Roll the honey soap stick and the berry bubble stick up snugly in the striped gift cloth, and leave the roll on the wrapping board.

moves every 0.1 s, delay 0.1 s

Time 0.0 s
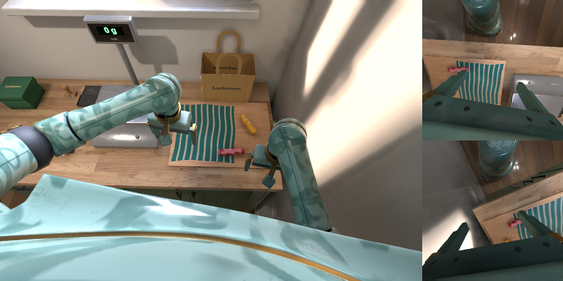C561 R542654308500600500402500519110e558611238 L471644331500600499402500519110e409589295

hold
B501503500
B503511501
B505522502
B508532504
B510541505
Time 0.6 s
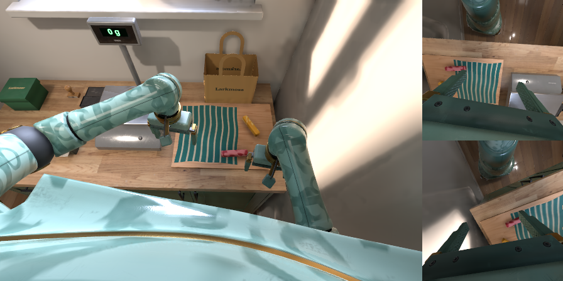C561 R542654308499600500402499519110e558611237 L471644331499600499402499519110e409589295

B512548505
B512551505
B513552505
B512550505
B511546505
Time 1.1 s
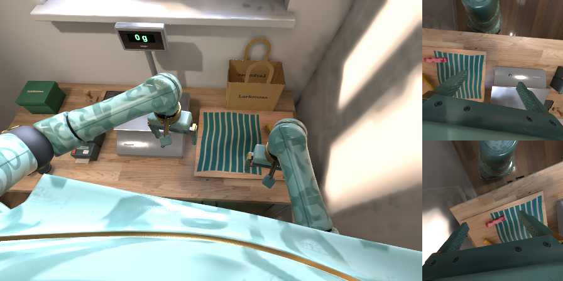C561 R542654308500600500402500519110e560611236 L471644331500600499402500519110e412589293

B509539505
B508531504
B505520502
B502509501
hold
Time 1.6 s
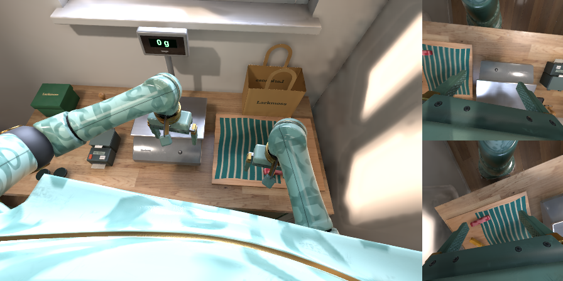C561 R543654308500600500402500519110e559611237 L472644331500600499402500519110e411589294

hold
hold
hold
L498500501
hold
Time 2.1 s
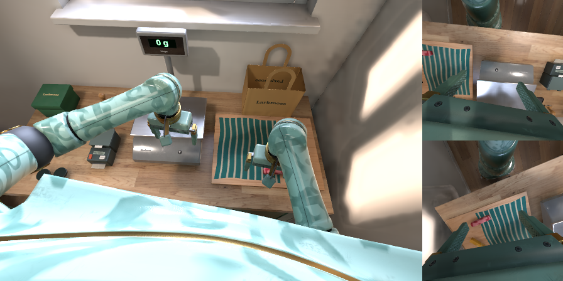C561 R542654308500600500402499519110e558611238 L471644331500600499402500519110e410589295

hold
hold
R503495501499495499500 L502495499500505500495
R505489503498489499491 L503490500500510500487
R510480507497481498500 L505484500500516500500
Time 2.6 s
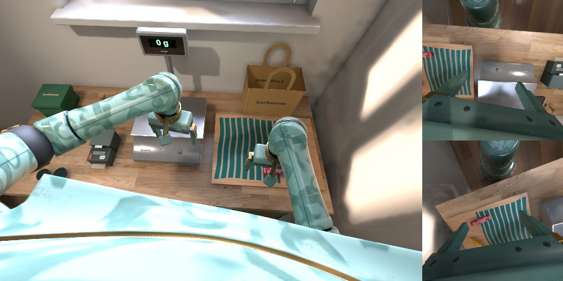C561 R543653309500600499401501514110e557611238 L472642331500600499403500524097e409589295

R514475508497477497500e498496517 L507482499500518500500
R510482506497483497500e512497515 L505487499500513500500
R504493502499493499500e530497512
R501499500e542495511
Re546491513
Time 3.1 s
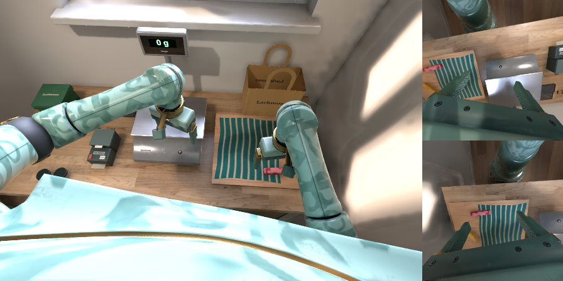C561 R547645311504600496401504488101e563610245 L474637330500600499410500543097e410586298

Re546487516
Re544482518
Re542479520
R500500499e538476522
Re534474522
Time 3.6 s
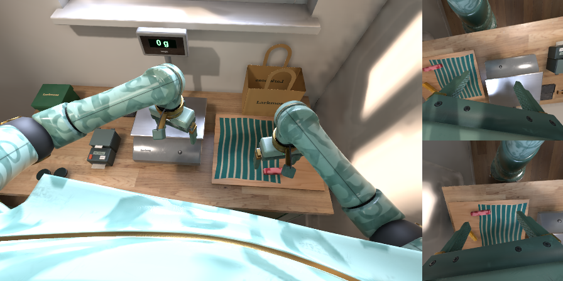C561 R547645311505600497401504488101e585602254 L474637330500600499410500543097e410586298

Re530472523 L500499500
R502495501499496500493e526469525 L502495500500504500490
R509483505497484499500e520470524 L506486500500514500500
R515471509495473497493 L509477499500523500481
R518467511494469497500 L510474499500527500500
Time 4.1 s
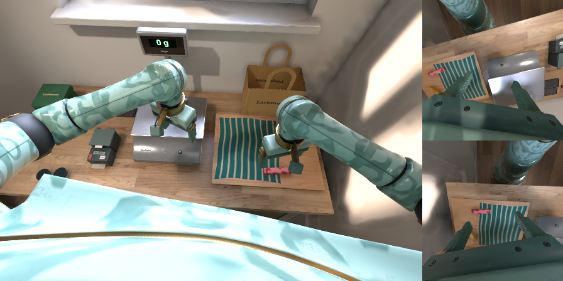C561 R550641312507600495404506474087e600588266 L476633331500600499416500554076e411585299

R519467511495468496494 L510473499500527500490
R519467511495468496500 L510473498500526500500
R518467511495468496493 L510473498500526500489e508490512
R518467511495469496500 L510474499501527500500
R518467512495469495493 L510474499500527500490
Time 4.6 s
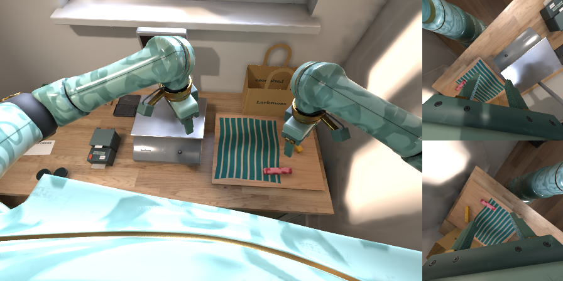C561 R560623318518598493435507424074e605575274 L481619330500600500452500587055e414579306

R518467512495469495500e509469513 L510474499500526501500
R518468512495469496494e510466511 L510474499500526501491
R518468511495469496500e511466508 L509476499500524500500
R516471510495473496497e508472506 L508479499500521500496
R511479507497480497500e506478504 L506484499500516500500e504487509
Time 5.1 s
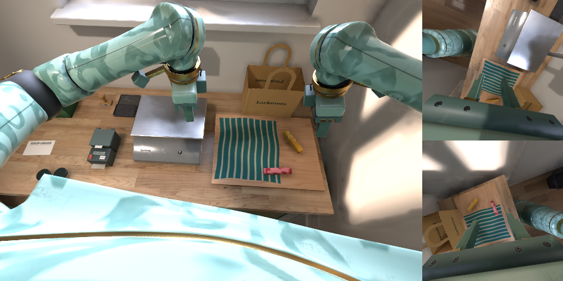C561 R569606325529596499487502401058e610560280 L486606330500600500496500600032e418572313

R507487505498488498500e504485502 L504488499500511500500e501487507
R503494502e502493501 L501494499500505500500e500492504
R500498500500499500500e500498500 Le500498501
R499500499
hold
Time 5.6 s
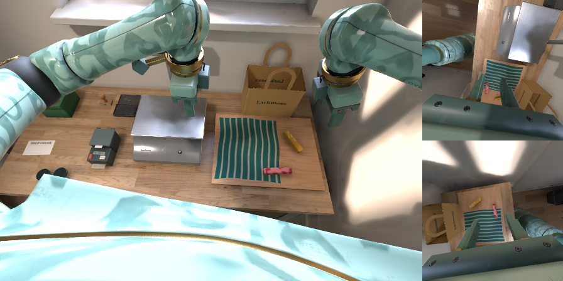C561 R572602326531595501502500400058e612553281 L487602330500600500510500600032e420567316

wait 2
R500501500 L500501500e499498501
R500504500e501498501 L500504500e497496503
R500508499e502498502 L500508500e496496505
R500511499500500500500e502501502 L500511499e495499505
R500514499e501506502 L500514499e496503504
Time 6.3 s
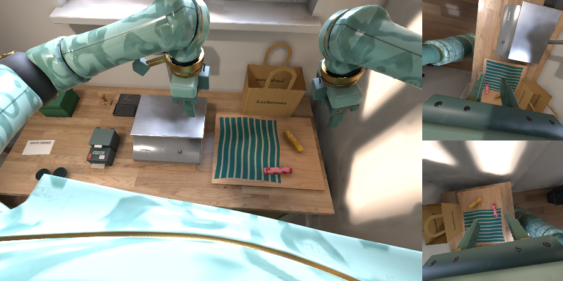C561 R572602326531595501502500400058e612551281 L487602330500600500510500600032e419564317

R500517500e501510501 L500517500e496507503
R500520500e501513501 L500521500e497510503
R500523500e501516501 L500524499e497513502
R500525499e500518501 L499525500e497515501
R500524499e500518501 L499523500e498515501
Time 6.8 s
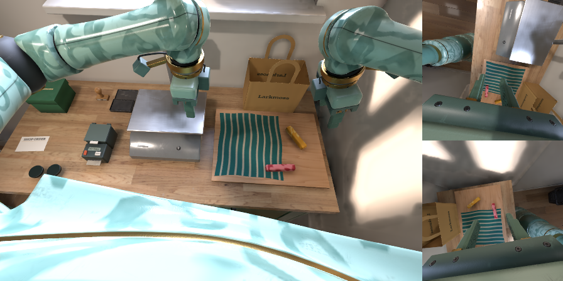C561 R572602326531595501502500400058e612547282 L487603330500600500510500600032e417559319

R500521500e500516501 L500521499e499515502
R500519500e501516501 L500519499e499515502
R500521499e500518501 L500521499e499516502
R500522499e500519501 L500522500e499517502
R500522500e500519501 L500522500e499518502
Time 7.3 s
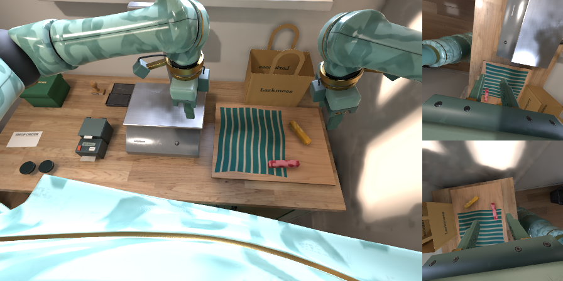C561 R572603326531595501502500400058e613546282 L487604329500600500509500600032e416556319

R500522500e500519501 L500522499e499518502
R499523499e500520501 L500522499e499518502
R500523499e500520501 L500522500e499519502
R500523500e500520501 L500523500e499520501
R500521500e500519501 L500522500e499518501
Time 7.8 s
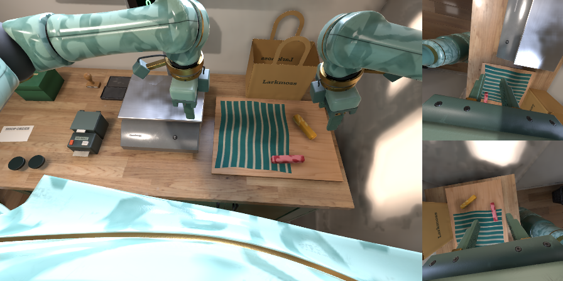C561 R572603326531595501502500400058e613545282 L487603329500600500509500600032e416555320

R500518499e500517501 L500519499e499515502
R500520499e501518501 L500520499e499517502
R500521499e500519502 L499521499e499518502
R500522500e500520502 L499523500e499519502
R500523500e500520502 L500523500e500520502
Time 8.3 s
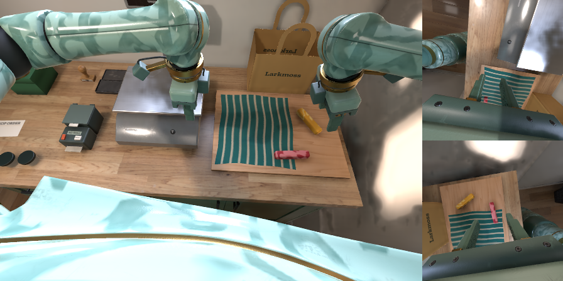C561 R572603325531595501502500400058e613542282 L487604328500600500509500600032e416552320

R500522500e501520502 L500522500e500519502
R500522499e501520502 L500522499e500519502
R500521499e501519502 L500521499e500518502
R500520500e501518502 L500519500e500517502
R500519500e501517502 L500518500e500516503
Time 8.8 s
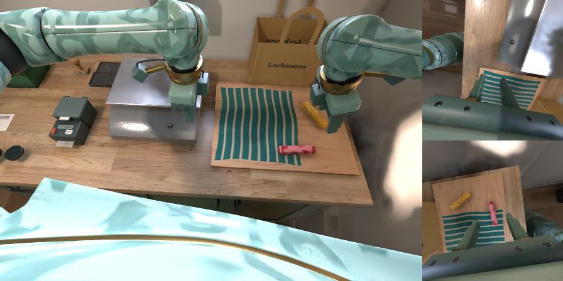C561 R571604324531595501502500400058e613541282 L487604327500600500509500600032e415550320

R499520499e501518502 L500520500e500518503
R499521499e501519503 L500522499e500519503
R500521500e501519503 L500521500e500519503
R500522500e501520503 L500522500e500519503
R500521500e501519503 L500521499e500518503
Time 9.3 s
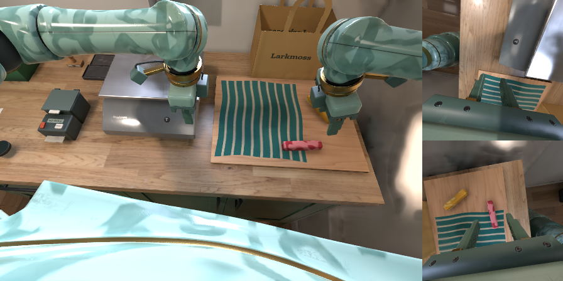C561 R571603322531595501502500400058e613540281 L487604326500600500509500600032e415549320

R500519499e501518503 L500520499e500517504
R500520499e502518503 L500520500e500518504
R500522500e501519503 L500521500e500519504
R500521500e501518504 L500521499e500518504
R500520500e501518504 L499521499e500517504
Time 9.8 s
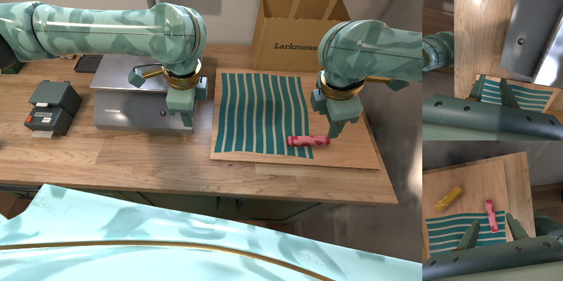C561 R570603320531595501502500400058e613538280 L486604323500600500509500600032e414547320

R500520499e502517504 L499520500e500516505
R500518499e502515504 L500517500e500514505
R500514499e502513504 L500514499e500512505
R500510500e501509503 L500510499e500508504
R499506500e500504502 L500506499e500503503
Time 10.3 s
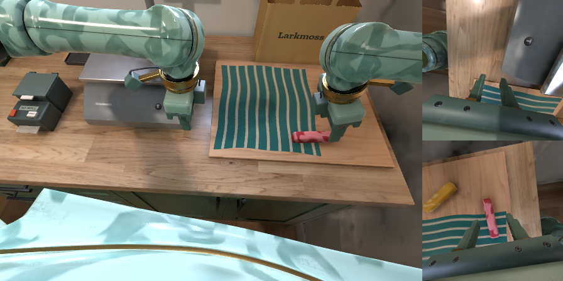C561 R570602317531595501502500400058e614535279 L486602320500600500509500600032e413544319

R499502499e500500501 Le500499501
Re499499501
hold
L500501500
hold
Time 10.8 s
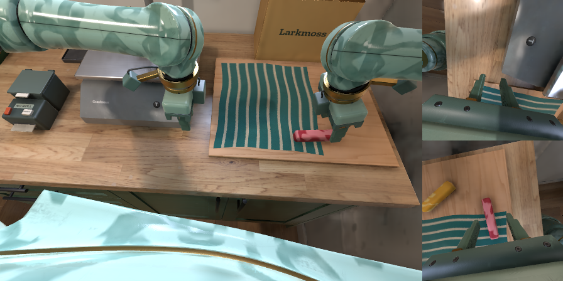C561 R570601316531595501502500400058e614534279 L485601320500600500509500600032e413542319

hold
R500503500 L500500499500501500500
R500507501500500500497
R499514503
R499520505500500500497
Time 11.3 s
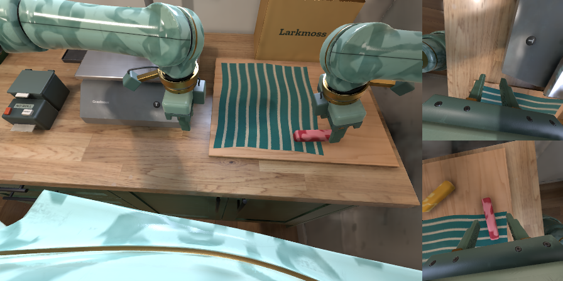C561 R570602317531595501502500400057e613535280 L485602320500600500510500599032e413542319

R500523504
R500522502
R500518501
R500513500
R500507499 L499500500
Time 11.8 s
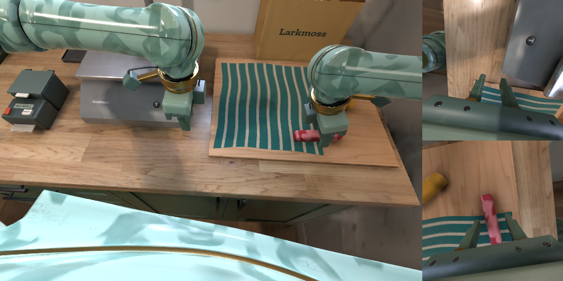C561 R570613318531595500502500400054e612542281 L485602320500600500510500599032e413542319

hold
hold
R500500500500500500469
hold
hold
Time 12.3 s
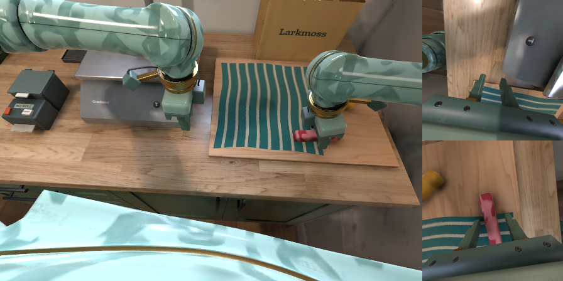C561 R570615318531595500502500400052e612543281 L485602320500600500510500599032e413542319

hold
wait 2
R499494499
R499487500
R498478502
R494473505500501500500
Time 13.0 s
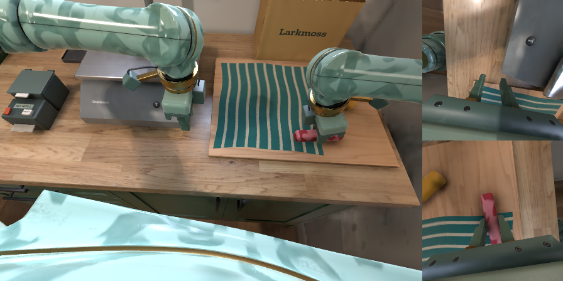C561 R569613318531595500502500400025e612542281 L485602320500600500510500599032e413542319

R484478513500502500500
R474488522500504500500
R466495530500504500500
R463498534500504500500
R461499534501504500500
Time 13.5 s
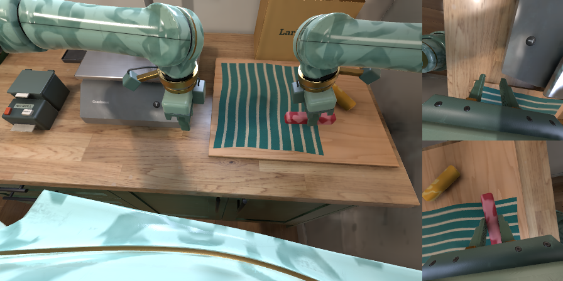C561 R559604327531595499498499400025e602536289 L485602320500600500510500599032e413542319

R462500532501504500500
R468505527501504500500
R476511521
R487520512501501500500
R495525505
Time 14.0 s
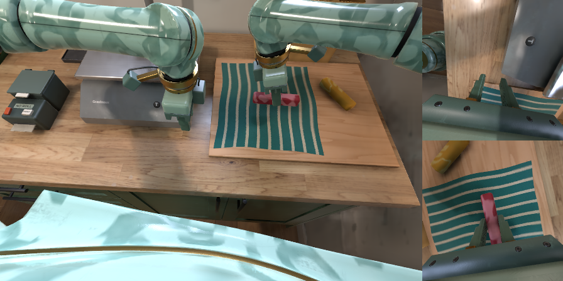C561 R542606342531595497491499400025e580539298 L485602320500600500510500599032e414542319

R500523500
R500515499
R500507499
R500502499
hold
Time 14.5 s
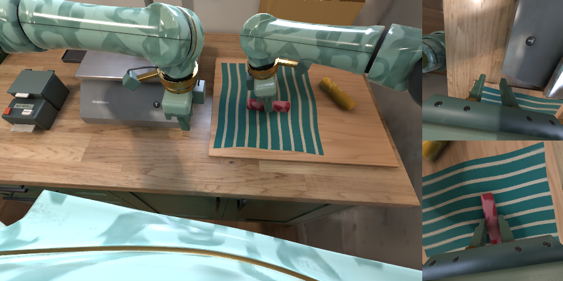C561 R540615344531595497490500400025e576545299 L485602320500600500510500599032e413542319

hold
R500499500
hold
hold
R500500499
hold
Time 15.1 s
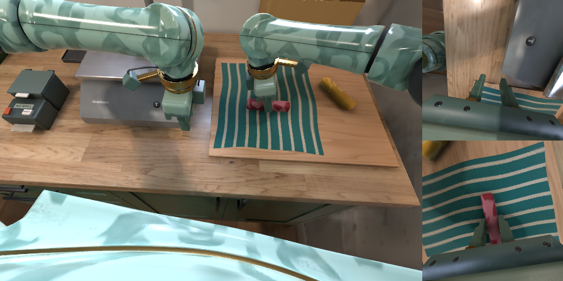C561 R540615344531595497490500400025e576545299 L485602320500600500510500599032e413542319

hold
R500500499500500500513
hold
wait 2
R500497500
R501492500500501501500
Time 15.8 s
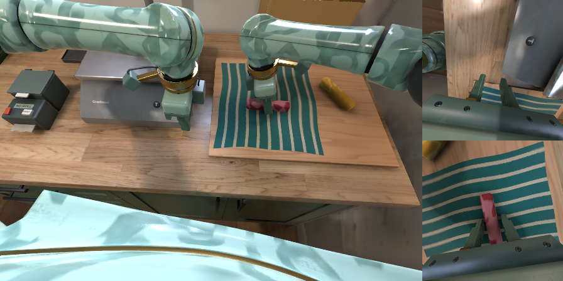C561 R540615344531595497490500400038e576545299 L485602320500600500510500599032e413542319

R502483500500502501507
R503474500500503501500
R511473501502508502503
R525482503503516504500
R538492505504522506500
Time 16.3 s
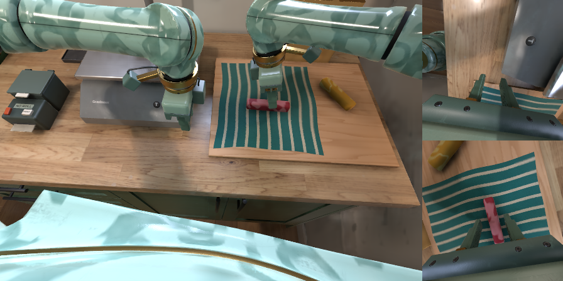C561 R543606344529596497484501401048e580539298 L485602320500600500510500599032e413542319

R546497507504525507500
R550499507505527507505
R550500507505527507500
R550500508505527507500
R550499508505526507500
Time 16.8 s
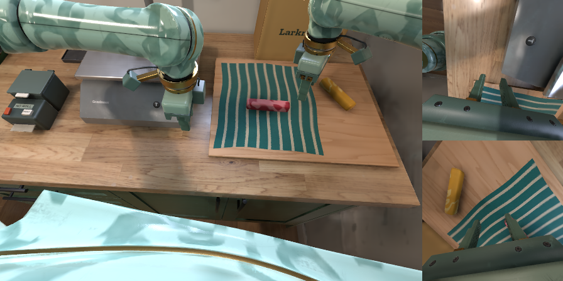C561 R566604348514599495443504418053e598538291 L485602320500600500510500599032e413542319

R548499508505525506504
R544499507504523506500
R534499505503518505500
R523499504503512503500
R512500502502507501500
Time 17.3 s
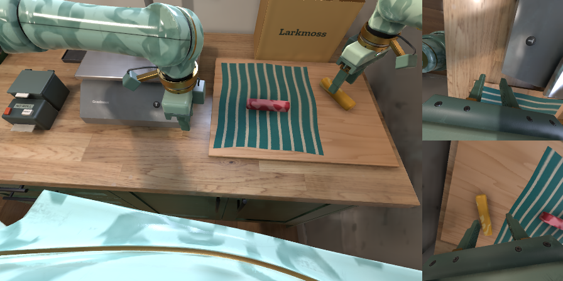C561 R589604352501600499414500450057e609539283 L485602320500600500510500599032e413542319

R504500501
hold
hold
R500499499
R499502501
R499507504
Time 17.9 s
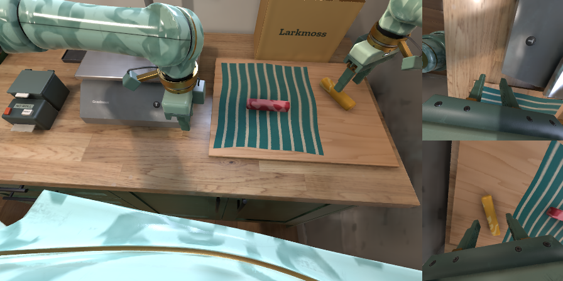C561 R592604353500600500411500455057e610539282 L485602320500600500510500599032e413542319

R498515506500499500497
R498522507
R499524505
R500520502
R500512500
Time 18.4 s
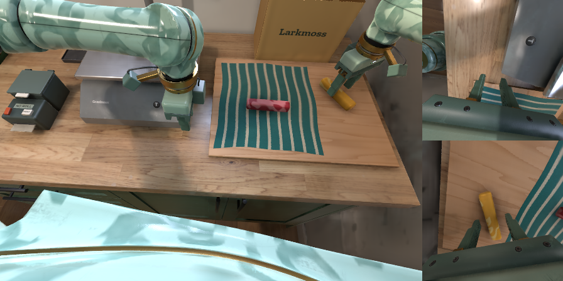C561 R592612355500600500411500455054e606545285 L485602320500600500510500599032e413542319

R500505499
R500500500500500500497
hold
R500499500500500500472
hold
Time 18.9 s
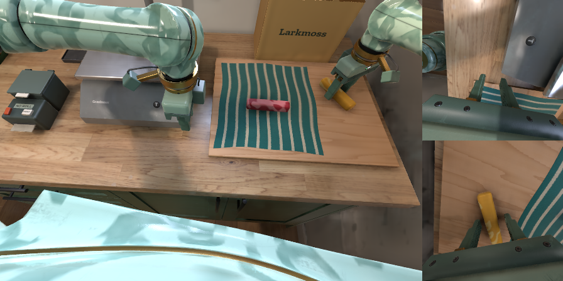C561 R592616356500600500411500454051e605546285 L485602320500600500510500599032e413542319

R500500499
hold
R500500499500500500497
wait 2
R500493499500499500500
R499485499500498500500
R495475498500495500500
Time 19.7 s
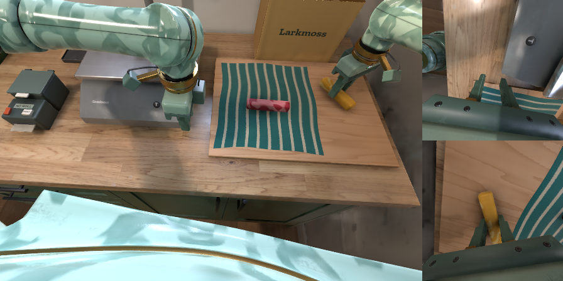C561 R592614355500600500411500454026e605546285 L485602320500600500510500599032e413542319

R488471495500490500500e506482498
R474478489500484500500
R460490483500478500500
R451497479500475500500
R448499478500473500500
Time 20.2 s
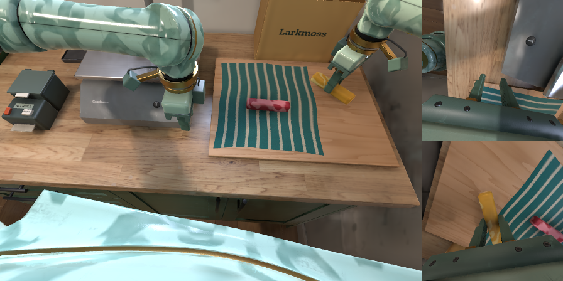C561 R579605350500600501427501432026e608540284 L485602320500600500510500599032e413542319

R446499477499473501500
R446499477499473501500
R446499477500473500500
R448500478500474500500
R455503481499477501500
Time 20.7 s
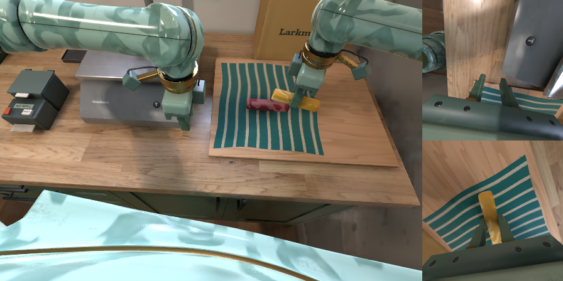C561 R551605338500600501468501405026e604541287 L485602320500600500510500599032e413542319

R465507485499482501500
R480517491500489500500
R493526496
R499525498
R500516499500500501500
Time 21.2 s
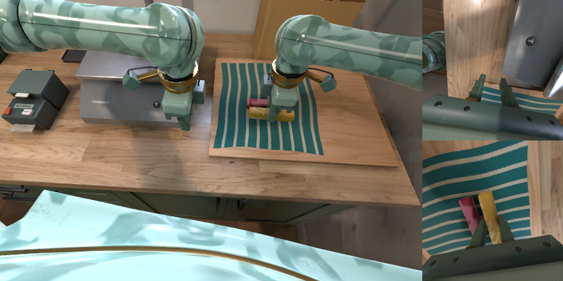C561 R539613333500600500490500401026e597546291 L485602320500600500510500599032e413542319

R500507500
hold
hold
hold
R500501499500500500506 L505501499
R500500499 L510503498
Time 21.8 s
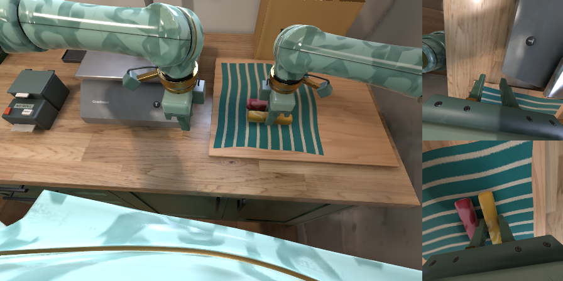C561 R539616333500600500490500400026e597549290 L485602320500600500510500599032e413542319

R500496500 L516505497
R500489500 L521506496
R501482498 L527507495
R503479496 L531508495
R507485489 L535510494
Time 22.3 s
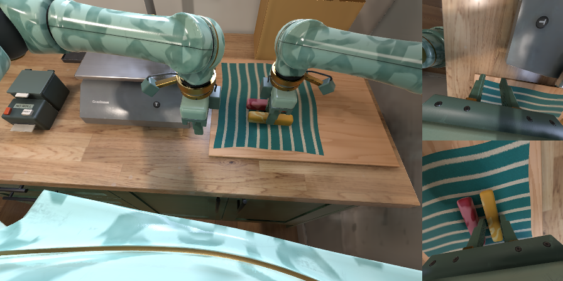C561 R539612333500600500490500400032e598546290 L495605318500600500510500599032e423544322

R512495480 L537511493
R518503470 L536510493
R522507464 L533509494
R521508464 L529508495
R518507469 L524506496
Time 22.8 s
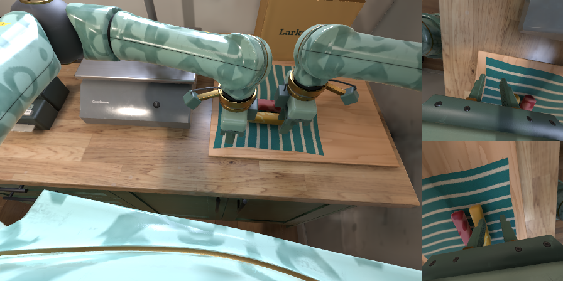C561 R546610321500600500490500400032e608544283 L513610315500600500510500599032e442547323

R512505478 L518505497
R507504486 L512504497
R503502493 L506502498
hold
hold
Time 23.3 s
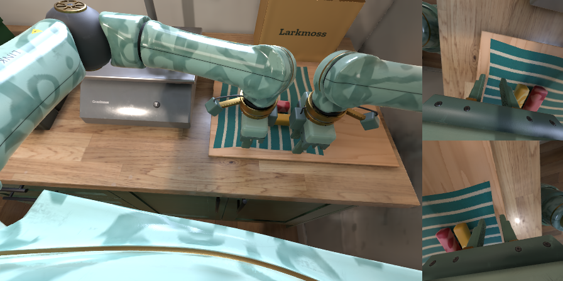C561 R552613311500600500490500400032e615545276 L521613314500600500510500599032e450549323

hold
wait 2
Re500513497
Re500528492
Re498536490 Le500503499
Re495536490
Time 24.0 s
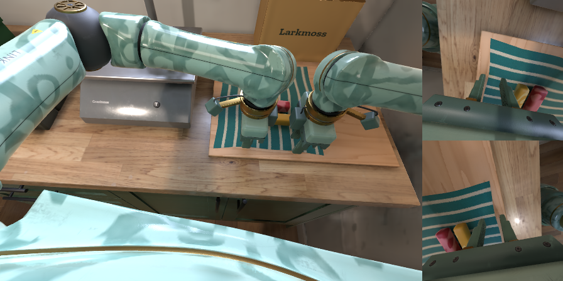C561 R552613311500600500490500400032e615551275 L521613314500600500510500599032e450549322

Re493536490
Re490535490
R500500500e488534490
Re486533491
Re484531491
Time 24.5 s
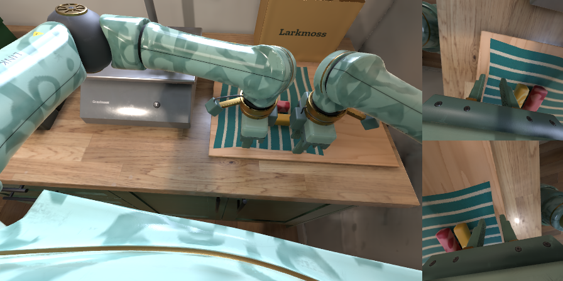C561 R552613311499600500490500400032e611569270 L521613314500600500510500599032e450550322

Re488521494
hold
hold
hold
R500501500 L500500500
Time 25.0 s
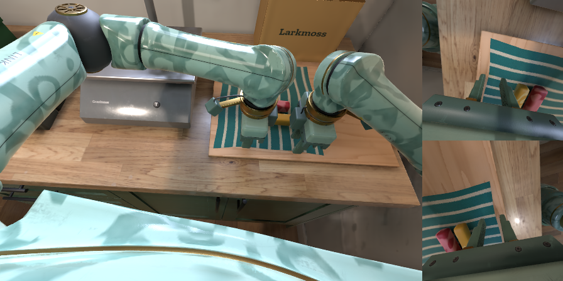C561 R552613311499600500490500400032e607578267 L521613314500600500510500599032e450550322

R500505502 L500505502
R500509504 L501510504
R500511503 L500511504
R500510501 L500509502
R500506500 L500506500
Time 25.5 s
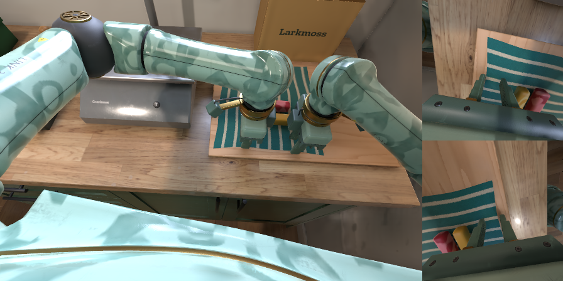C561 R553616312499600500490500401032e605580266 L522616315500600500510500599032e450552322

R500504499 L500504499
R500503499 L500504499
R500503500500500500497 L500504500500500500497
L500503500
R500503500500500500495 L500503501500500500495
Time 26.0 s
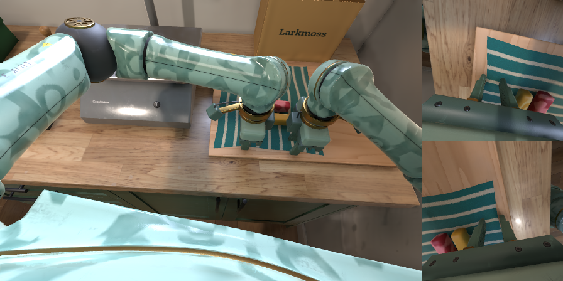C561 R553618313500600500490500400029e605582265 L522619316500600500510500599029e451554322

R500503501 L500503502
R500503501499500500490 L500503503500500500490
R500503501499500500490 L500503503500500500490
R500503501499500500492 L499503503500500500492
R500503502499500500493 L499503503500500500493
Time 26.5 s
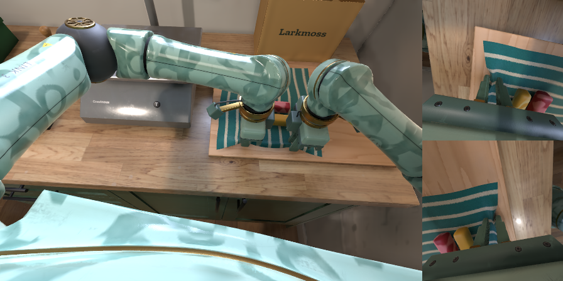C561 R553618314500600501490501400005e605582266 L522619317500600500510500599005e451554322

R500503501499500500495 L500503502500500500495
R500503502
L500503503
hold
hold
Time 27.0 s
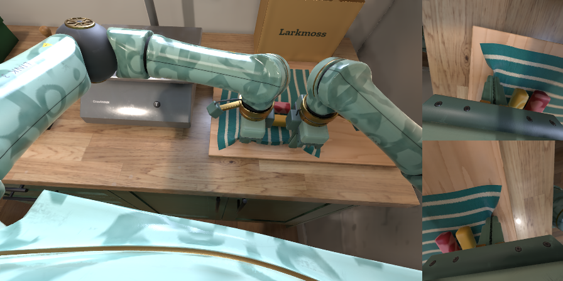C561 R553618314500600500490500400002e604582266 L522619317500600500511500599002e451554322

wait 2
R501499496 L499499496
R500495489 L498495489
R498493477 L497493477
R497494466 L496494467
R497495463 L496495463
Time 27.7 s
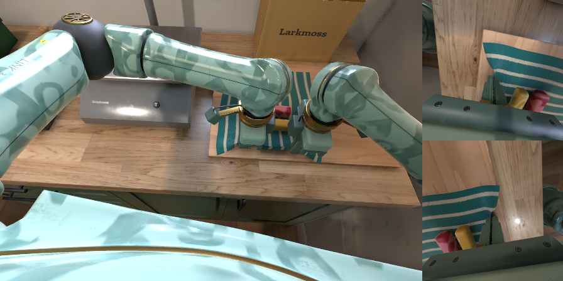C561 R552616307500600500490500400002e607580264 L521617310500600500510500599002e450553321

R497495468e510496491 L496495468500499501500
R498489483e506492501 L497489484
R500483500500500499500e503487509 L499482501501500500500
R502483518505500499500e500490510 L502483517505500499500
R503488529511500499500e495501505 L503488526511500499500
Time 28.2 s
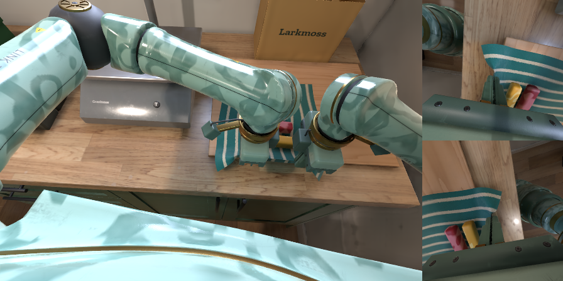C561 R551611299500600501490501401002e612577263 L520611302500600502510498599002e452549322

R504495535516500498500e491513499 L503494533516500499500
R504498538519500498500e486522493 L504498535519500498500
R504500539519500498500 L504500536519500498500
R504501536518500498500 L503501534517500498500
R504502529514500498500 L503501528513500498500
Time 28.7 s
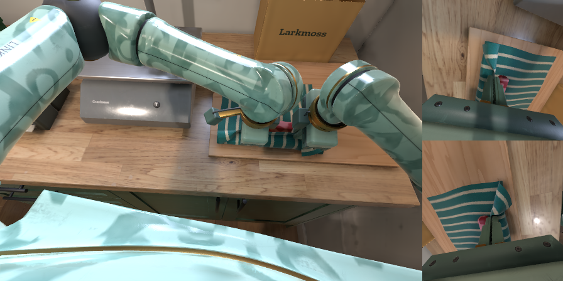C561 R553609318502596529490529405002e607583262 L522609320502595530509470595002e453545323

R503501521510500498500 L502501521509500499500
R501500512 L501501511
L500500503502500500500
hold
hold
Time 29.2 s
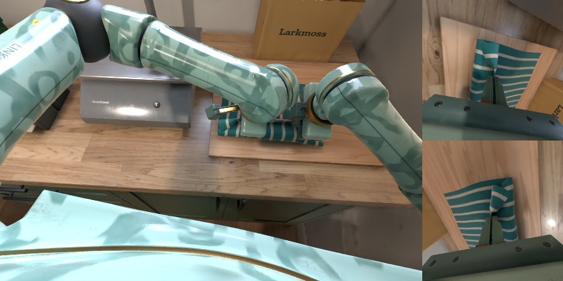C561 R554609325504592540491540409002e603587260 L523610327504591541509459591002e452545323

hold
hold
R500500499500500500516 L500500500500500500516
hold
hold
hold
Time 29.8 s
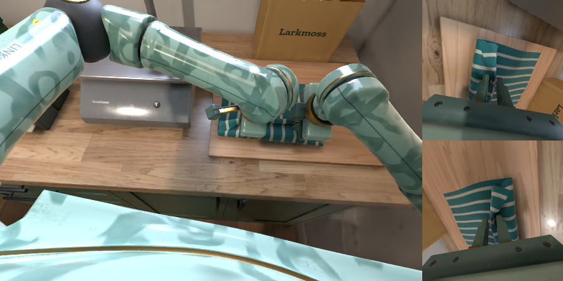C561 R554609325504592540491540409018e603587260 L523610327504591541509459591018e453545323

R500499503 L500499502499500500500
R500498508498500500500 L500498507498500500500
R502498516495500501504 L501498517495500500504
R503498526492500501500e488492522 L502498527491500501500
R506500535489500501504e483489528 L501500537489500502504
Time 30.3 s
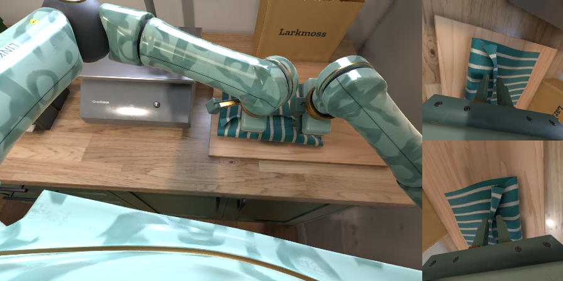C561 R554609329504593537491537408021e602586263 L523610331504593537509462592021e451545323

R508503542488500501500e479485532 L500503544488500501500
R511505545487500501503e476482535 L498506548487500501503
R513506547487501502500e471478536 L498507549486500501500
R512507544488501502503 L498507546487500501503
R510506538489500501500 L498506541490500501500
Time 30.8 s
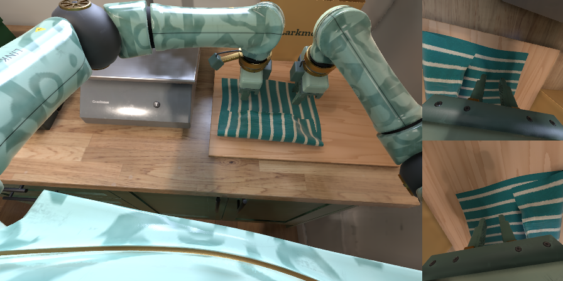C561 R559611350502599514490515402028e590578280 L523612354501599515509485598028e455549322

R508504530492500501500 L498505533492500501500
R506502521495500500500 L499503523494500501500
R505501513497500500500 L500501512497500501500
L500500504
hold
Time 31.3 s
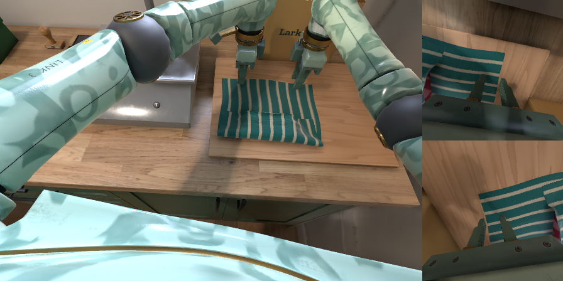C561 R563614365500600499490499401031e576563293 L522614369500600499510501600031e474549315

R499500500
hold
R500502499 L500501500
R500506498 L500506500
R500510498 L500510500
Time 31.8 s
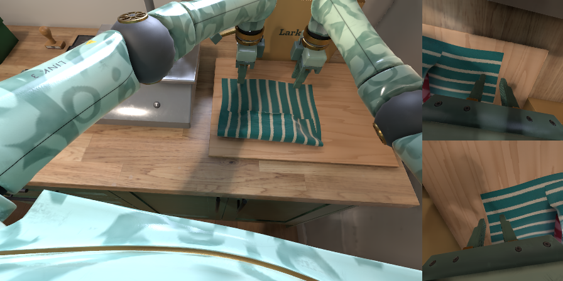C561 R563614365500600499490499401031e576563294 L522615369500600500509500600031e475549315

R500511498 L501511500
R500510499 L501509500
R499507499 L500506500
R499505499 L500503500
L500504500
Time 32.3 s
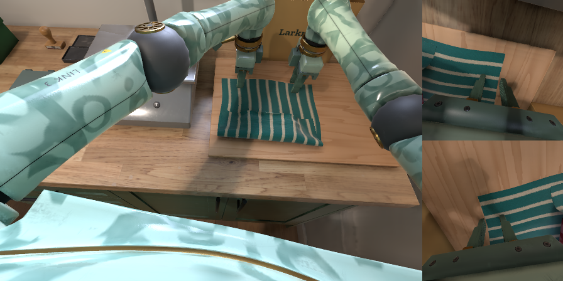C561 R563618365500600500490500401031e575565294 L522619370500600500509500600031e481550312

R500505499500500500497 L500504500500500500497
hold
R500504498500500500494 L500504499500500500495
L500503499
R500504499500500500492 L500503499500500500490
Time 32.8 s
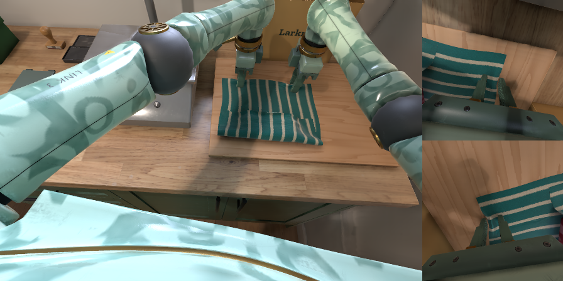C561 R563618365500600500490500400024e575565294 L522619370500600500510500600025e482550312

R500504498 L499504498500500500490
R500504498500500500492 L499504499500500500493
R500504497500500500492 L499504498500500500493
hold
R500504498 L499504498500500501495
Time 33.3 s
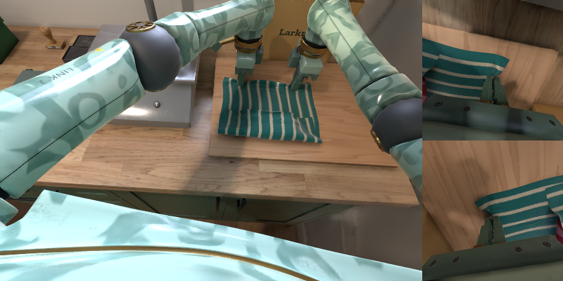C561 R563618364500600500490500400006e576566293 L522619369500600500510500600005e477551314

R500504497
L499504499500500500500
hold
hold
R500500494499501500500 L499500495
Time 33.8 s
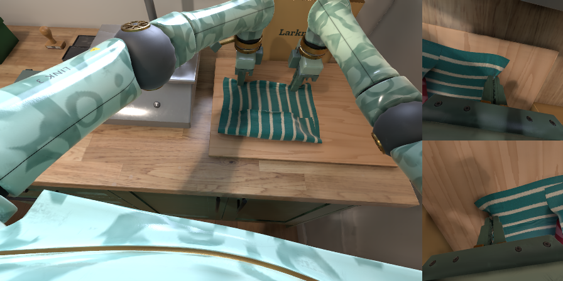C561 R563618363500600500490500400006e577567292 L522619368500600500510500600002e475551315

R500496489498501500500 L499496489499500501500
R499487480498500500495 L497487479498500500500
R497478471497500500500 L496478470497500500500
R496474463496500500500 L494474462496500501500
R496474460496500500500e537492488 L495474457495500501500
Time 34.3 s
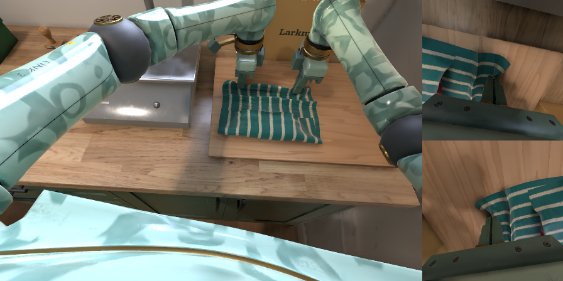C561 R562613355500600498490498401002e582571288 L521615360500600498510502600002e463551319

R496479456494500501500e546479489 L495479454494500501500
R496485451492500501500e542478488 L494486451493500501500
R495492448491500501500 L494493449492500501500
R494497448492500501500 L494497448492500501500
R495500448492500501500 L494500447492500501500
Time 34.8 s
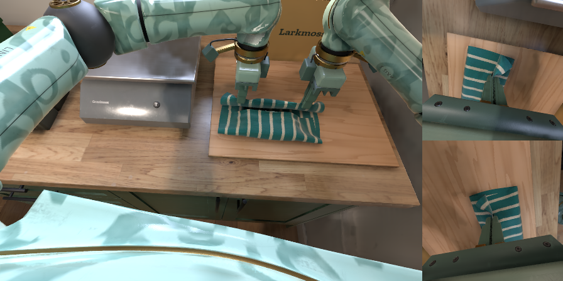C561 R560604332500599489490489401002e602565281 L519605337499599489510511599002e450548323

R495500449492500501500 L494500449492500501500
R495502453492500501500e516498486 L495502453492500501500
R496505460492500501500e511503487 L495506459493500501500
R497514472491500501500 L496515470492500501500
R499522483490500501500 L498522483491500501500
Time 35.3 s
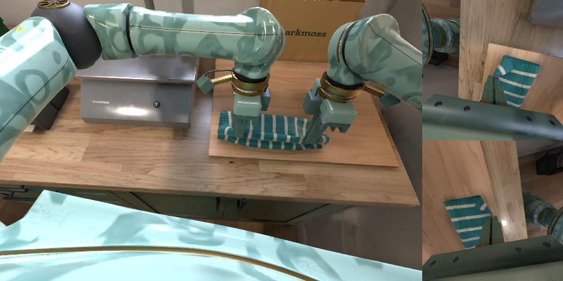C561 R557605308498597477490477403002e612563273 L516607312497597477509523597002e446549323

R499521493492500501500 L499521493492500501500
R500515498495500501500 L500515498495500500500
R500507500498500500500 L500508500498500500500
hold
R500500500
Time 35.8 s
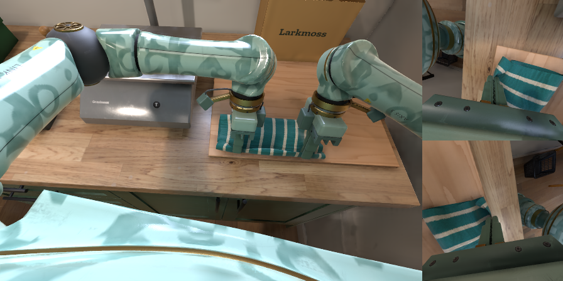C561 R557614304497594465491465407002e610568272 L516615307496594466509534594002e446556321

hold
R500500499500500500520 L500499500500500500520
hold
hold
hold
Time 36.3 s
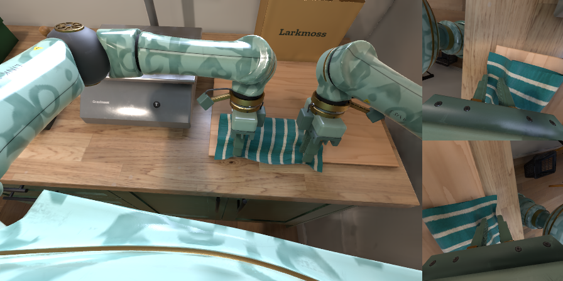C561 R557614304497594466491465407022e610568272 L516615308496594466509534594022e446556321

R500499500500500500504 L500499499500500500504
R500493499502500500500 L500495499501500500500
R499486499504500500513 L499488499504500500511
R496479501508500499500 L497478500507500499500
R490477507511500499518 L494471504510500499521
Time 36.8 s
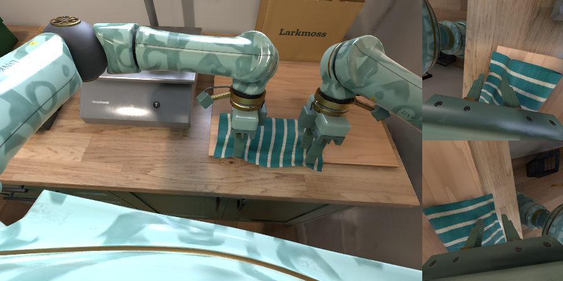C561 R557611304497595468491468406039e612566272 L516613307496595468509532594037e446554322

R480485520513500499500e488500513 L486471517513500499500
R472495533513500499517e475509519 L479475529514500499517
R468502538512500498500e468513521 L476479534514500498500
R469503537512500498506 L478482532512501498505
R476503528510500499500 L484487523509501499500
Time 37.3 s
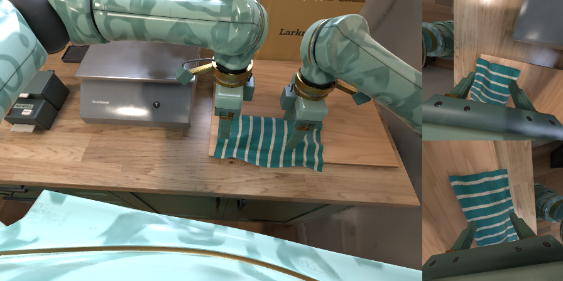C561 R545606317500600491490491401080e604566279 L507598319500600493510507599080e437542324

R485501518507500500500 L490492514506500500500
R494501508 L496496506
hold
hold
hold
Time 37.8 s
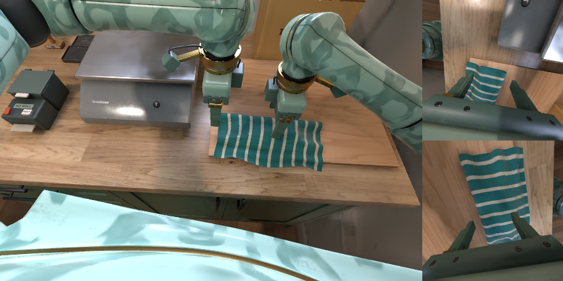C561 R539606324500600499490499400080e596569283 L503595325500600500510500600080e431539324

hold
R499505499
R499511499 L500500500
R500517499
R500521499
R500519499
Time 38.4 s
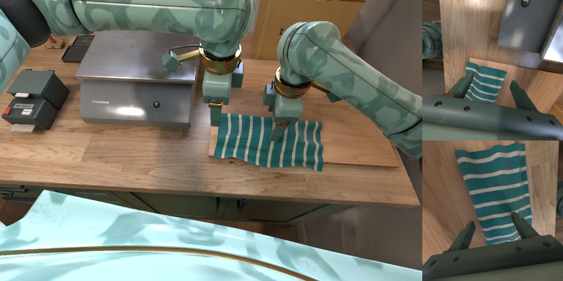C561 R539610324500600499490499400080e595572281 L503596325500600500510500600080e431539324

R500514499e495514492
R500507499e497509495
R500503499
hold
R500499500501500500471
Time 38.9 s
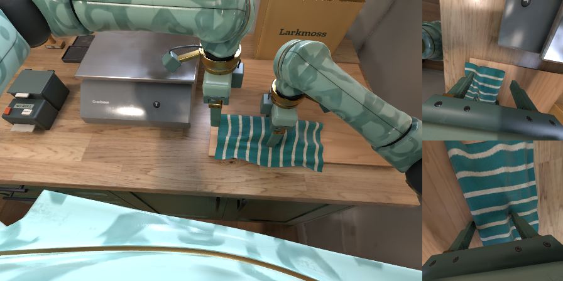C561 R539617324500600499490499400080e593578278 L503596325500600500510500600080e431539324

hold
hold
hold
hold
R500501500500500500494
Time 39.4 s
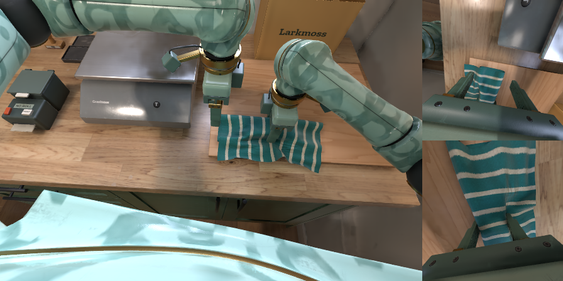C561 R539616324500600500490500400055e594578278 L503596325500600500510500600080e431539324

hold
R500501500
hold
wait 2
R501495502503500499500
R501487505506500499500
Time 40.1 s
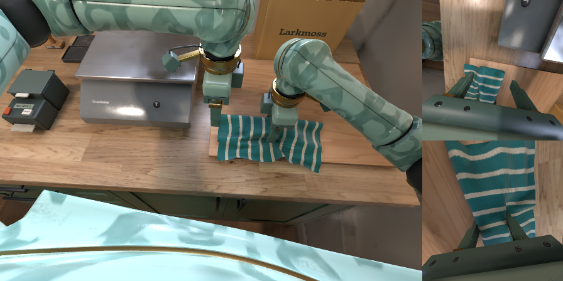C561 R539616324500600498490498401055e594577279 L503596325500600500510500600080e431539324

R502476512510500499500
R504467519512500499500
R506463530515501498500e500488507
R507467538517500498500
R508472544518500498500
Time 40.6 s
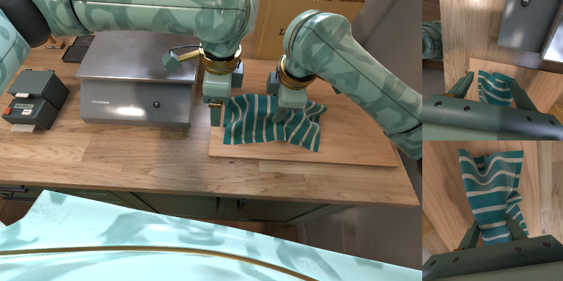C561 R541602334502598519490520402054e595572281 L503596325500600500510500600080e431540324

R510475548519500498500
R511479550519500498500
R509484549519500498500
R508493542516500498500
R506503531512500499500
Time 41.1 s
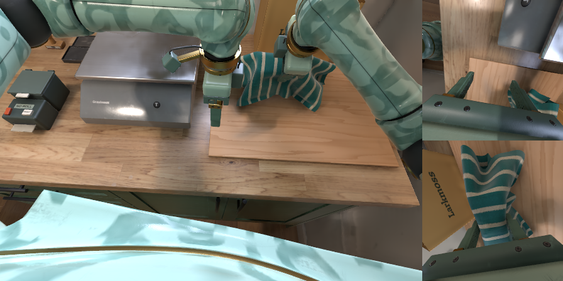C561 R546592359506587549491550414054e590572284 L503596325500600500510500600080e431540324

R503510511
R500515491503500500500
R497519474
R496524465
R496526463
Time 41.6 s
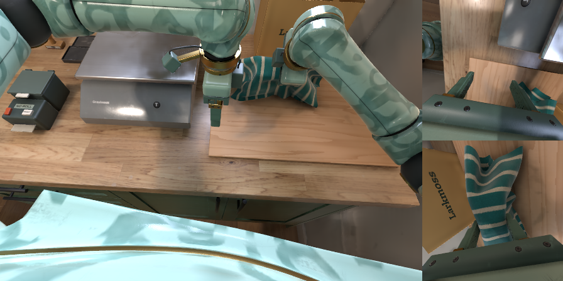C561 R547599358506582557491557418054e592577280 L503596325500600500510500600080e431540324

R496527463498500500500
R496524465493500500500
R497520468488499501500
R497514474485499502500
R498510480483500502500
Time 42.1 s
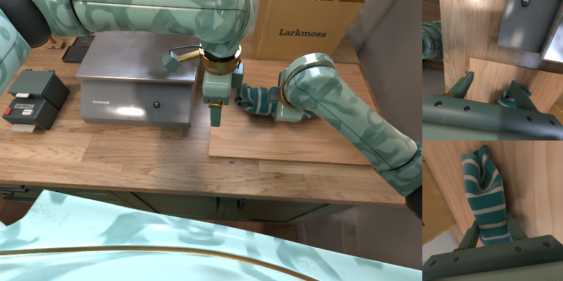C561 R545612340505588547491547412054e596585270 L503596325500600500510500600080e431540324

R498507484482501501500
R498507485481500501500e493495511
R498506486481500502500
R499505487481500502500
R499505489483500502500
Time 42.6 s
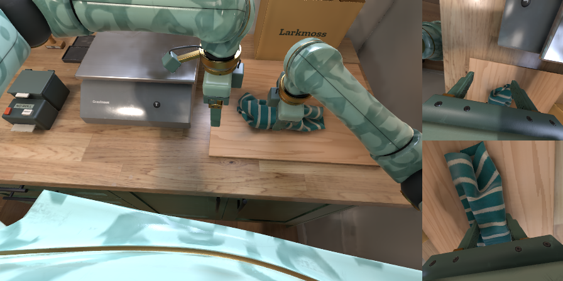C561 R544615332502599516490516402054e593582274 L503596325500600500510500600080e431539324

R499505491486500502500
R499503495492500501500
hold
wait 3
R500499500500500500500
hold
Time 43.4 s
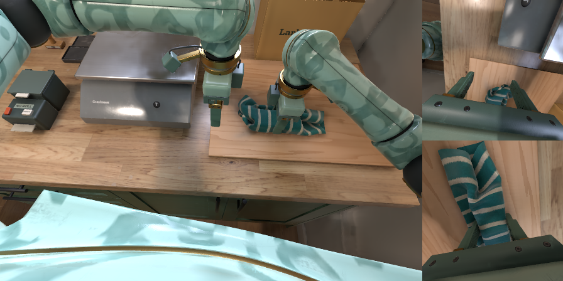C561 R544616330500600500490500401054e593578279 L503596325500600500510500600080e431539324

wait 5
R500499499
hold
R500500500500500500518
hold
hold
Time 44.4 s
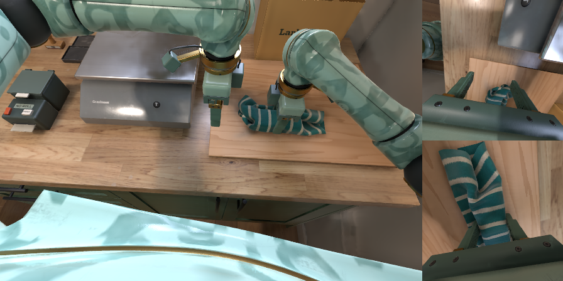C561 R544616330500600500490500401066e593578279 L503596325500600500510500600080e431539324

hold
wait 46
R500499499
R500496499
R500489499499500500504
R500477500
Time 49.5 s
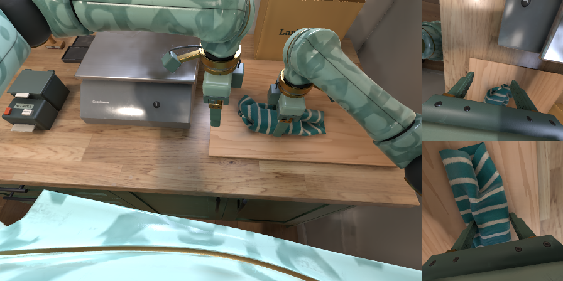C561 R544615330500600500490500401074e593577279 L503596325500600500510500600080e431539324

R500466501
R500461502
R500462502500500500504
R500471501e503479509
R500482501
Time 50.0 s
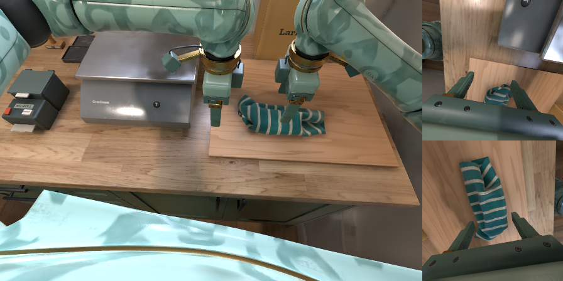C561 R544597331500600500490500401080e597564285 L503596325500600500510500600080e431539324

R500492500
hold
hold
R500501499
R500505499
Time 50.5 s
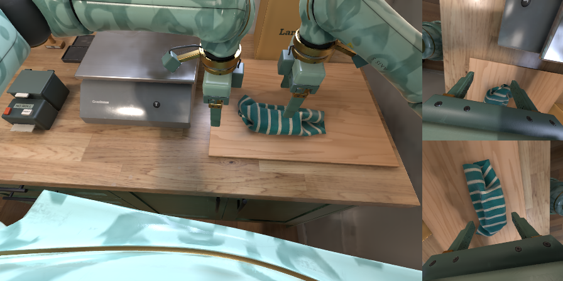C561 R544594331500600499490499401080e597561286 L503596325500600500510500600080e431539324

R500510499500500500497
R500519498
R500527497
R500529497
R500527497e493524489
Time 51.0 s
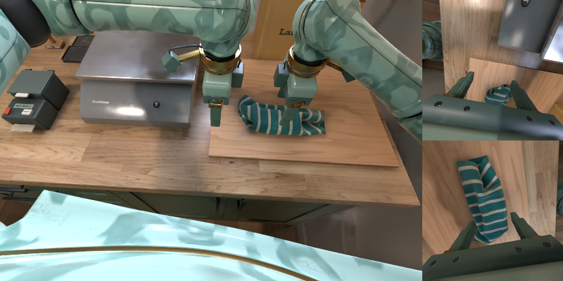C561 R544603330500600499490499401077e596567284 L503596325500600500510500600080e431539324

R500524498
R500521499
R500517499
R500512499
R500506500
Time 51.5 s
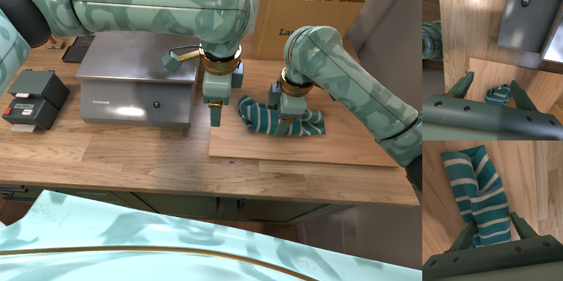C561 R544615329500600499490499401077e593577279 L503596325500600500510500600080e431540324

R500502500500500499497
hold
R500499499500500500490
R500499500501500500490
R500499500501500500490
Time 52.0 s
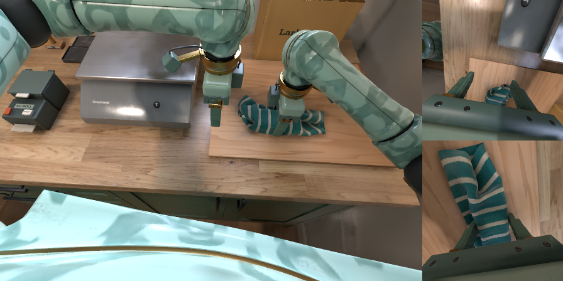C561 R544616329500600499490499401064e593578279 L503596325500600500510500600080e431540324

R499499499500500500490
R500499499500500500490
hold
hold
R500501499
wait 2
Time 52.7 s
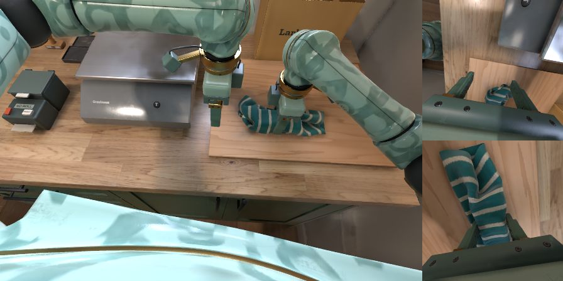C561 R544616330500600500490500401055e593578279 L503596325500600500510500600080e431540324

R500495501501500500500
R500487503503500500500
R500475507506500499500
R500464513510500499500e504485509
R501458522513500499500e500485510
R502458530515500499500e496487510
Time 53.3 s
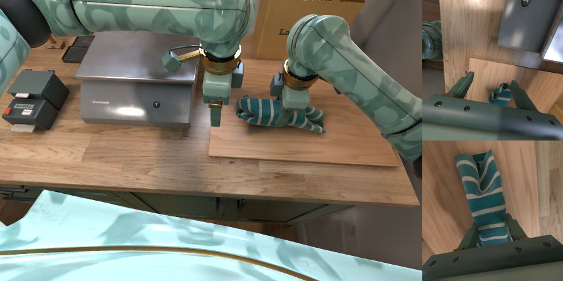C561 R544607333501600508490509401054e595573281 L503596325500600500510500600080e431539324

R503461538517500498500
R503465543518500498500
R504467546519500498500
R504470547519500498500
R503478546517500498500
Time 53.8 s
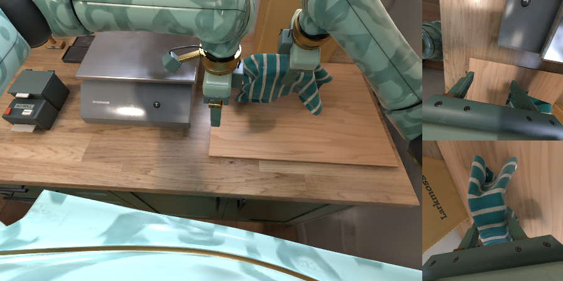C561 R545587353504593537490537408054e590568286 L503596325500600500510500600080e431540324

R503486543514500498500
R503494532510500499500
R502497520507500499500
R501499509
hold
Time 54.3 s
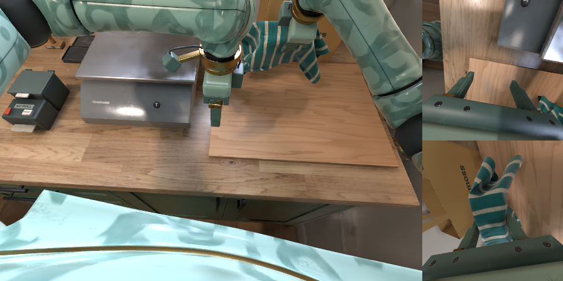C561 R547581372506583556491556418054e585567289 L503596325500600500510500600080e431539324

hold
hold
hold
hold
R499499498
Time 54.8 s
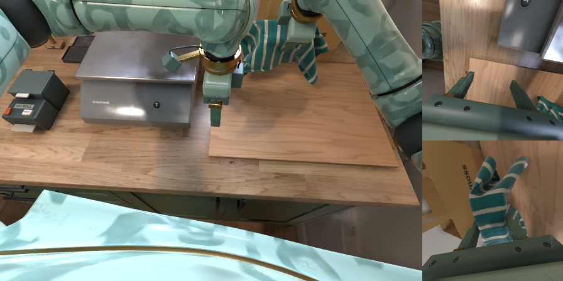C561 R547581373507582557492557418054e585566290 L503596325500600500510500600080e431540324

hold
hold
hold
hold
hold
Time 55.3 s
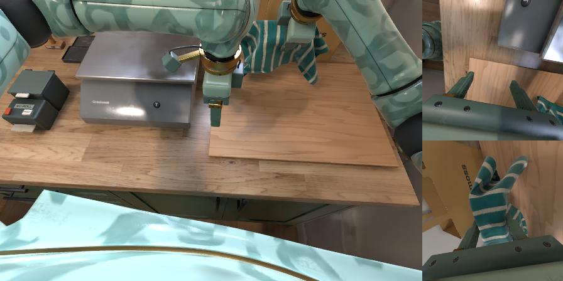C561 R547581372507582557492557418054e585567289 L503596325500600500510500600080e431540324

hold
hold
hold
R499499493499500501500
R498498485496500501500
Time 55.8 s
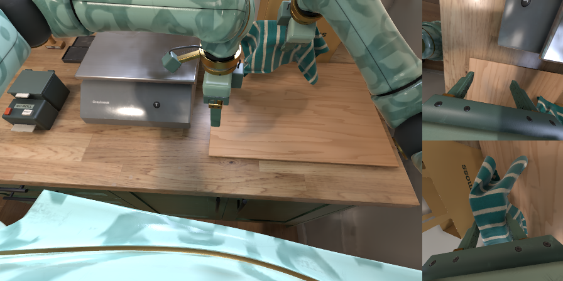C561 R547581372507582557492557418054e585567289 L503596325500600500510500600080e431540324

R497498471493500501500
R496497459490500501500
R495496449487500501500
R493495445486500501500e522482499
R493496443485500501500e531468499
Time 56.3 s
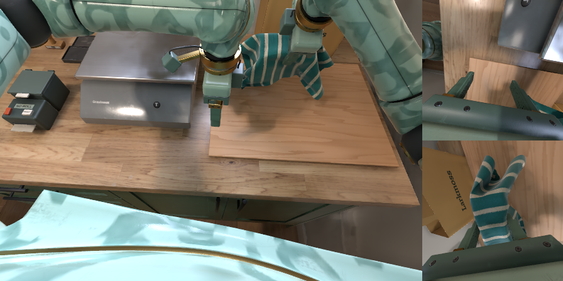C561 R545580356504589545490545411054e589567288 L503596325500600500510500600080e431540324

R494498441484500502500e531464498
R495499440483500502500e525467496
R494501440482500502500e520472496
R494502441482500502500e515477496
R494503443483500502500e512483496
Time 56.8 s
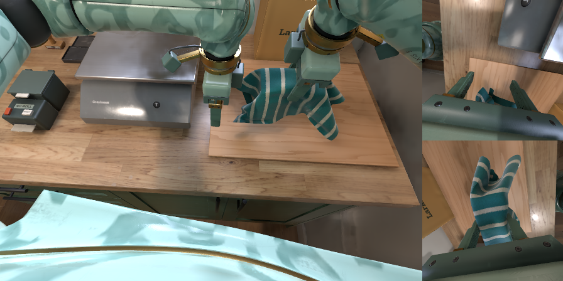C561 R542580326502598520490520402054e602552286 L503596325500600500510500600080e431539324

R495506453485500501500e508491496
R496512467487500501500
R498521488490501501500
R501529507493501501500
R503533522
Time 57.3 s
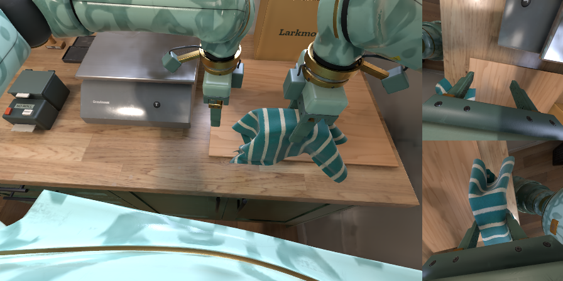C561 R540586306500600495490495401054e605550284 L503596325500600500510500600080e431540324

R503534530e487533498
R503534533e483534498
R503534534e480532498
R504530534503500499500e479528497
R504527532504500499500e479525498
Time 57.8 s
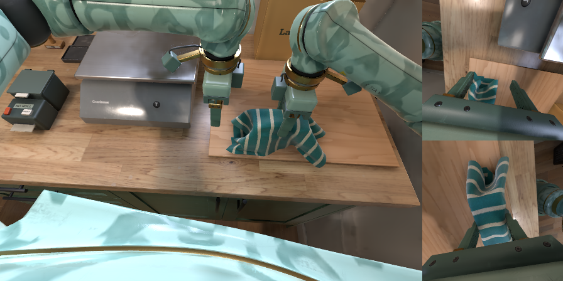C561 R541604321499600491489491401054e598566283 L503596325500600500510500600080e431539324

R503522529505500500500
R502518526505500500500
R502512521505500499500
R502508515
R501504508502500500500
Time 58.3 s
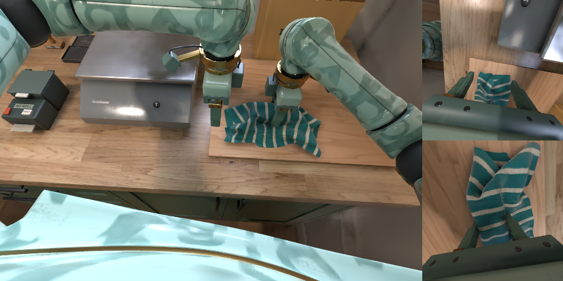C561 R543615335500600498490498401054e589576282 L503596325500600500510500600080e431539324

R501502503501500500515
L500500500
hold
hold
R499497499
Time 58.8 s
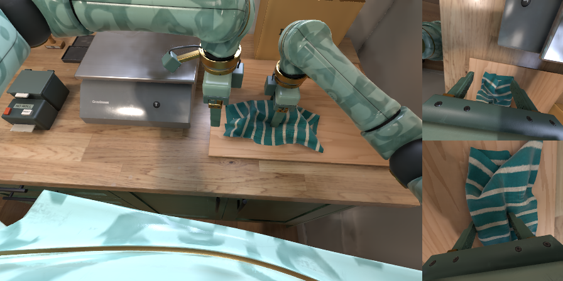C561 R543616337500600499490499401069e587577282 L503596325500600500510500600080e431539324

R499493499
R500488499
R500480499
R500473498
R500476498
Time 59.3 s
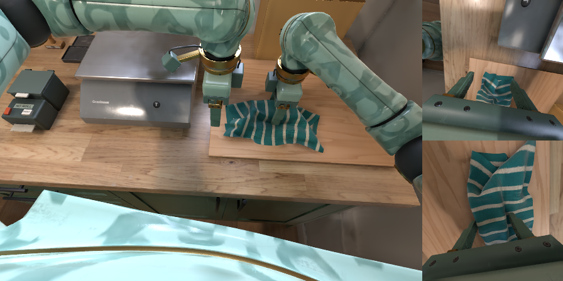C561 R543612337500600499490499401069e589574284 L503596325500600500510500600080e431539324

R500484498
R500492499
R500497499
Re498503499
hold
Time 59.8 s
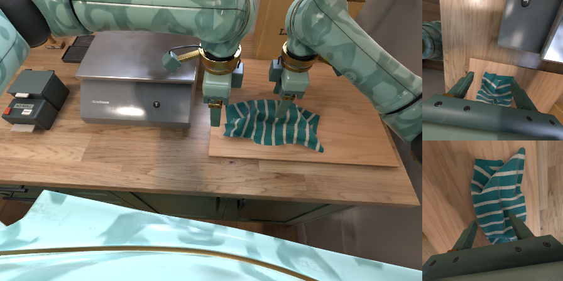C561 R543604336500600499490499401069e591568286 L503596325500600500510500600080e431539324

hold
R503500496500500500497 L504502498500500500496
R507500491500500500487 L510504497500500500484
R513501484 L519509494
R518502478500500500488 L527513491500500500484
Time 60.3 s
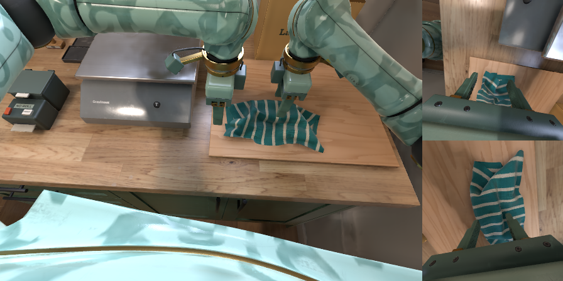C561 R544604335500600499490499401056e593569284 L505597324500600500510500599064e433540324

R523504473 L534517489
R525505470500500500490 L539518488500500500486
R526507469e527506472 L540519488
R525508471499500500497e524508472 L538519489501500500497
R521510475 L533518490
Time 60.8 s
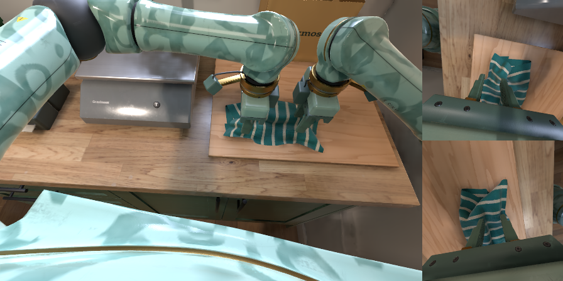C561 R556607321500600500490500401034e607571273 L522606319499600499510501599034e451546323

R516511479 L527517492
R512509485 L519512494
R508507490 L512507496500500499500
R504503495 L506503498
hold
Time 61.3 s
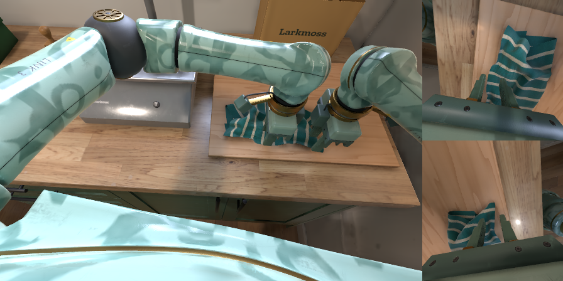C561 R564612312500600499489499401031e614574262 L535613316499600500510500600031e464550319

hold
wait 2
R499501500 L500501499
R499506501 L500506501
R500512502 L500511502
R500513501 L500513502
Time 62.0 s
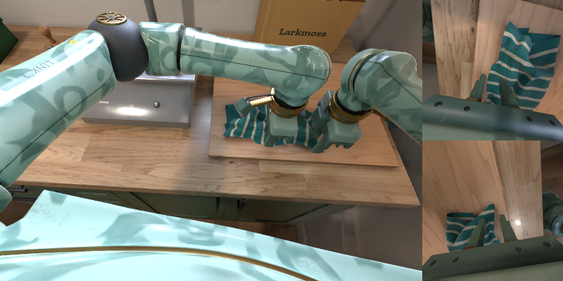C561 R564613312500600499490499401031e614575262 L536614316499600500510500600031e465552319

R500511500 L500511501
R500507500 L500508499
R500505500 L500505499
R500504499 L499504499
R500504499500500500496 L499504500499500500496
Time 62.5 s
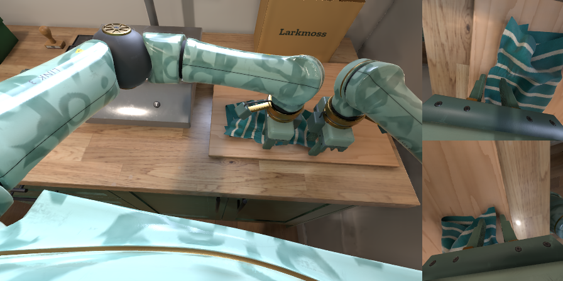C561 R565618312500600500489500401031e613578260 L536619317499600500510500600031e465555318

R500504500 L500504500499500500500
R500503500499500500496 L500503500499500500493
R500503501 L500503500
R500503501499500500490 L500503500499500500490
R500503501499500500490 L500503501499500500490
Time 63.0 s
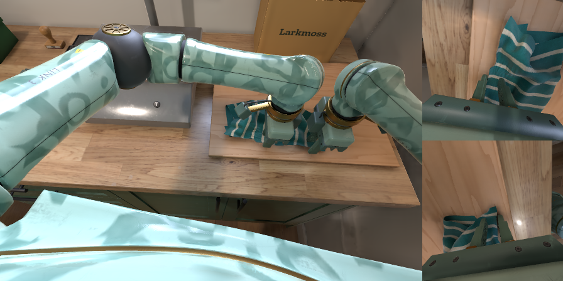C561 R565618313500600501489501401023e613578260 L536619317500600501510499600024e465555318

R500503500499500500493 L499503501499500500493
R500503501499499500493 L500503501499500500493
R500503501 L500503502
R500503501499500500495 L499503502500500501495
hold
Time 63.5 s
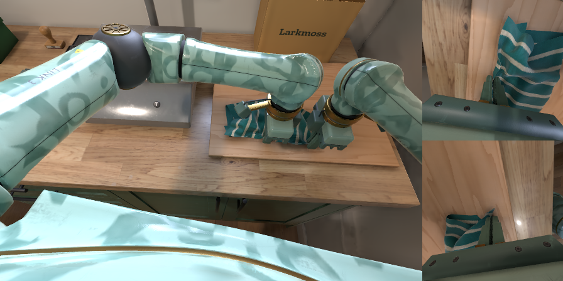C561 R565618314500600500490500400003e612578261 L536619318500600500510500600005e465555318

R500503501
hold
L500503502
hold
hold
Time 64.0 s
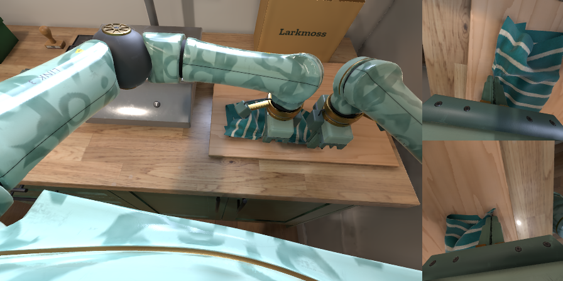C561 R565618314500600500490500401002e612578261 L536619318500600500510500600002e465555318

R501497503500500500500 L499497504
R501490507501500500500 L499489507501500500500
R501478513502500500500 L501477512503500499500
R501470520504499500500 L501469517505500499500
R503468531509499499500 L502468530509500499500
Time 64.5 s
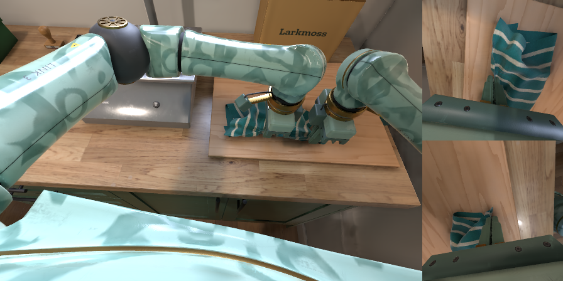C561 R565613316500600501490501401002e612575263 L536614320500600502510498599002e464551319

R504472542514500499500e489498513 L504472542513500498500
R505480550517500499500e482509511 L506480550517500498500
R505488553519500498500e478516510 L506487553519500498500
R506495555520500497500e476519508 L506495555519500498500
R506501557520500497500e477517506 L506501556519500498500
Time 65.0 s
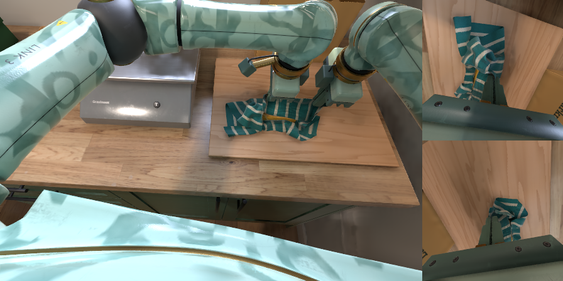C561 R567601339502597524491524403002e606575271 L538602342502597526510474596002e465544320

R506507555519500498500 L505507554519500498500
R506511551518500498500 L505511550517500498500
R505516546515500498500 L505516545514500498500
R504520541513500498500 L505520541512501498500
R503521535509500499500 L504521534509501499500
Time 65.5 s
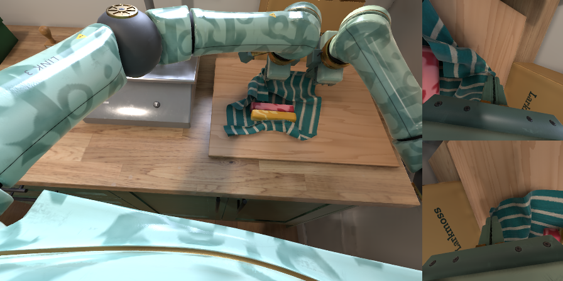C561 R570605366505586552492552415002e596580275 L541606370505585552508448585002e471549317

R503519528506500500500 L503518528506501499500
R502514520504500500500 L503514520
R501510513 L502511513
R501506506 L502506506
hold
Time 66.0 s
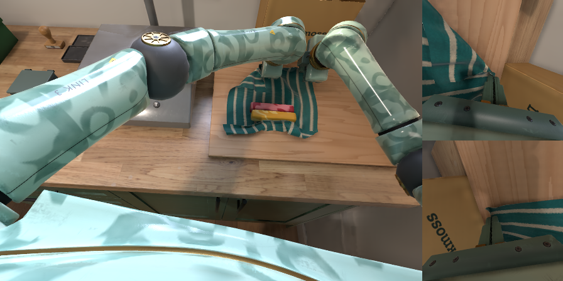C561 R571614380506580559492560420002e590579279 L542615383506580559508440580002e481554310

hold
hold
hold
hold
L499500499500500500518
hold
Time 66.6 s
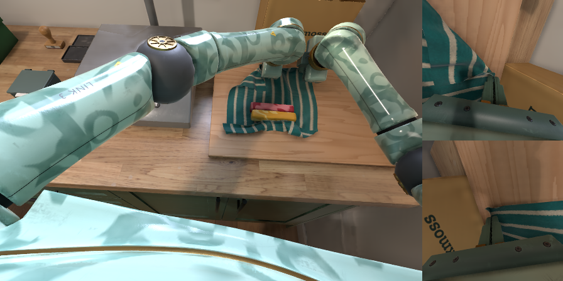C561 R571615381506580560492560420002e590579279 L542615384506580560508440580002e482554310

hold
hold
L500496500
L500489500
L499484497499499500496
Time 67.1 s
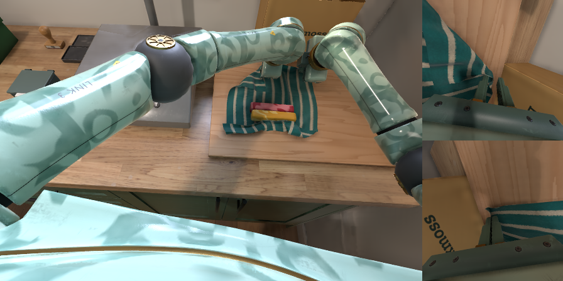C561 R571615381506580560492560420002e590579279 L542615384506580560508440580020e482554310

L497482490496499500500
L495487478491500501492e483489512
L491496464486500502500
L489506459484500502494
L491514465485500502500
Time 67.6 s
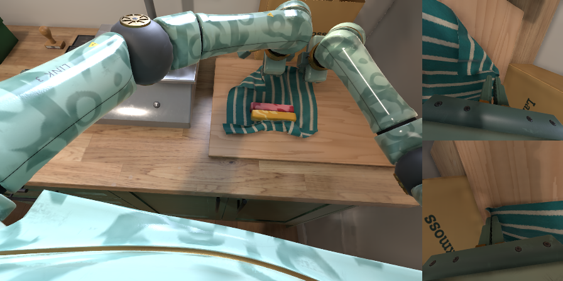C561 R571615381506580560492560420002e590579279 L540609373505588547508452587000e474550315

L494517477488500501500
L498518489492500501500
L499513496
L500506498
hold
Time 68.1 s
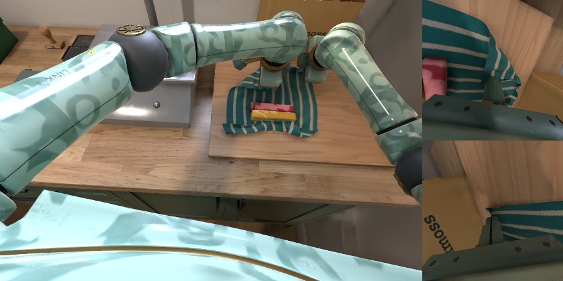C561 R571615381506580560492560420002e590579279 L538617365503594534509466594000e472553315

hold
L500500500
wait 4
L500500500
hold
L498500502
L494500506
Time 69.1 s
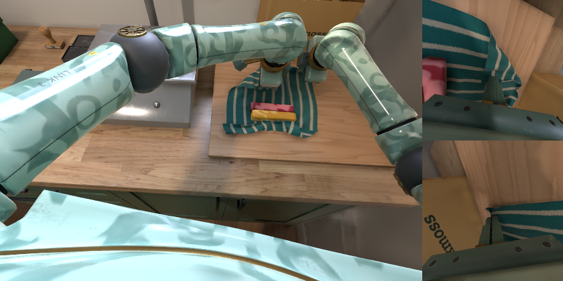C561 R571615381506580560492560420002e590579279 L538617365503594534509466594000e472554315

L489501512
L485499516
L483498519
L482499520
L483500520
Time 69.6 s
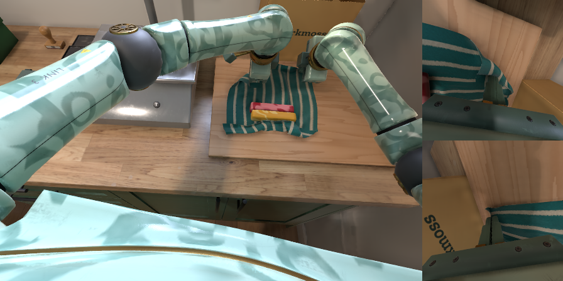C561 R571615381506580560492560420002e590579279 L531617373503594534509466594000e469554317

L482501520
L482500520
L483500520
L485500518
L488499513
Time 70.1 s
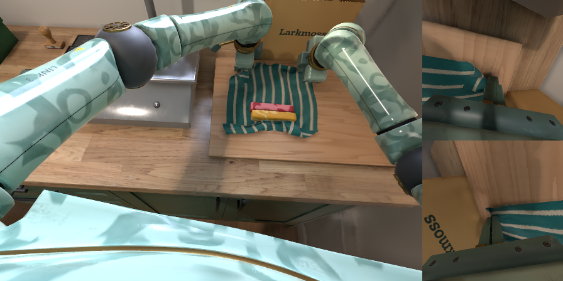C561 R571615381506580560492560420002e590579279 L522618383503594534509466594000e467554317

L492498508500500500500
hold
hold
hold
hold
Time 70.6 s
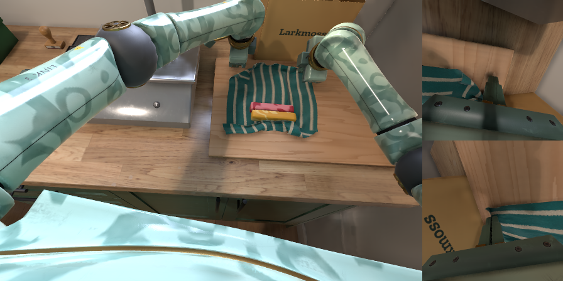C561 R571615381506580560492560420002e590579279 L519617386503594534509466594000e467553317

L501494498501500500500
L502488495502500500500
L506482488503500500500
L509482480503500500500
L512489471
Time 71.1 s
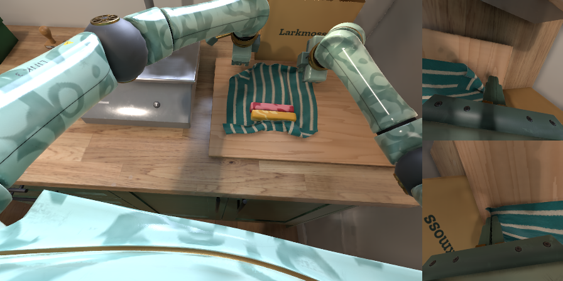C561 R571615381506580560492560420002e590579279 L521612383503593537509463592000e463552319

L514498466
L511509473
L506517485
L502519494
L501515498
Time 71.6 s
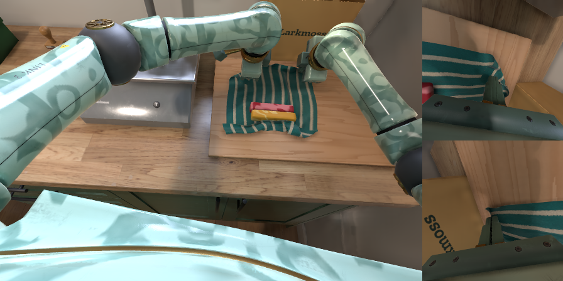C561 R571615381506580560492560420002e590579279 L526615371503593538509462592000e460554320

L500508499
L499502500
L497500505
L495500510
L493499517501500500500
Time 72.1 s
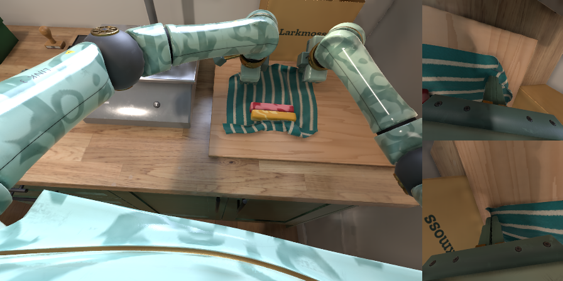C561 R571615381506580560492560420002e590579279 L526618373503593537509463592000e461556319

L491499522
L490499523502500499500
L489499523
L489499523
L490499523502500500500
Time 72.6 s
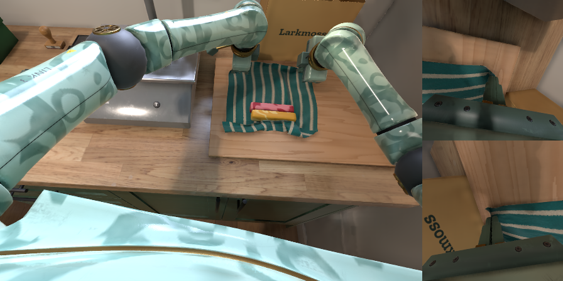C561 R571615381506580560492560420002e590579279 L521618384504592539509461592000e462555319

L492495520
R500500500500500500518 L494488515
L497478510
R499498500500500500509 L497472504500500500500
R499493500 L494476486496500501500e478487509
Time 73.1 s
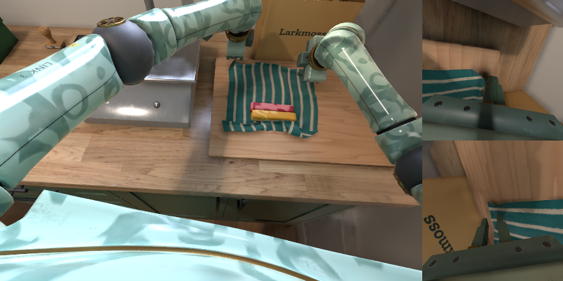C561 R571615381506580560492560420022e590579279 L518612392504591540509459591000e466552318

R499487500500500500506 L489485468492500501500
R497478497499500500500 L485489454489500501500
R493474492496500500508 L483489448487500501500
R485479481491500501500 L484489444486500502500
R477487469485500502509 L485492443486500502500
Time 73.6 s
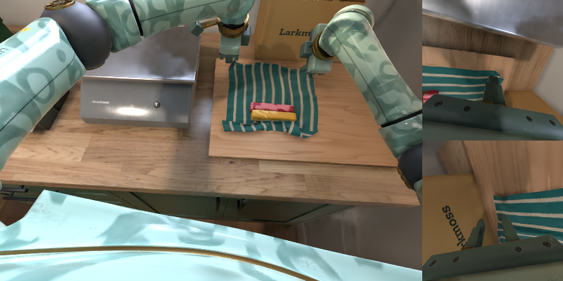C561 R569606379506583556492557418036e591577280 L511604373503597525510474596000e449549323

R472492462482500502500 L486495443487500502500
R470494460481500501507 L487497443488500502500e477491501
R468496459482500501500 L489499446489500502500
R467499459482500502505 L490500452490500501500
R463503459483500502500 L493500465493500501500
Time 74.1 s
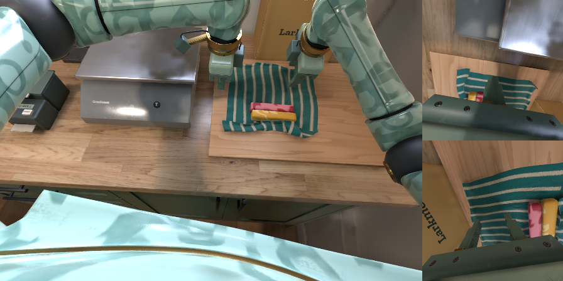C561 R554602359503596529491529405057e586577283 L505602345501600506510494599000e436545324

R461504460484500502504e496491508 L495500477495499501500
R463505462485500501500e504482510 L498500488
R469505465486500501500e504482510
R477504474489500502500
R485503483493500501500
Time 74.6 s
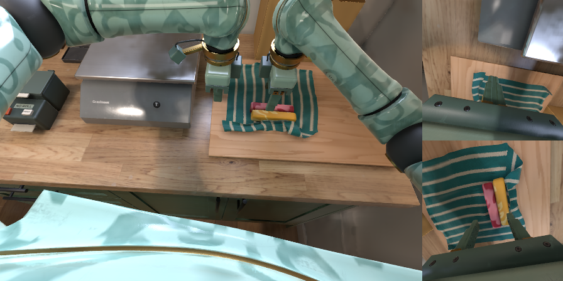C561 R536604340501600504491504401061e584572287 L504601337500600501510499600000e433544323

R492501491496501501500
hold
hold
hold
R499506500
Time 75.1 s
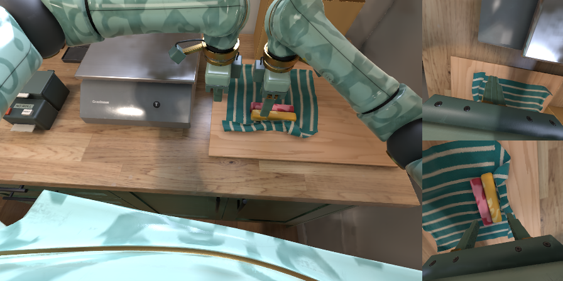C561 R534605337500600499490499401061e584570288 L504601337500600500510500600000e433544323

R497512501
R497518501
R498520501
R499518500
R500514499
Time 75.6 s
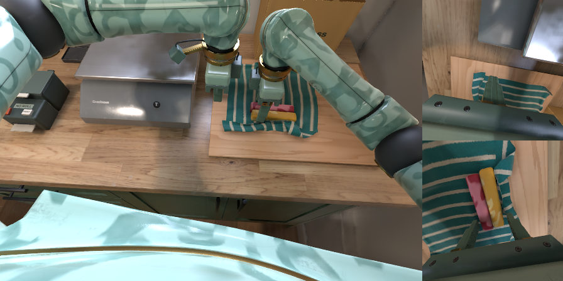C561 R533613337500600499490499401061e581575286 L504601337500600500510500600000e433544323

R500508499
hold
hold
R500499500500500500486
hold
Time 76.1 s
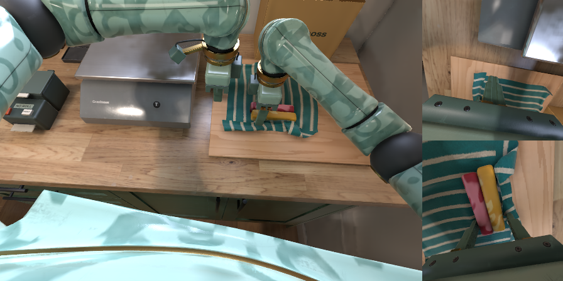C561 R533616337500600499490499401061e580577285 L504601337500600500510500600000e433544323

hold
hold
hold
hold
R500500499500500500506
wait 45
R501495503
R502491508
R504492515e492495506
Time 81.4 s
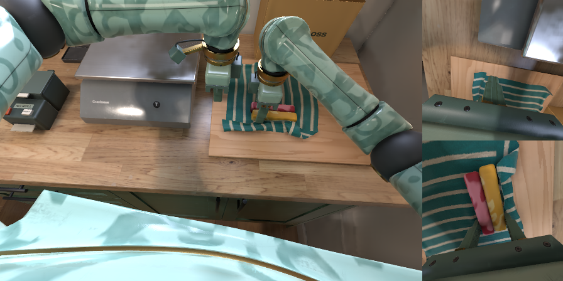C561 R533615338500600499490499401051e580577285 L504601337500600500510500600000e433544323

R506498519
R505504516
R503507509501500499500
R501505503
hold
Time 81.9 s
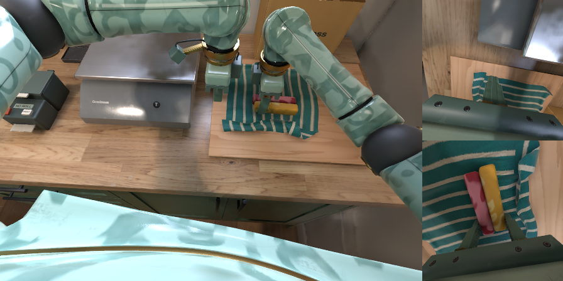C561 R535616345500600499490499401051e576575287 L504601337500600500510500600000e433544323

hold
hold
R500500499500500500513
hold
hold
R500499500
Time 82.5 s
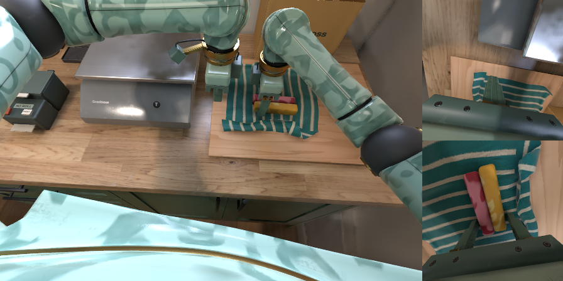C561 R535616345500600499490499401064e576576287 L504601337500600500510500600000e433544323

R500496500
R500490500
R502484498500500500488 L502500499
R505479496 L506502499
R514482490500500500463 L516505497
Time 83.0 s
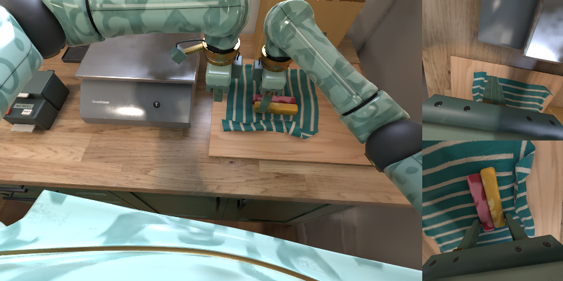C561 R535611345500600499490499401052e577574288 L504601337500600500510500600000e433544323

R525490481 L529509496
R533499475500500500478e536506481 L538513495
R535506474e535509477 L541517494
R529511478e527511477 L534520495
R519517484e515513481 L522524497
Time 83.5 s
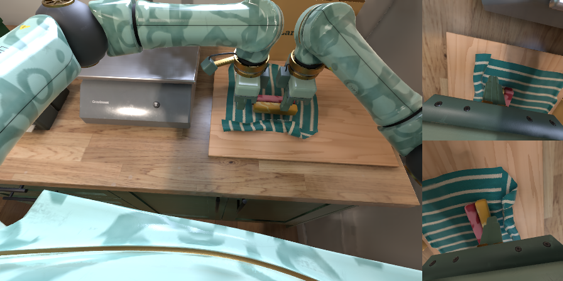C561 R549609335500600500490500401000e592574282 L520608335499600500510500600000e448548323

R510519491e504514486 L511523499
R504517496e498513491 L504519499
R502512495498500500500 L500512496499500499500
R503505489496500500500 L497505490496501500500
R506501482493500501500 L494501484494501501500
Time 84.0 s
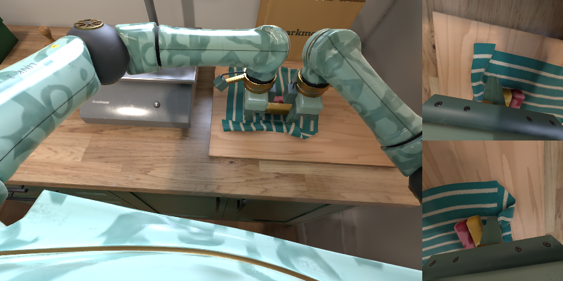C561 R554617331500600498490498401000e595580275 L525618333500600499510501600000e455555320

R509499476491500501500 L493500477492500501500
R510500472491500501500 L492500474491499501500
R511500472493500501500 L491500474493500500500
R511500472 L491500475496500500500
R511499473498500500500 L491500476497500500500
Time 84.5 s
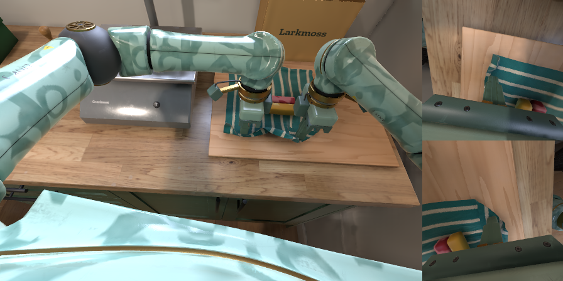C561 R559617318498599485490485402000e604577271 L521618321499599486510514599000e451555321

R511499473498500500500e516499482 L491499475
R512500474498500500500e515500482 L491500476498500501500
R508497478501500500514e514499484 L494497479501500501512
R501490486506500499500e511497488 L498491485505500500500
R492487497509500499527 L506488495509500499514
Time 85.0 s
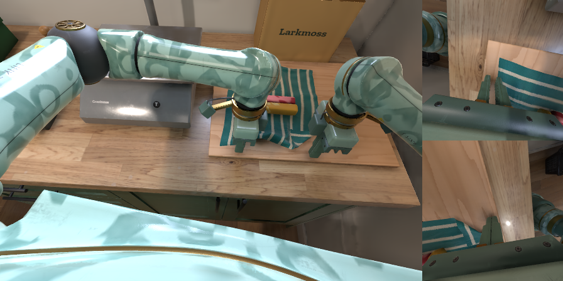C561 R564616305498599486490486402013e613576262 L517617310498599486510514598012e447555321

R482491510509500499500 L514490506510500499500
R479496516507500499505 L518495512508500499506
R482498515505500499500 L517498513505500499500
R489499509503500500500 L511499508503500499500
R495499504 L505499503
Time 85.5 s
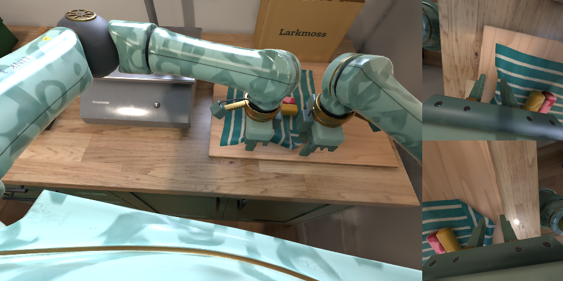C561 R556613310500600499490499401032e610577265 L524614313500600499510501600032e453552321

L501499500501500500500
hold
hold
R496500500 L498500501
R489501502 L495501503
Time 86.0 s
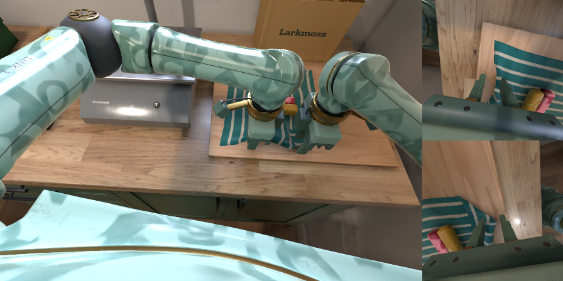C561 R555613311500600499490499401032e609577266 L525614314500600500510500600032e454552321

R484504504 L492504504
R484507504 L492507504
R488508503 L494508502
R494509501 L497509501
R498508500 L499508500
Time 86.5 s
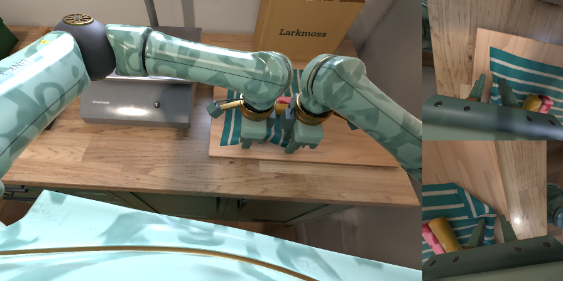C561 R548616313500600499490499401032e604579269 L522617316500600500510500600032e451553321

R500506500 L500506499
R500504500 L500503499
R500504499 L500503500
R500504499500500500497 L500504500500500500497
R500503500 L500504501
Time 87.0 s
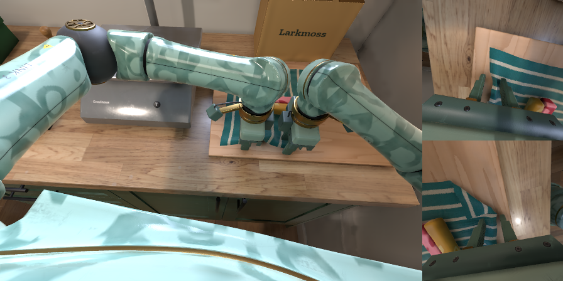C561 R548618313500600500490500401032e603581268 L522619316500600501510499600032e451555322

R500503501499500500496 L500503501499500500495
L500503501
R501503501499500500490 L500503501499500500493
R501503501499500500490 L500503502
R501503501499500500493 L500503501500500500491
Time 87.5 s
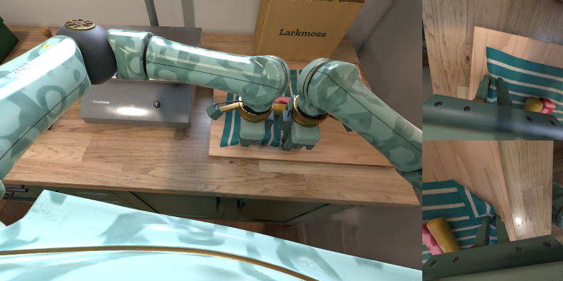C561 R548618314500600500490500401015e603581269 L522619317500600500510500600017e451555321

R501503502499500500493 L500503502500500500491
R501503502499500500493 L500503501499500501495
L500504502
R500503501 L500504502500500500500
hold
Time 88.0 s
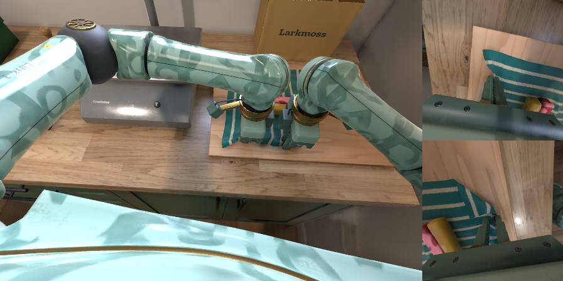C561 R549618315500600500490500401006e602581269 L522619317500600500510500600002e451555322

R500503500500500500495
hold
hold
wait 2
R500499495499500500500 L499499497
R499495489 L498495490
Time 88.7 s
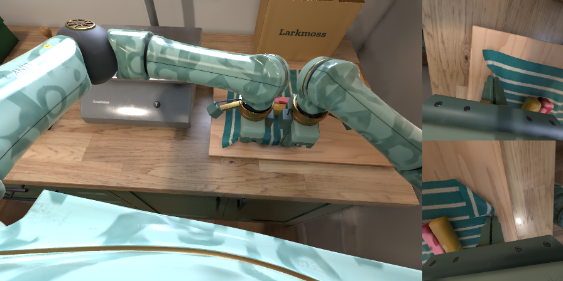C561 R548618315500600500490500401002e602581269 L522619317500600500510500600002e451555321

R498493477 L497493478
R497493467 L496493468
R497494466 L496495466
R497494473e508496496 L497494473
R498487489e504491504 L499487489
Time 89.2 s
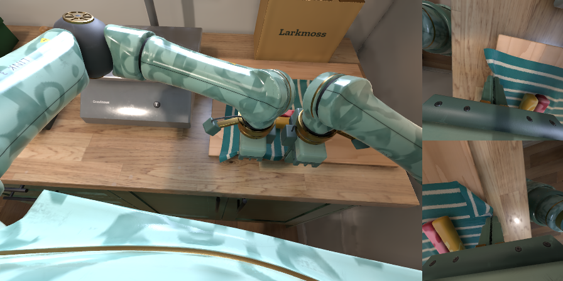C561 R547615301500600500490500401002e608578266 L520616304500600501510499600002e451552322

R500481507500499500500e501486512 L501481506500501500500
R503483527506500499500e496492511 L503483524506500500500
R504491540513500498500 L504491538513500499500
R505497547518500498500 L505496546518500498500
R505500550519500498500 L505499547519500498500
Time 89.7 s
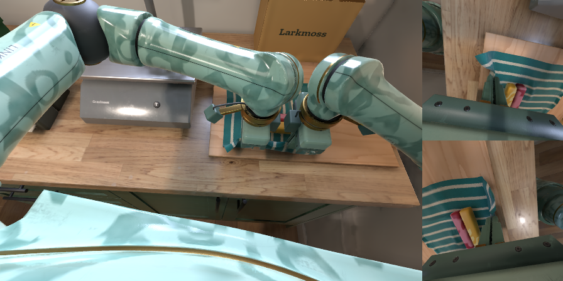C561 R548609311501599511490511401002e607575269 L522609314501599512510488599002e451547323

R505501546518500498500e481525493 L504500544518500498500
R505501540517500498500 L504500539516500498500
R504502530513500498500 L503501529512500498500e499508499
R502501521509500499500 L502501520509500499500
R501501511505500500500 L501501511
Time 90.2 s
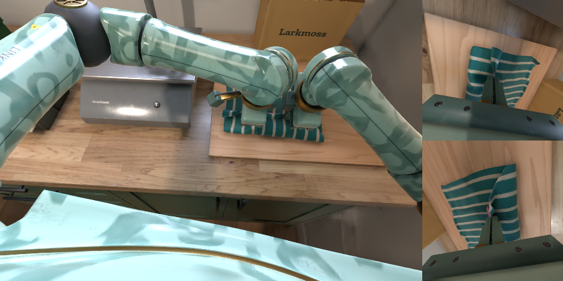C561 R550609332504593537491537407002e599585267 L523610334503593538509462592002e451547323

hold
hold
hold
hold
R500500503493500500500 L500500502493500501500
R500501505485500501500 L500501505485500502500
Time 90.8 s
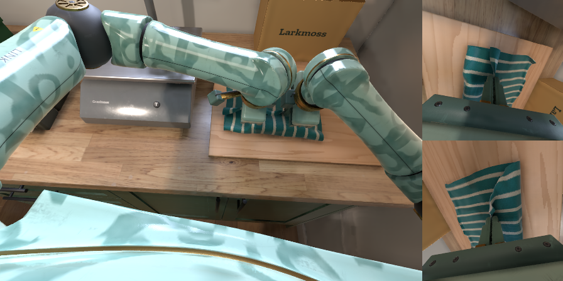C561 R550609334504592539491540409002e599586267 L524610336503591540509459591002e451548323

R501501507481500502500 L500501507481500502500
R501501506481500502500 L500501507481500502500
R501500506481500502500 L501500506481500502500
R500499505482500502514 L501500505482500501514
R500499504489500501500 L501501504489500500500
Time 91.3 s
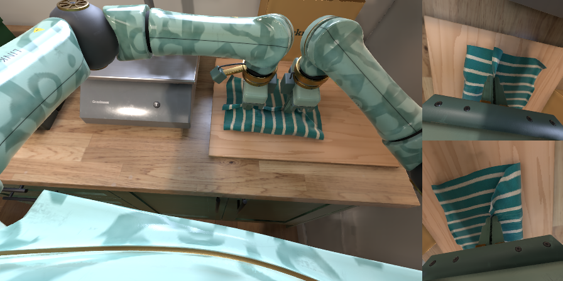C561 R551610337501600509491509401002e595577278 L524610339500600510510490599002e453549322

R501500504 L501501504496500500500
R504500508e494503501 L504500507
R508501512 L508501512
R508508510 L508507511
R507514505 L506513506
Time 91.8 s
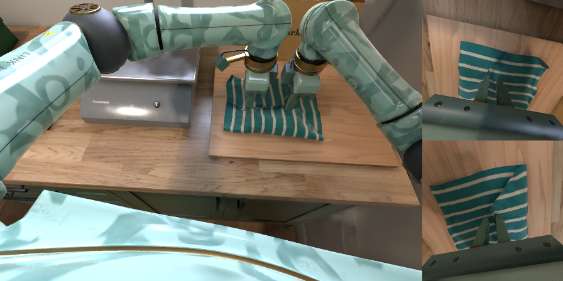C561 R552610341500600499491499400016e591574283 L526611343500600500510501599016e458550321

R504515501 L504515501
R502513500 L502513500
R504508503 L500508503
R507502508500500500505 L498502509500500500505
R510494514 L498495516
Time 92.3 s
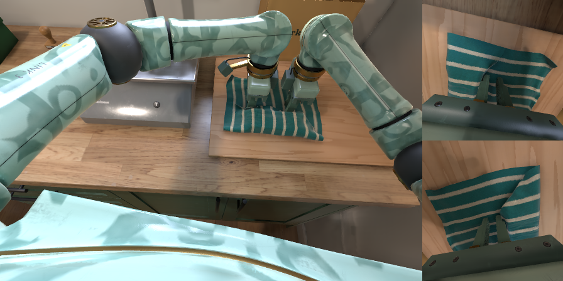C561 R555617343500600499491499400016e589577281 L528618345500600500510500599016e461553319

R512491520500500500509 L498490522501500500511
R515491528 L497490530
R518492534501501500504 L497492536500500500504
R517495534 L498496537
R515498530501500500500 L499498532
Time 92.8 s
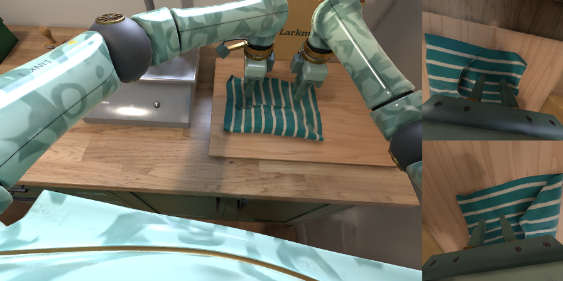C561 R562614355500600498490499400031e584570288 L526614358500600499510501599031e467551318

R510500522 L499499522
R506499514 L499499511
R503499507 L499500504
hold
hold
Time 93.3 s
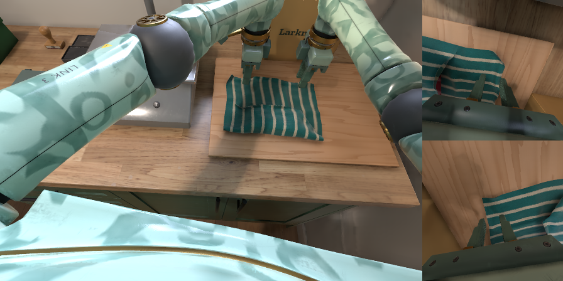C561 R567613365500600499490499400031e577561294 L525614368500600499510501599031e482547311

hold
hold
hold
R500503498 L498502500500500500504
R500508497 L493507501
R500511497 L491511501
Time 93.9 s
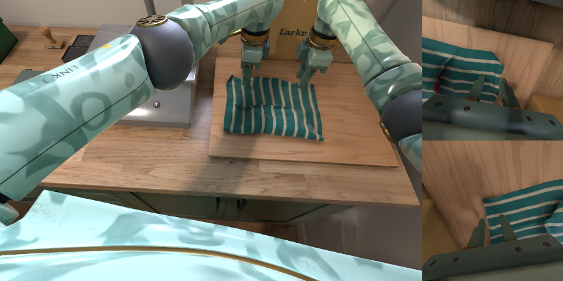C561 R567614365500600499490499400031e577562294 L525615368500600500510500599035e482548311

R499511499 L493511501
R499508499 L497507500
R500505499 L500503499
R500505499 L500503500
L500504500
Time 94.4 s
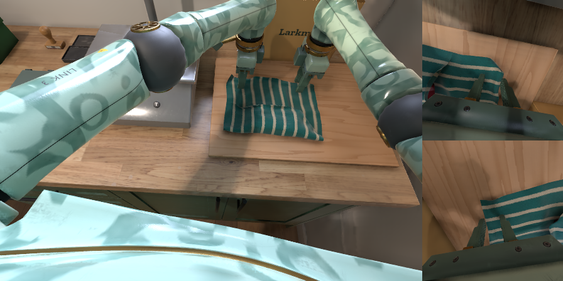C561 R567618365500600500490500400031e577564293 L523619369500600500510500599035e479550313

R500504498499500500497 L500504500500500500495
L500505499
R500504498499500500494 L500504499500500500492
R500504497 L500504498
R500504497499500500492 L499504498500500500492
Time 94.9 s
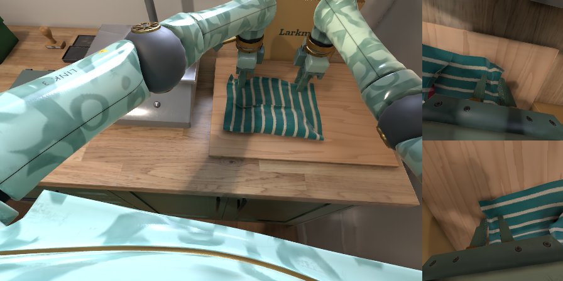C561 R567618365500600500490500400024e577564293 L523619369500600500510500599026e479551313

R500504497
R500504497499500500492 L499503498500500500491
R500504496499500500492 L499504497500500501491
R500504497499500500495 L499504498500500501495
R500504497 L499504498
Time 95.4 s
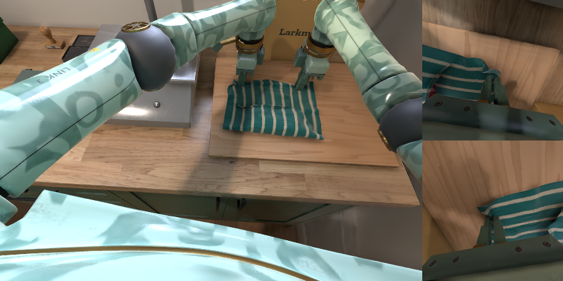C561 R567618364500600500490500400002e579565293 L523619368500600500510500599002e475552315

L499504498
R501504498
hold
hold
R501499496 L500498497499500500500
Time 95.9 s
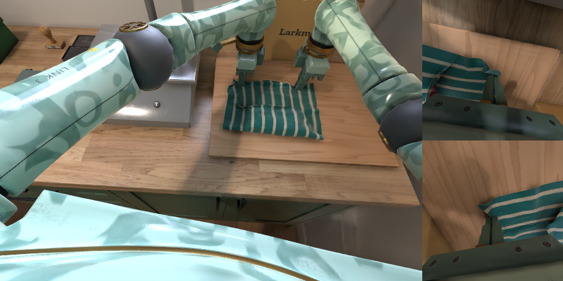C561 R567618364500600500490500400002e579565292 L523619368500600501510499599002e474552315

R500492494 L499491494
R499479491 L499478491
R498467486 L497468487
R498462480 L497464480
R498462475 L497464475
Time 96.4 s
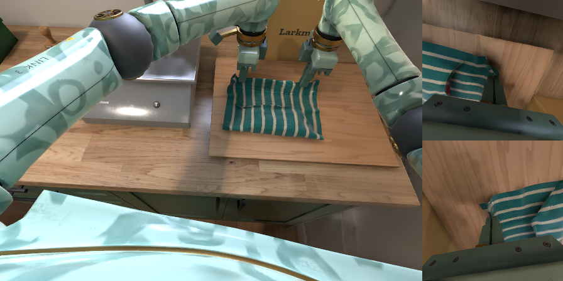C561 R566608359500600500490500400002e583567290 L522610363500600500510500599002e466550319

R497465469e535486490 L496468469
R496469464e543476488 L496473464499499500500
R496477458499500500500e542475485 L496479460
R495485454 L495485457
R495493454 L495493457
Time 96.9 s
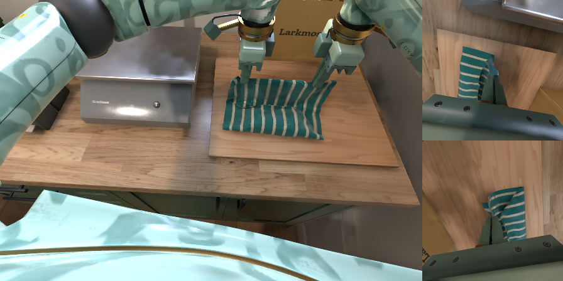C561 R564593341501600501490501400002e601560284 L520596346500600501510499600002e453543323

R495500455 L495500457
R496507459 L496507460
R496513463 L496512464
R496517468e510514483 L497516469
R497519474 L497517475
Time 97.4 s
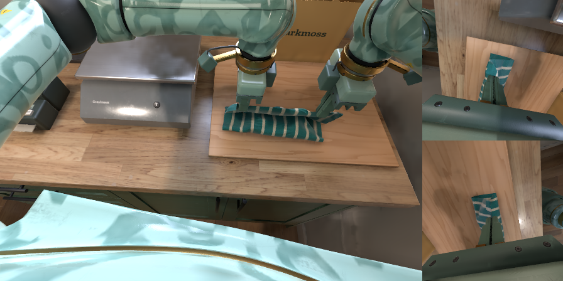C561 R563595322501600500490500400002e614559274 L518597327500600500510500600002e446542324

R498517482499500500500 L498515482
R499512488 L499511488
R499506493 L499506493
hold
L500500500
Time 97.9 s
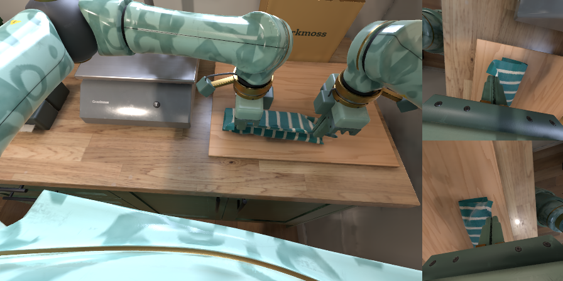C561 R562602313500600499490499400002e616564268 L517604318500600500510500600002e446546323

L500500500
hold
hold
hold
R500500495496500500500 L499500495496500500500
R499501490491500501500 L499501490491500501500
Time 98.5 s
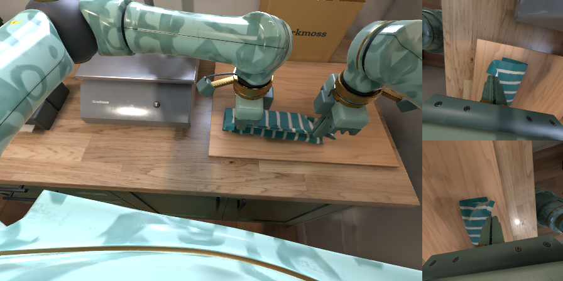C561 R562602313500600499490499400002e616564268 L518604318500600500510500600002e446546323

R498502486488500502500 L498502486487500501500
R498502484486500502500 L498502484486500501500
R499501485487500501500 L498502485487500502500
R499501487489500501500 L499502488489500502500
R499500492493500501500 L499501492
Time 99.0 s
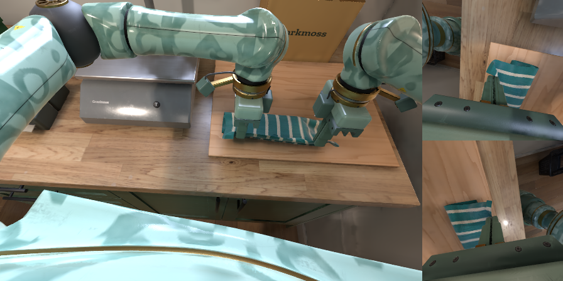C561 R561603306498598479490479403002e616560270 L517605312498598479509521597002e446548323

L499500497498500500500
hold
hold
R499502495498500500500 L500501495497500500500
R499504490495500500500 L499503490495500500500
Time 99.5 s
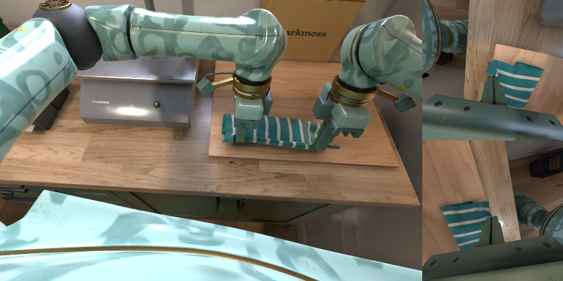C561 R561603305497596473491473404002e616559271 L517605310497596474509527596002e446549323

R499509488494500500500 L499507488494500501500
R499512489494500501500 L498512488494500501500
R499517492e497515495 L499517492
R499519496 L499519497
R500517499 L500516500
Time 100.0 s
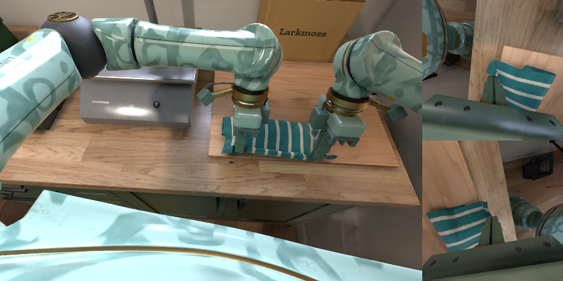C561 R560609300497594465491465407002e615563270 L516610305496594465509535593002e446553322

R500513500500500499520 L500512501500500500520
R500507500 L500506500
hold
hold
R500498500501500500504 L500499499501500500503
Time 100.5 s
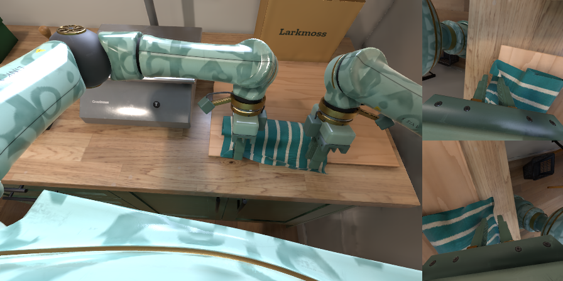C561 R560615300497594465491465407022e614567268 L516615305496594465509535593022e447557321

R500493500502500500500 L500494499502500500500
R499486500504500500513 L499488500504500499510
R496478502508500499500 L497478502507500499500
R491475508511500499522 L494470505510500499512
R482483521513500499500 L485469515513500499500
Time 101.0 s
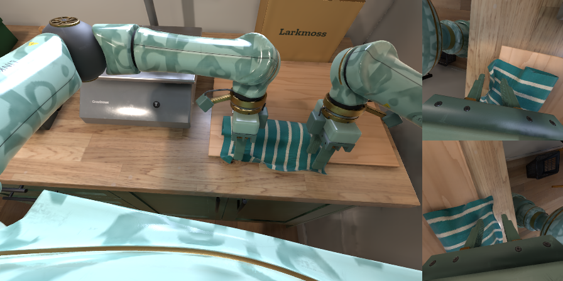C561 R560609300498596471490471405039e616564269 L516611305497596471509529595035e445553322

R472494532513500499520e477507521 L475474525514500498510
R467500538513500499500e469513523 L471479530514500498500
R467502536512500499507e469513521 L473482528512500499503
R476502527510500499500e476510514 L482487520509500500500
R486501517507500499500 L489492512505500500500
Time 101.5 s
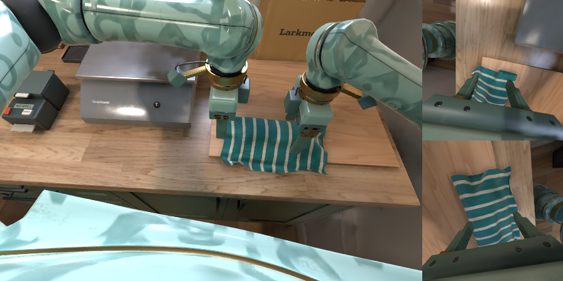C561 R546605316500600493490493401088e605566278 L505598317500600494509506599060e433541324

R494500508 L495496506503500500500
hold
hold
hold
hold
hold
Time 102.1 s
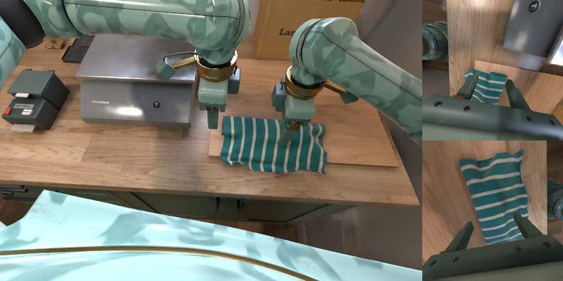C561 R542606320501600499490499400088e601567281 L501596321500600500509500600060e429540323

R500506500500500500497
R500513501500500500496
R500519501
R500521500
R500519499
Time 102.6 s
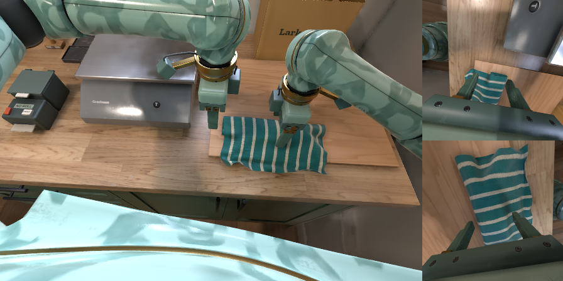C561 R542612321500600499490499400084e600571279 L501596321500600500509500600060e429540323

R500515500500500500484
R500508502e496509496
R500503503
hold
hold
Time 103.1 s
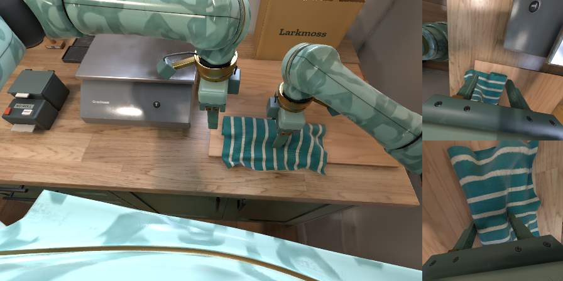C561 R543617322500600499490499400068e598576277 L501596321500600500509500600060e429540323

R500499500501500500483
hold
hold
hold
R500494501501500500494
R501486504504500500500
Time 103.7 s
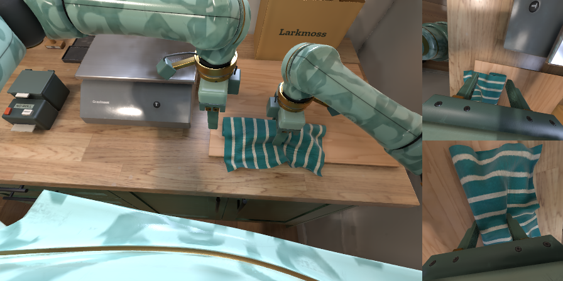C561 R543617322500600500490500400055e598576277 L501596321500600500509500600060e429540323

R502476512508500499500
R503466521512500499500
R505463533515500498500e498489509
R507467543517500498500
R509472551518500498500
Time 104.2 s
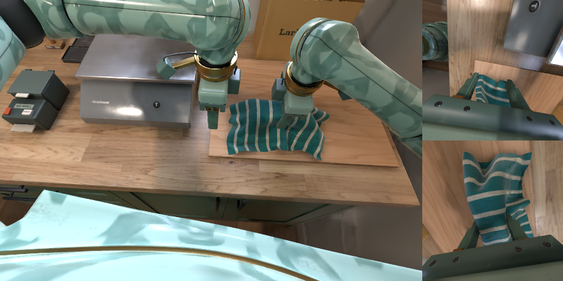C561 R544604331502599517490517402055e599571280 L501596321500600500509500600060e429540324

R509476554518500498500
R509479554518500498500
R509483553518500498500
R508492546516500499500
R506502536512500499500
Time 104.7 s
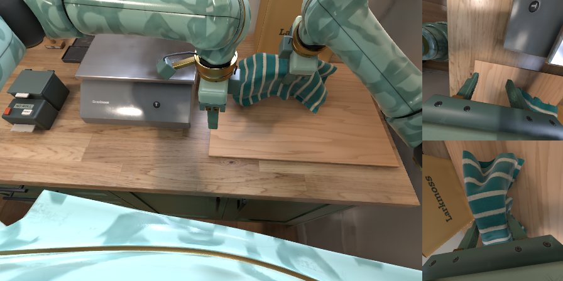C561 R548592358505589545491546411055e592570284 L501596321500600500509500600060e429539323

R503509515508500499500
R500514495
R498519476502500500500
R496523466501500500500
R495525462
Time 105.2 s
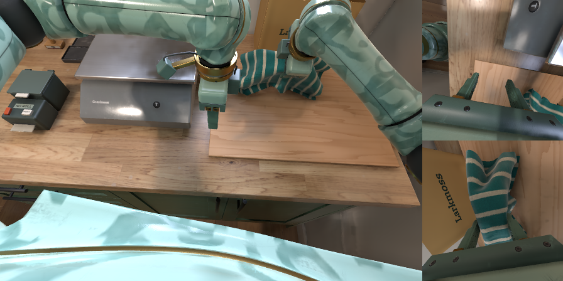C561 R550598363506583556492556418055e593575281 L501596321500600500509500600060e429539323

R496526463499500500500
R497525465493500500500
R497522467488500501500
R497515473485500502500
R497510479483500502500
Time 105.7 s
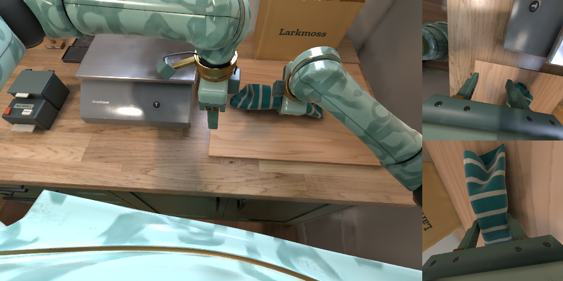C561 R548611345506587550491550414055e597583271 L501596321500600500509500600060e429540323

R498508483481500502500
R498509484480500502500
R498509486480500502500
R499509487480500502500
R499508488482500502500
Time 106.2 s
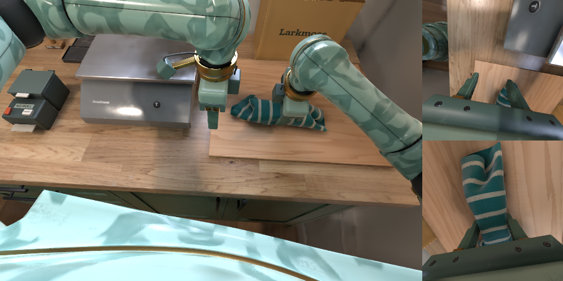C561 R547614336502598520490520403055e596579276 L501596321500600500509500600060e429540324

R499506490485500501500e494495508
R499504494491499501500
hold
hold
hold
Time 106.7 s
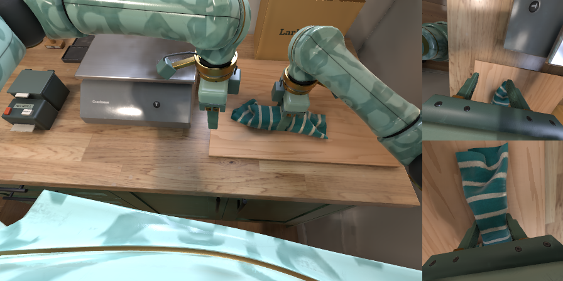C561 R547616332500600499490499400055e594576279 L501596321500600500509500600060e429539323

R500499500
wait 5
R500499499
hold
R500500500500500500517
R500500500
hold
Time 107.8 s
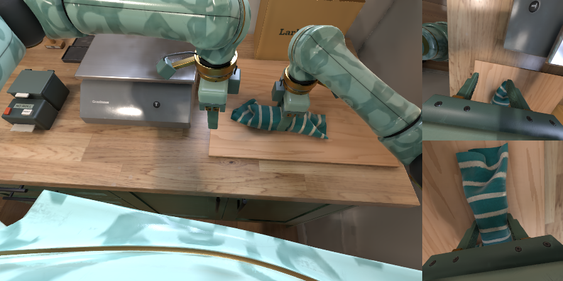C561 R547616332500600499491499400071e594576279 L501596321500600500509500600060e429539323

hold
hold
R500496499
R500492500500500499504
R500481501
R500469501500500500506
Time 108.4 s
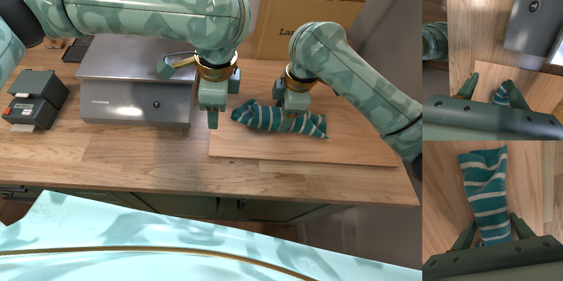C561 R547614332501600499490499400076e594575280 L501596321500600500509500600060e429539323

R500461502
R500460502
R500468501
R500479500e501487505
R500490500e500495502
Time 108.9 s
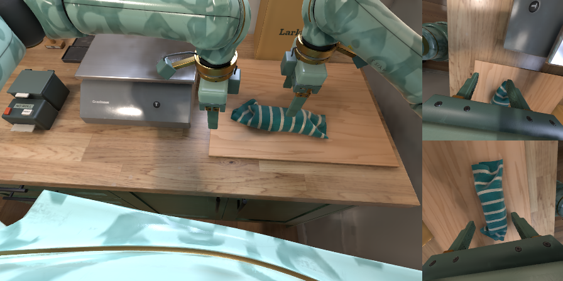C561 R547596333500600499490499400079e598561286 L501596321500600500509500600060e429539323

hold
hold
R498504504500500500460 L494498496
R496509509500500500460 L488496493
R491518516500500500460 L481495490
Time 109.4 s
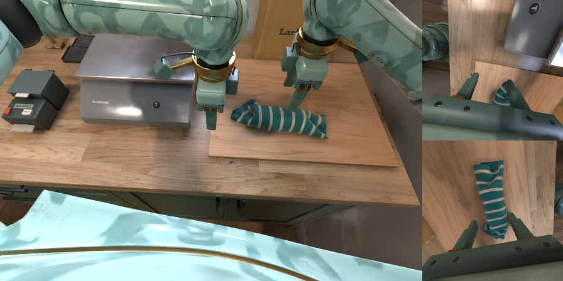C561 R546596335500600499491499400052e597560286 L500595320500600500509500600060e428539323

R489525522501500500460 L477494488
R488530523 L476494486
R490532519 L477494486
R493532512e478522497 L480494488
R495530505 L485495491
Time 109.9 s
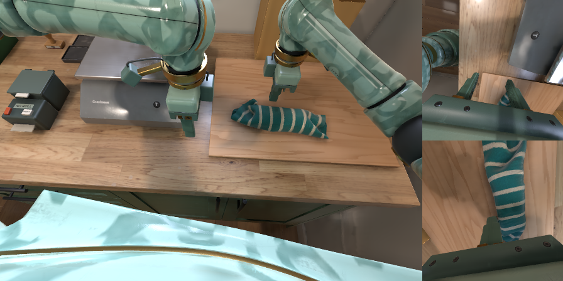C561 R541610345500600499491499400000e585569288 L489592313501600500509500600060e418536321

R493522502 L492497495
R489512502
R483504502
R479501501
R478499501
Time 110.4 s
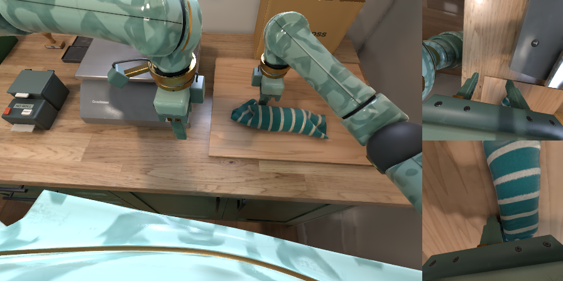C561 R535618346500600499491499400000e578574288 L486591312500600500509500600060e414535320

R478499501
R478499500
R478499499
R479499499
R481497499
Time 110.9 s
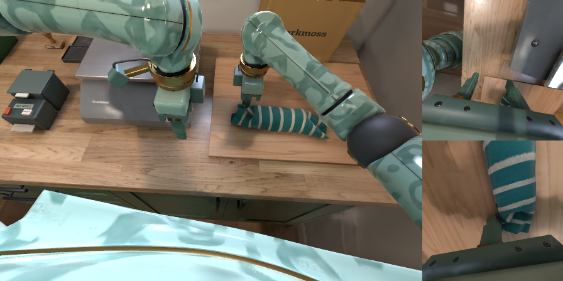C561 R524618346500600499490500400000e569573290 L486591312500600500509500600060e414535320

R488489501
R497479503500500500521
R506469504
R512463504500500500540
R517461502500500500537
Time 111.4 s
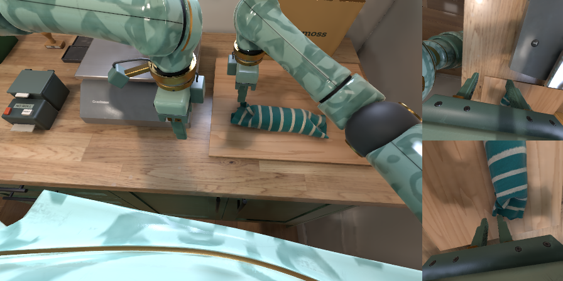C561 R521608348500600500490500400036e567568293 L486591312500600500509500600060e414535320

R519463500499500500521
R515472499e513485503
R510482499
R504492499
hold
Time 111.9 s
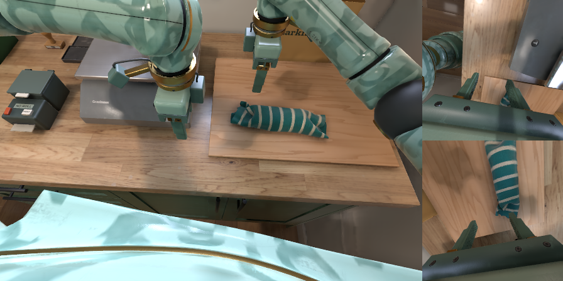C561 R528593348500600499491499400070e574559296 L486591312500600500509500600060e414535320

hold
hold
hold
hold
hold
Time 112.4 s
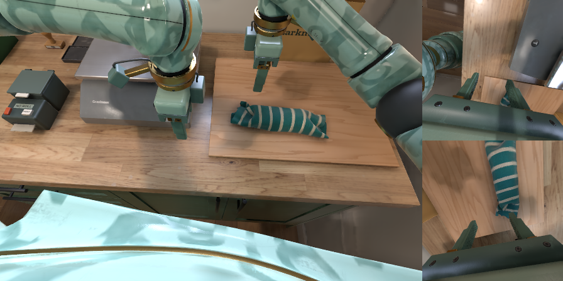C561 R528593348500600499491499400070e574559296 L486591312500600500509500600060e414535320

hold
hold
hold
hold
hold
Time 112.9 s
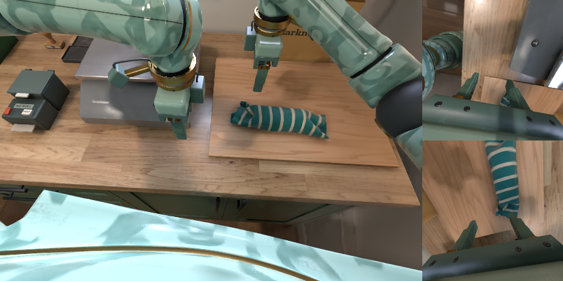C561 R528593348500600499491499400070e574559296 L486591312500600500509500600060e414535320

done
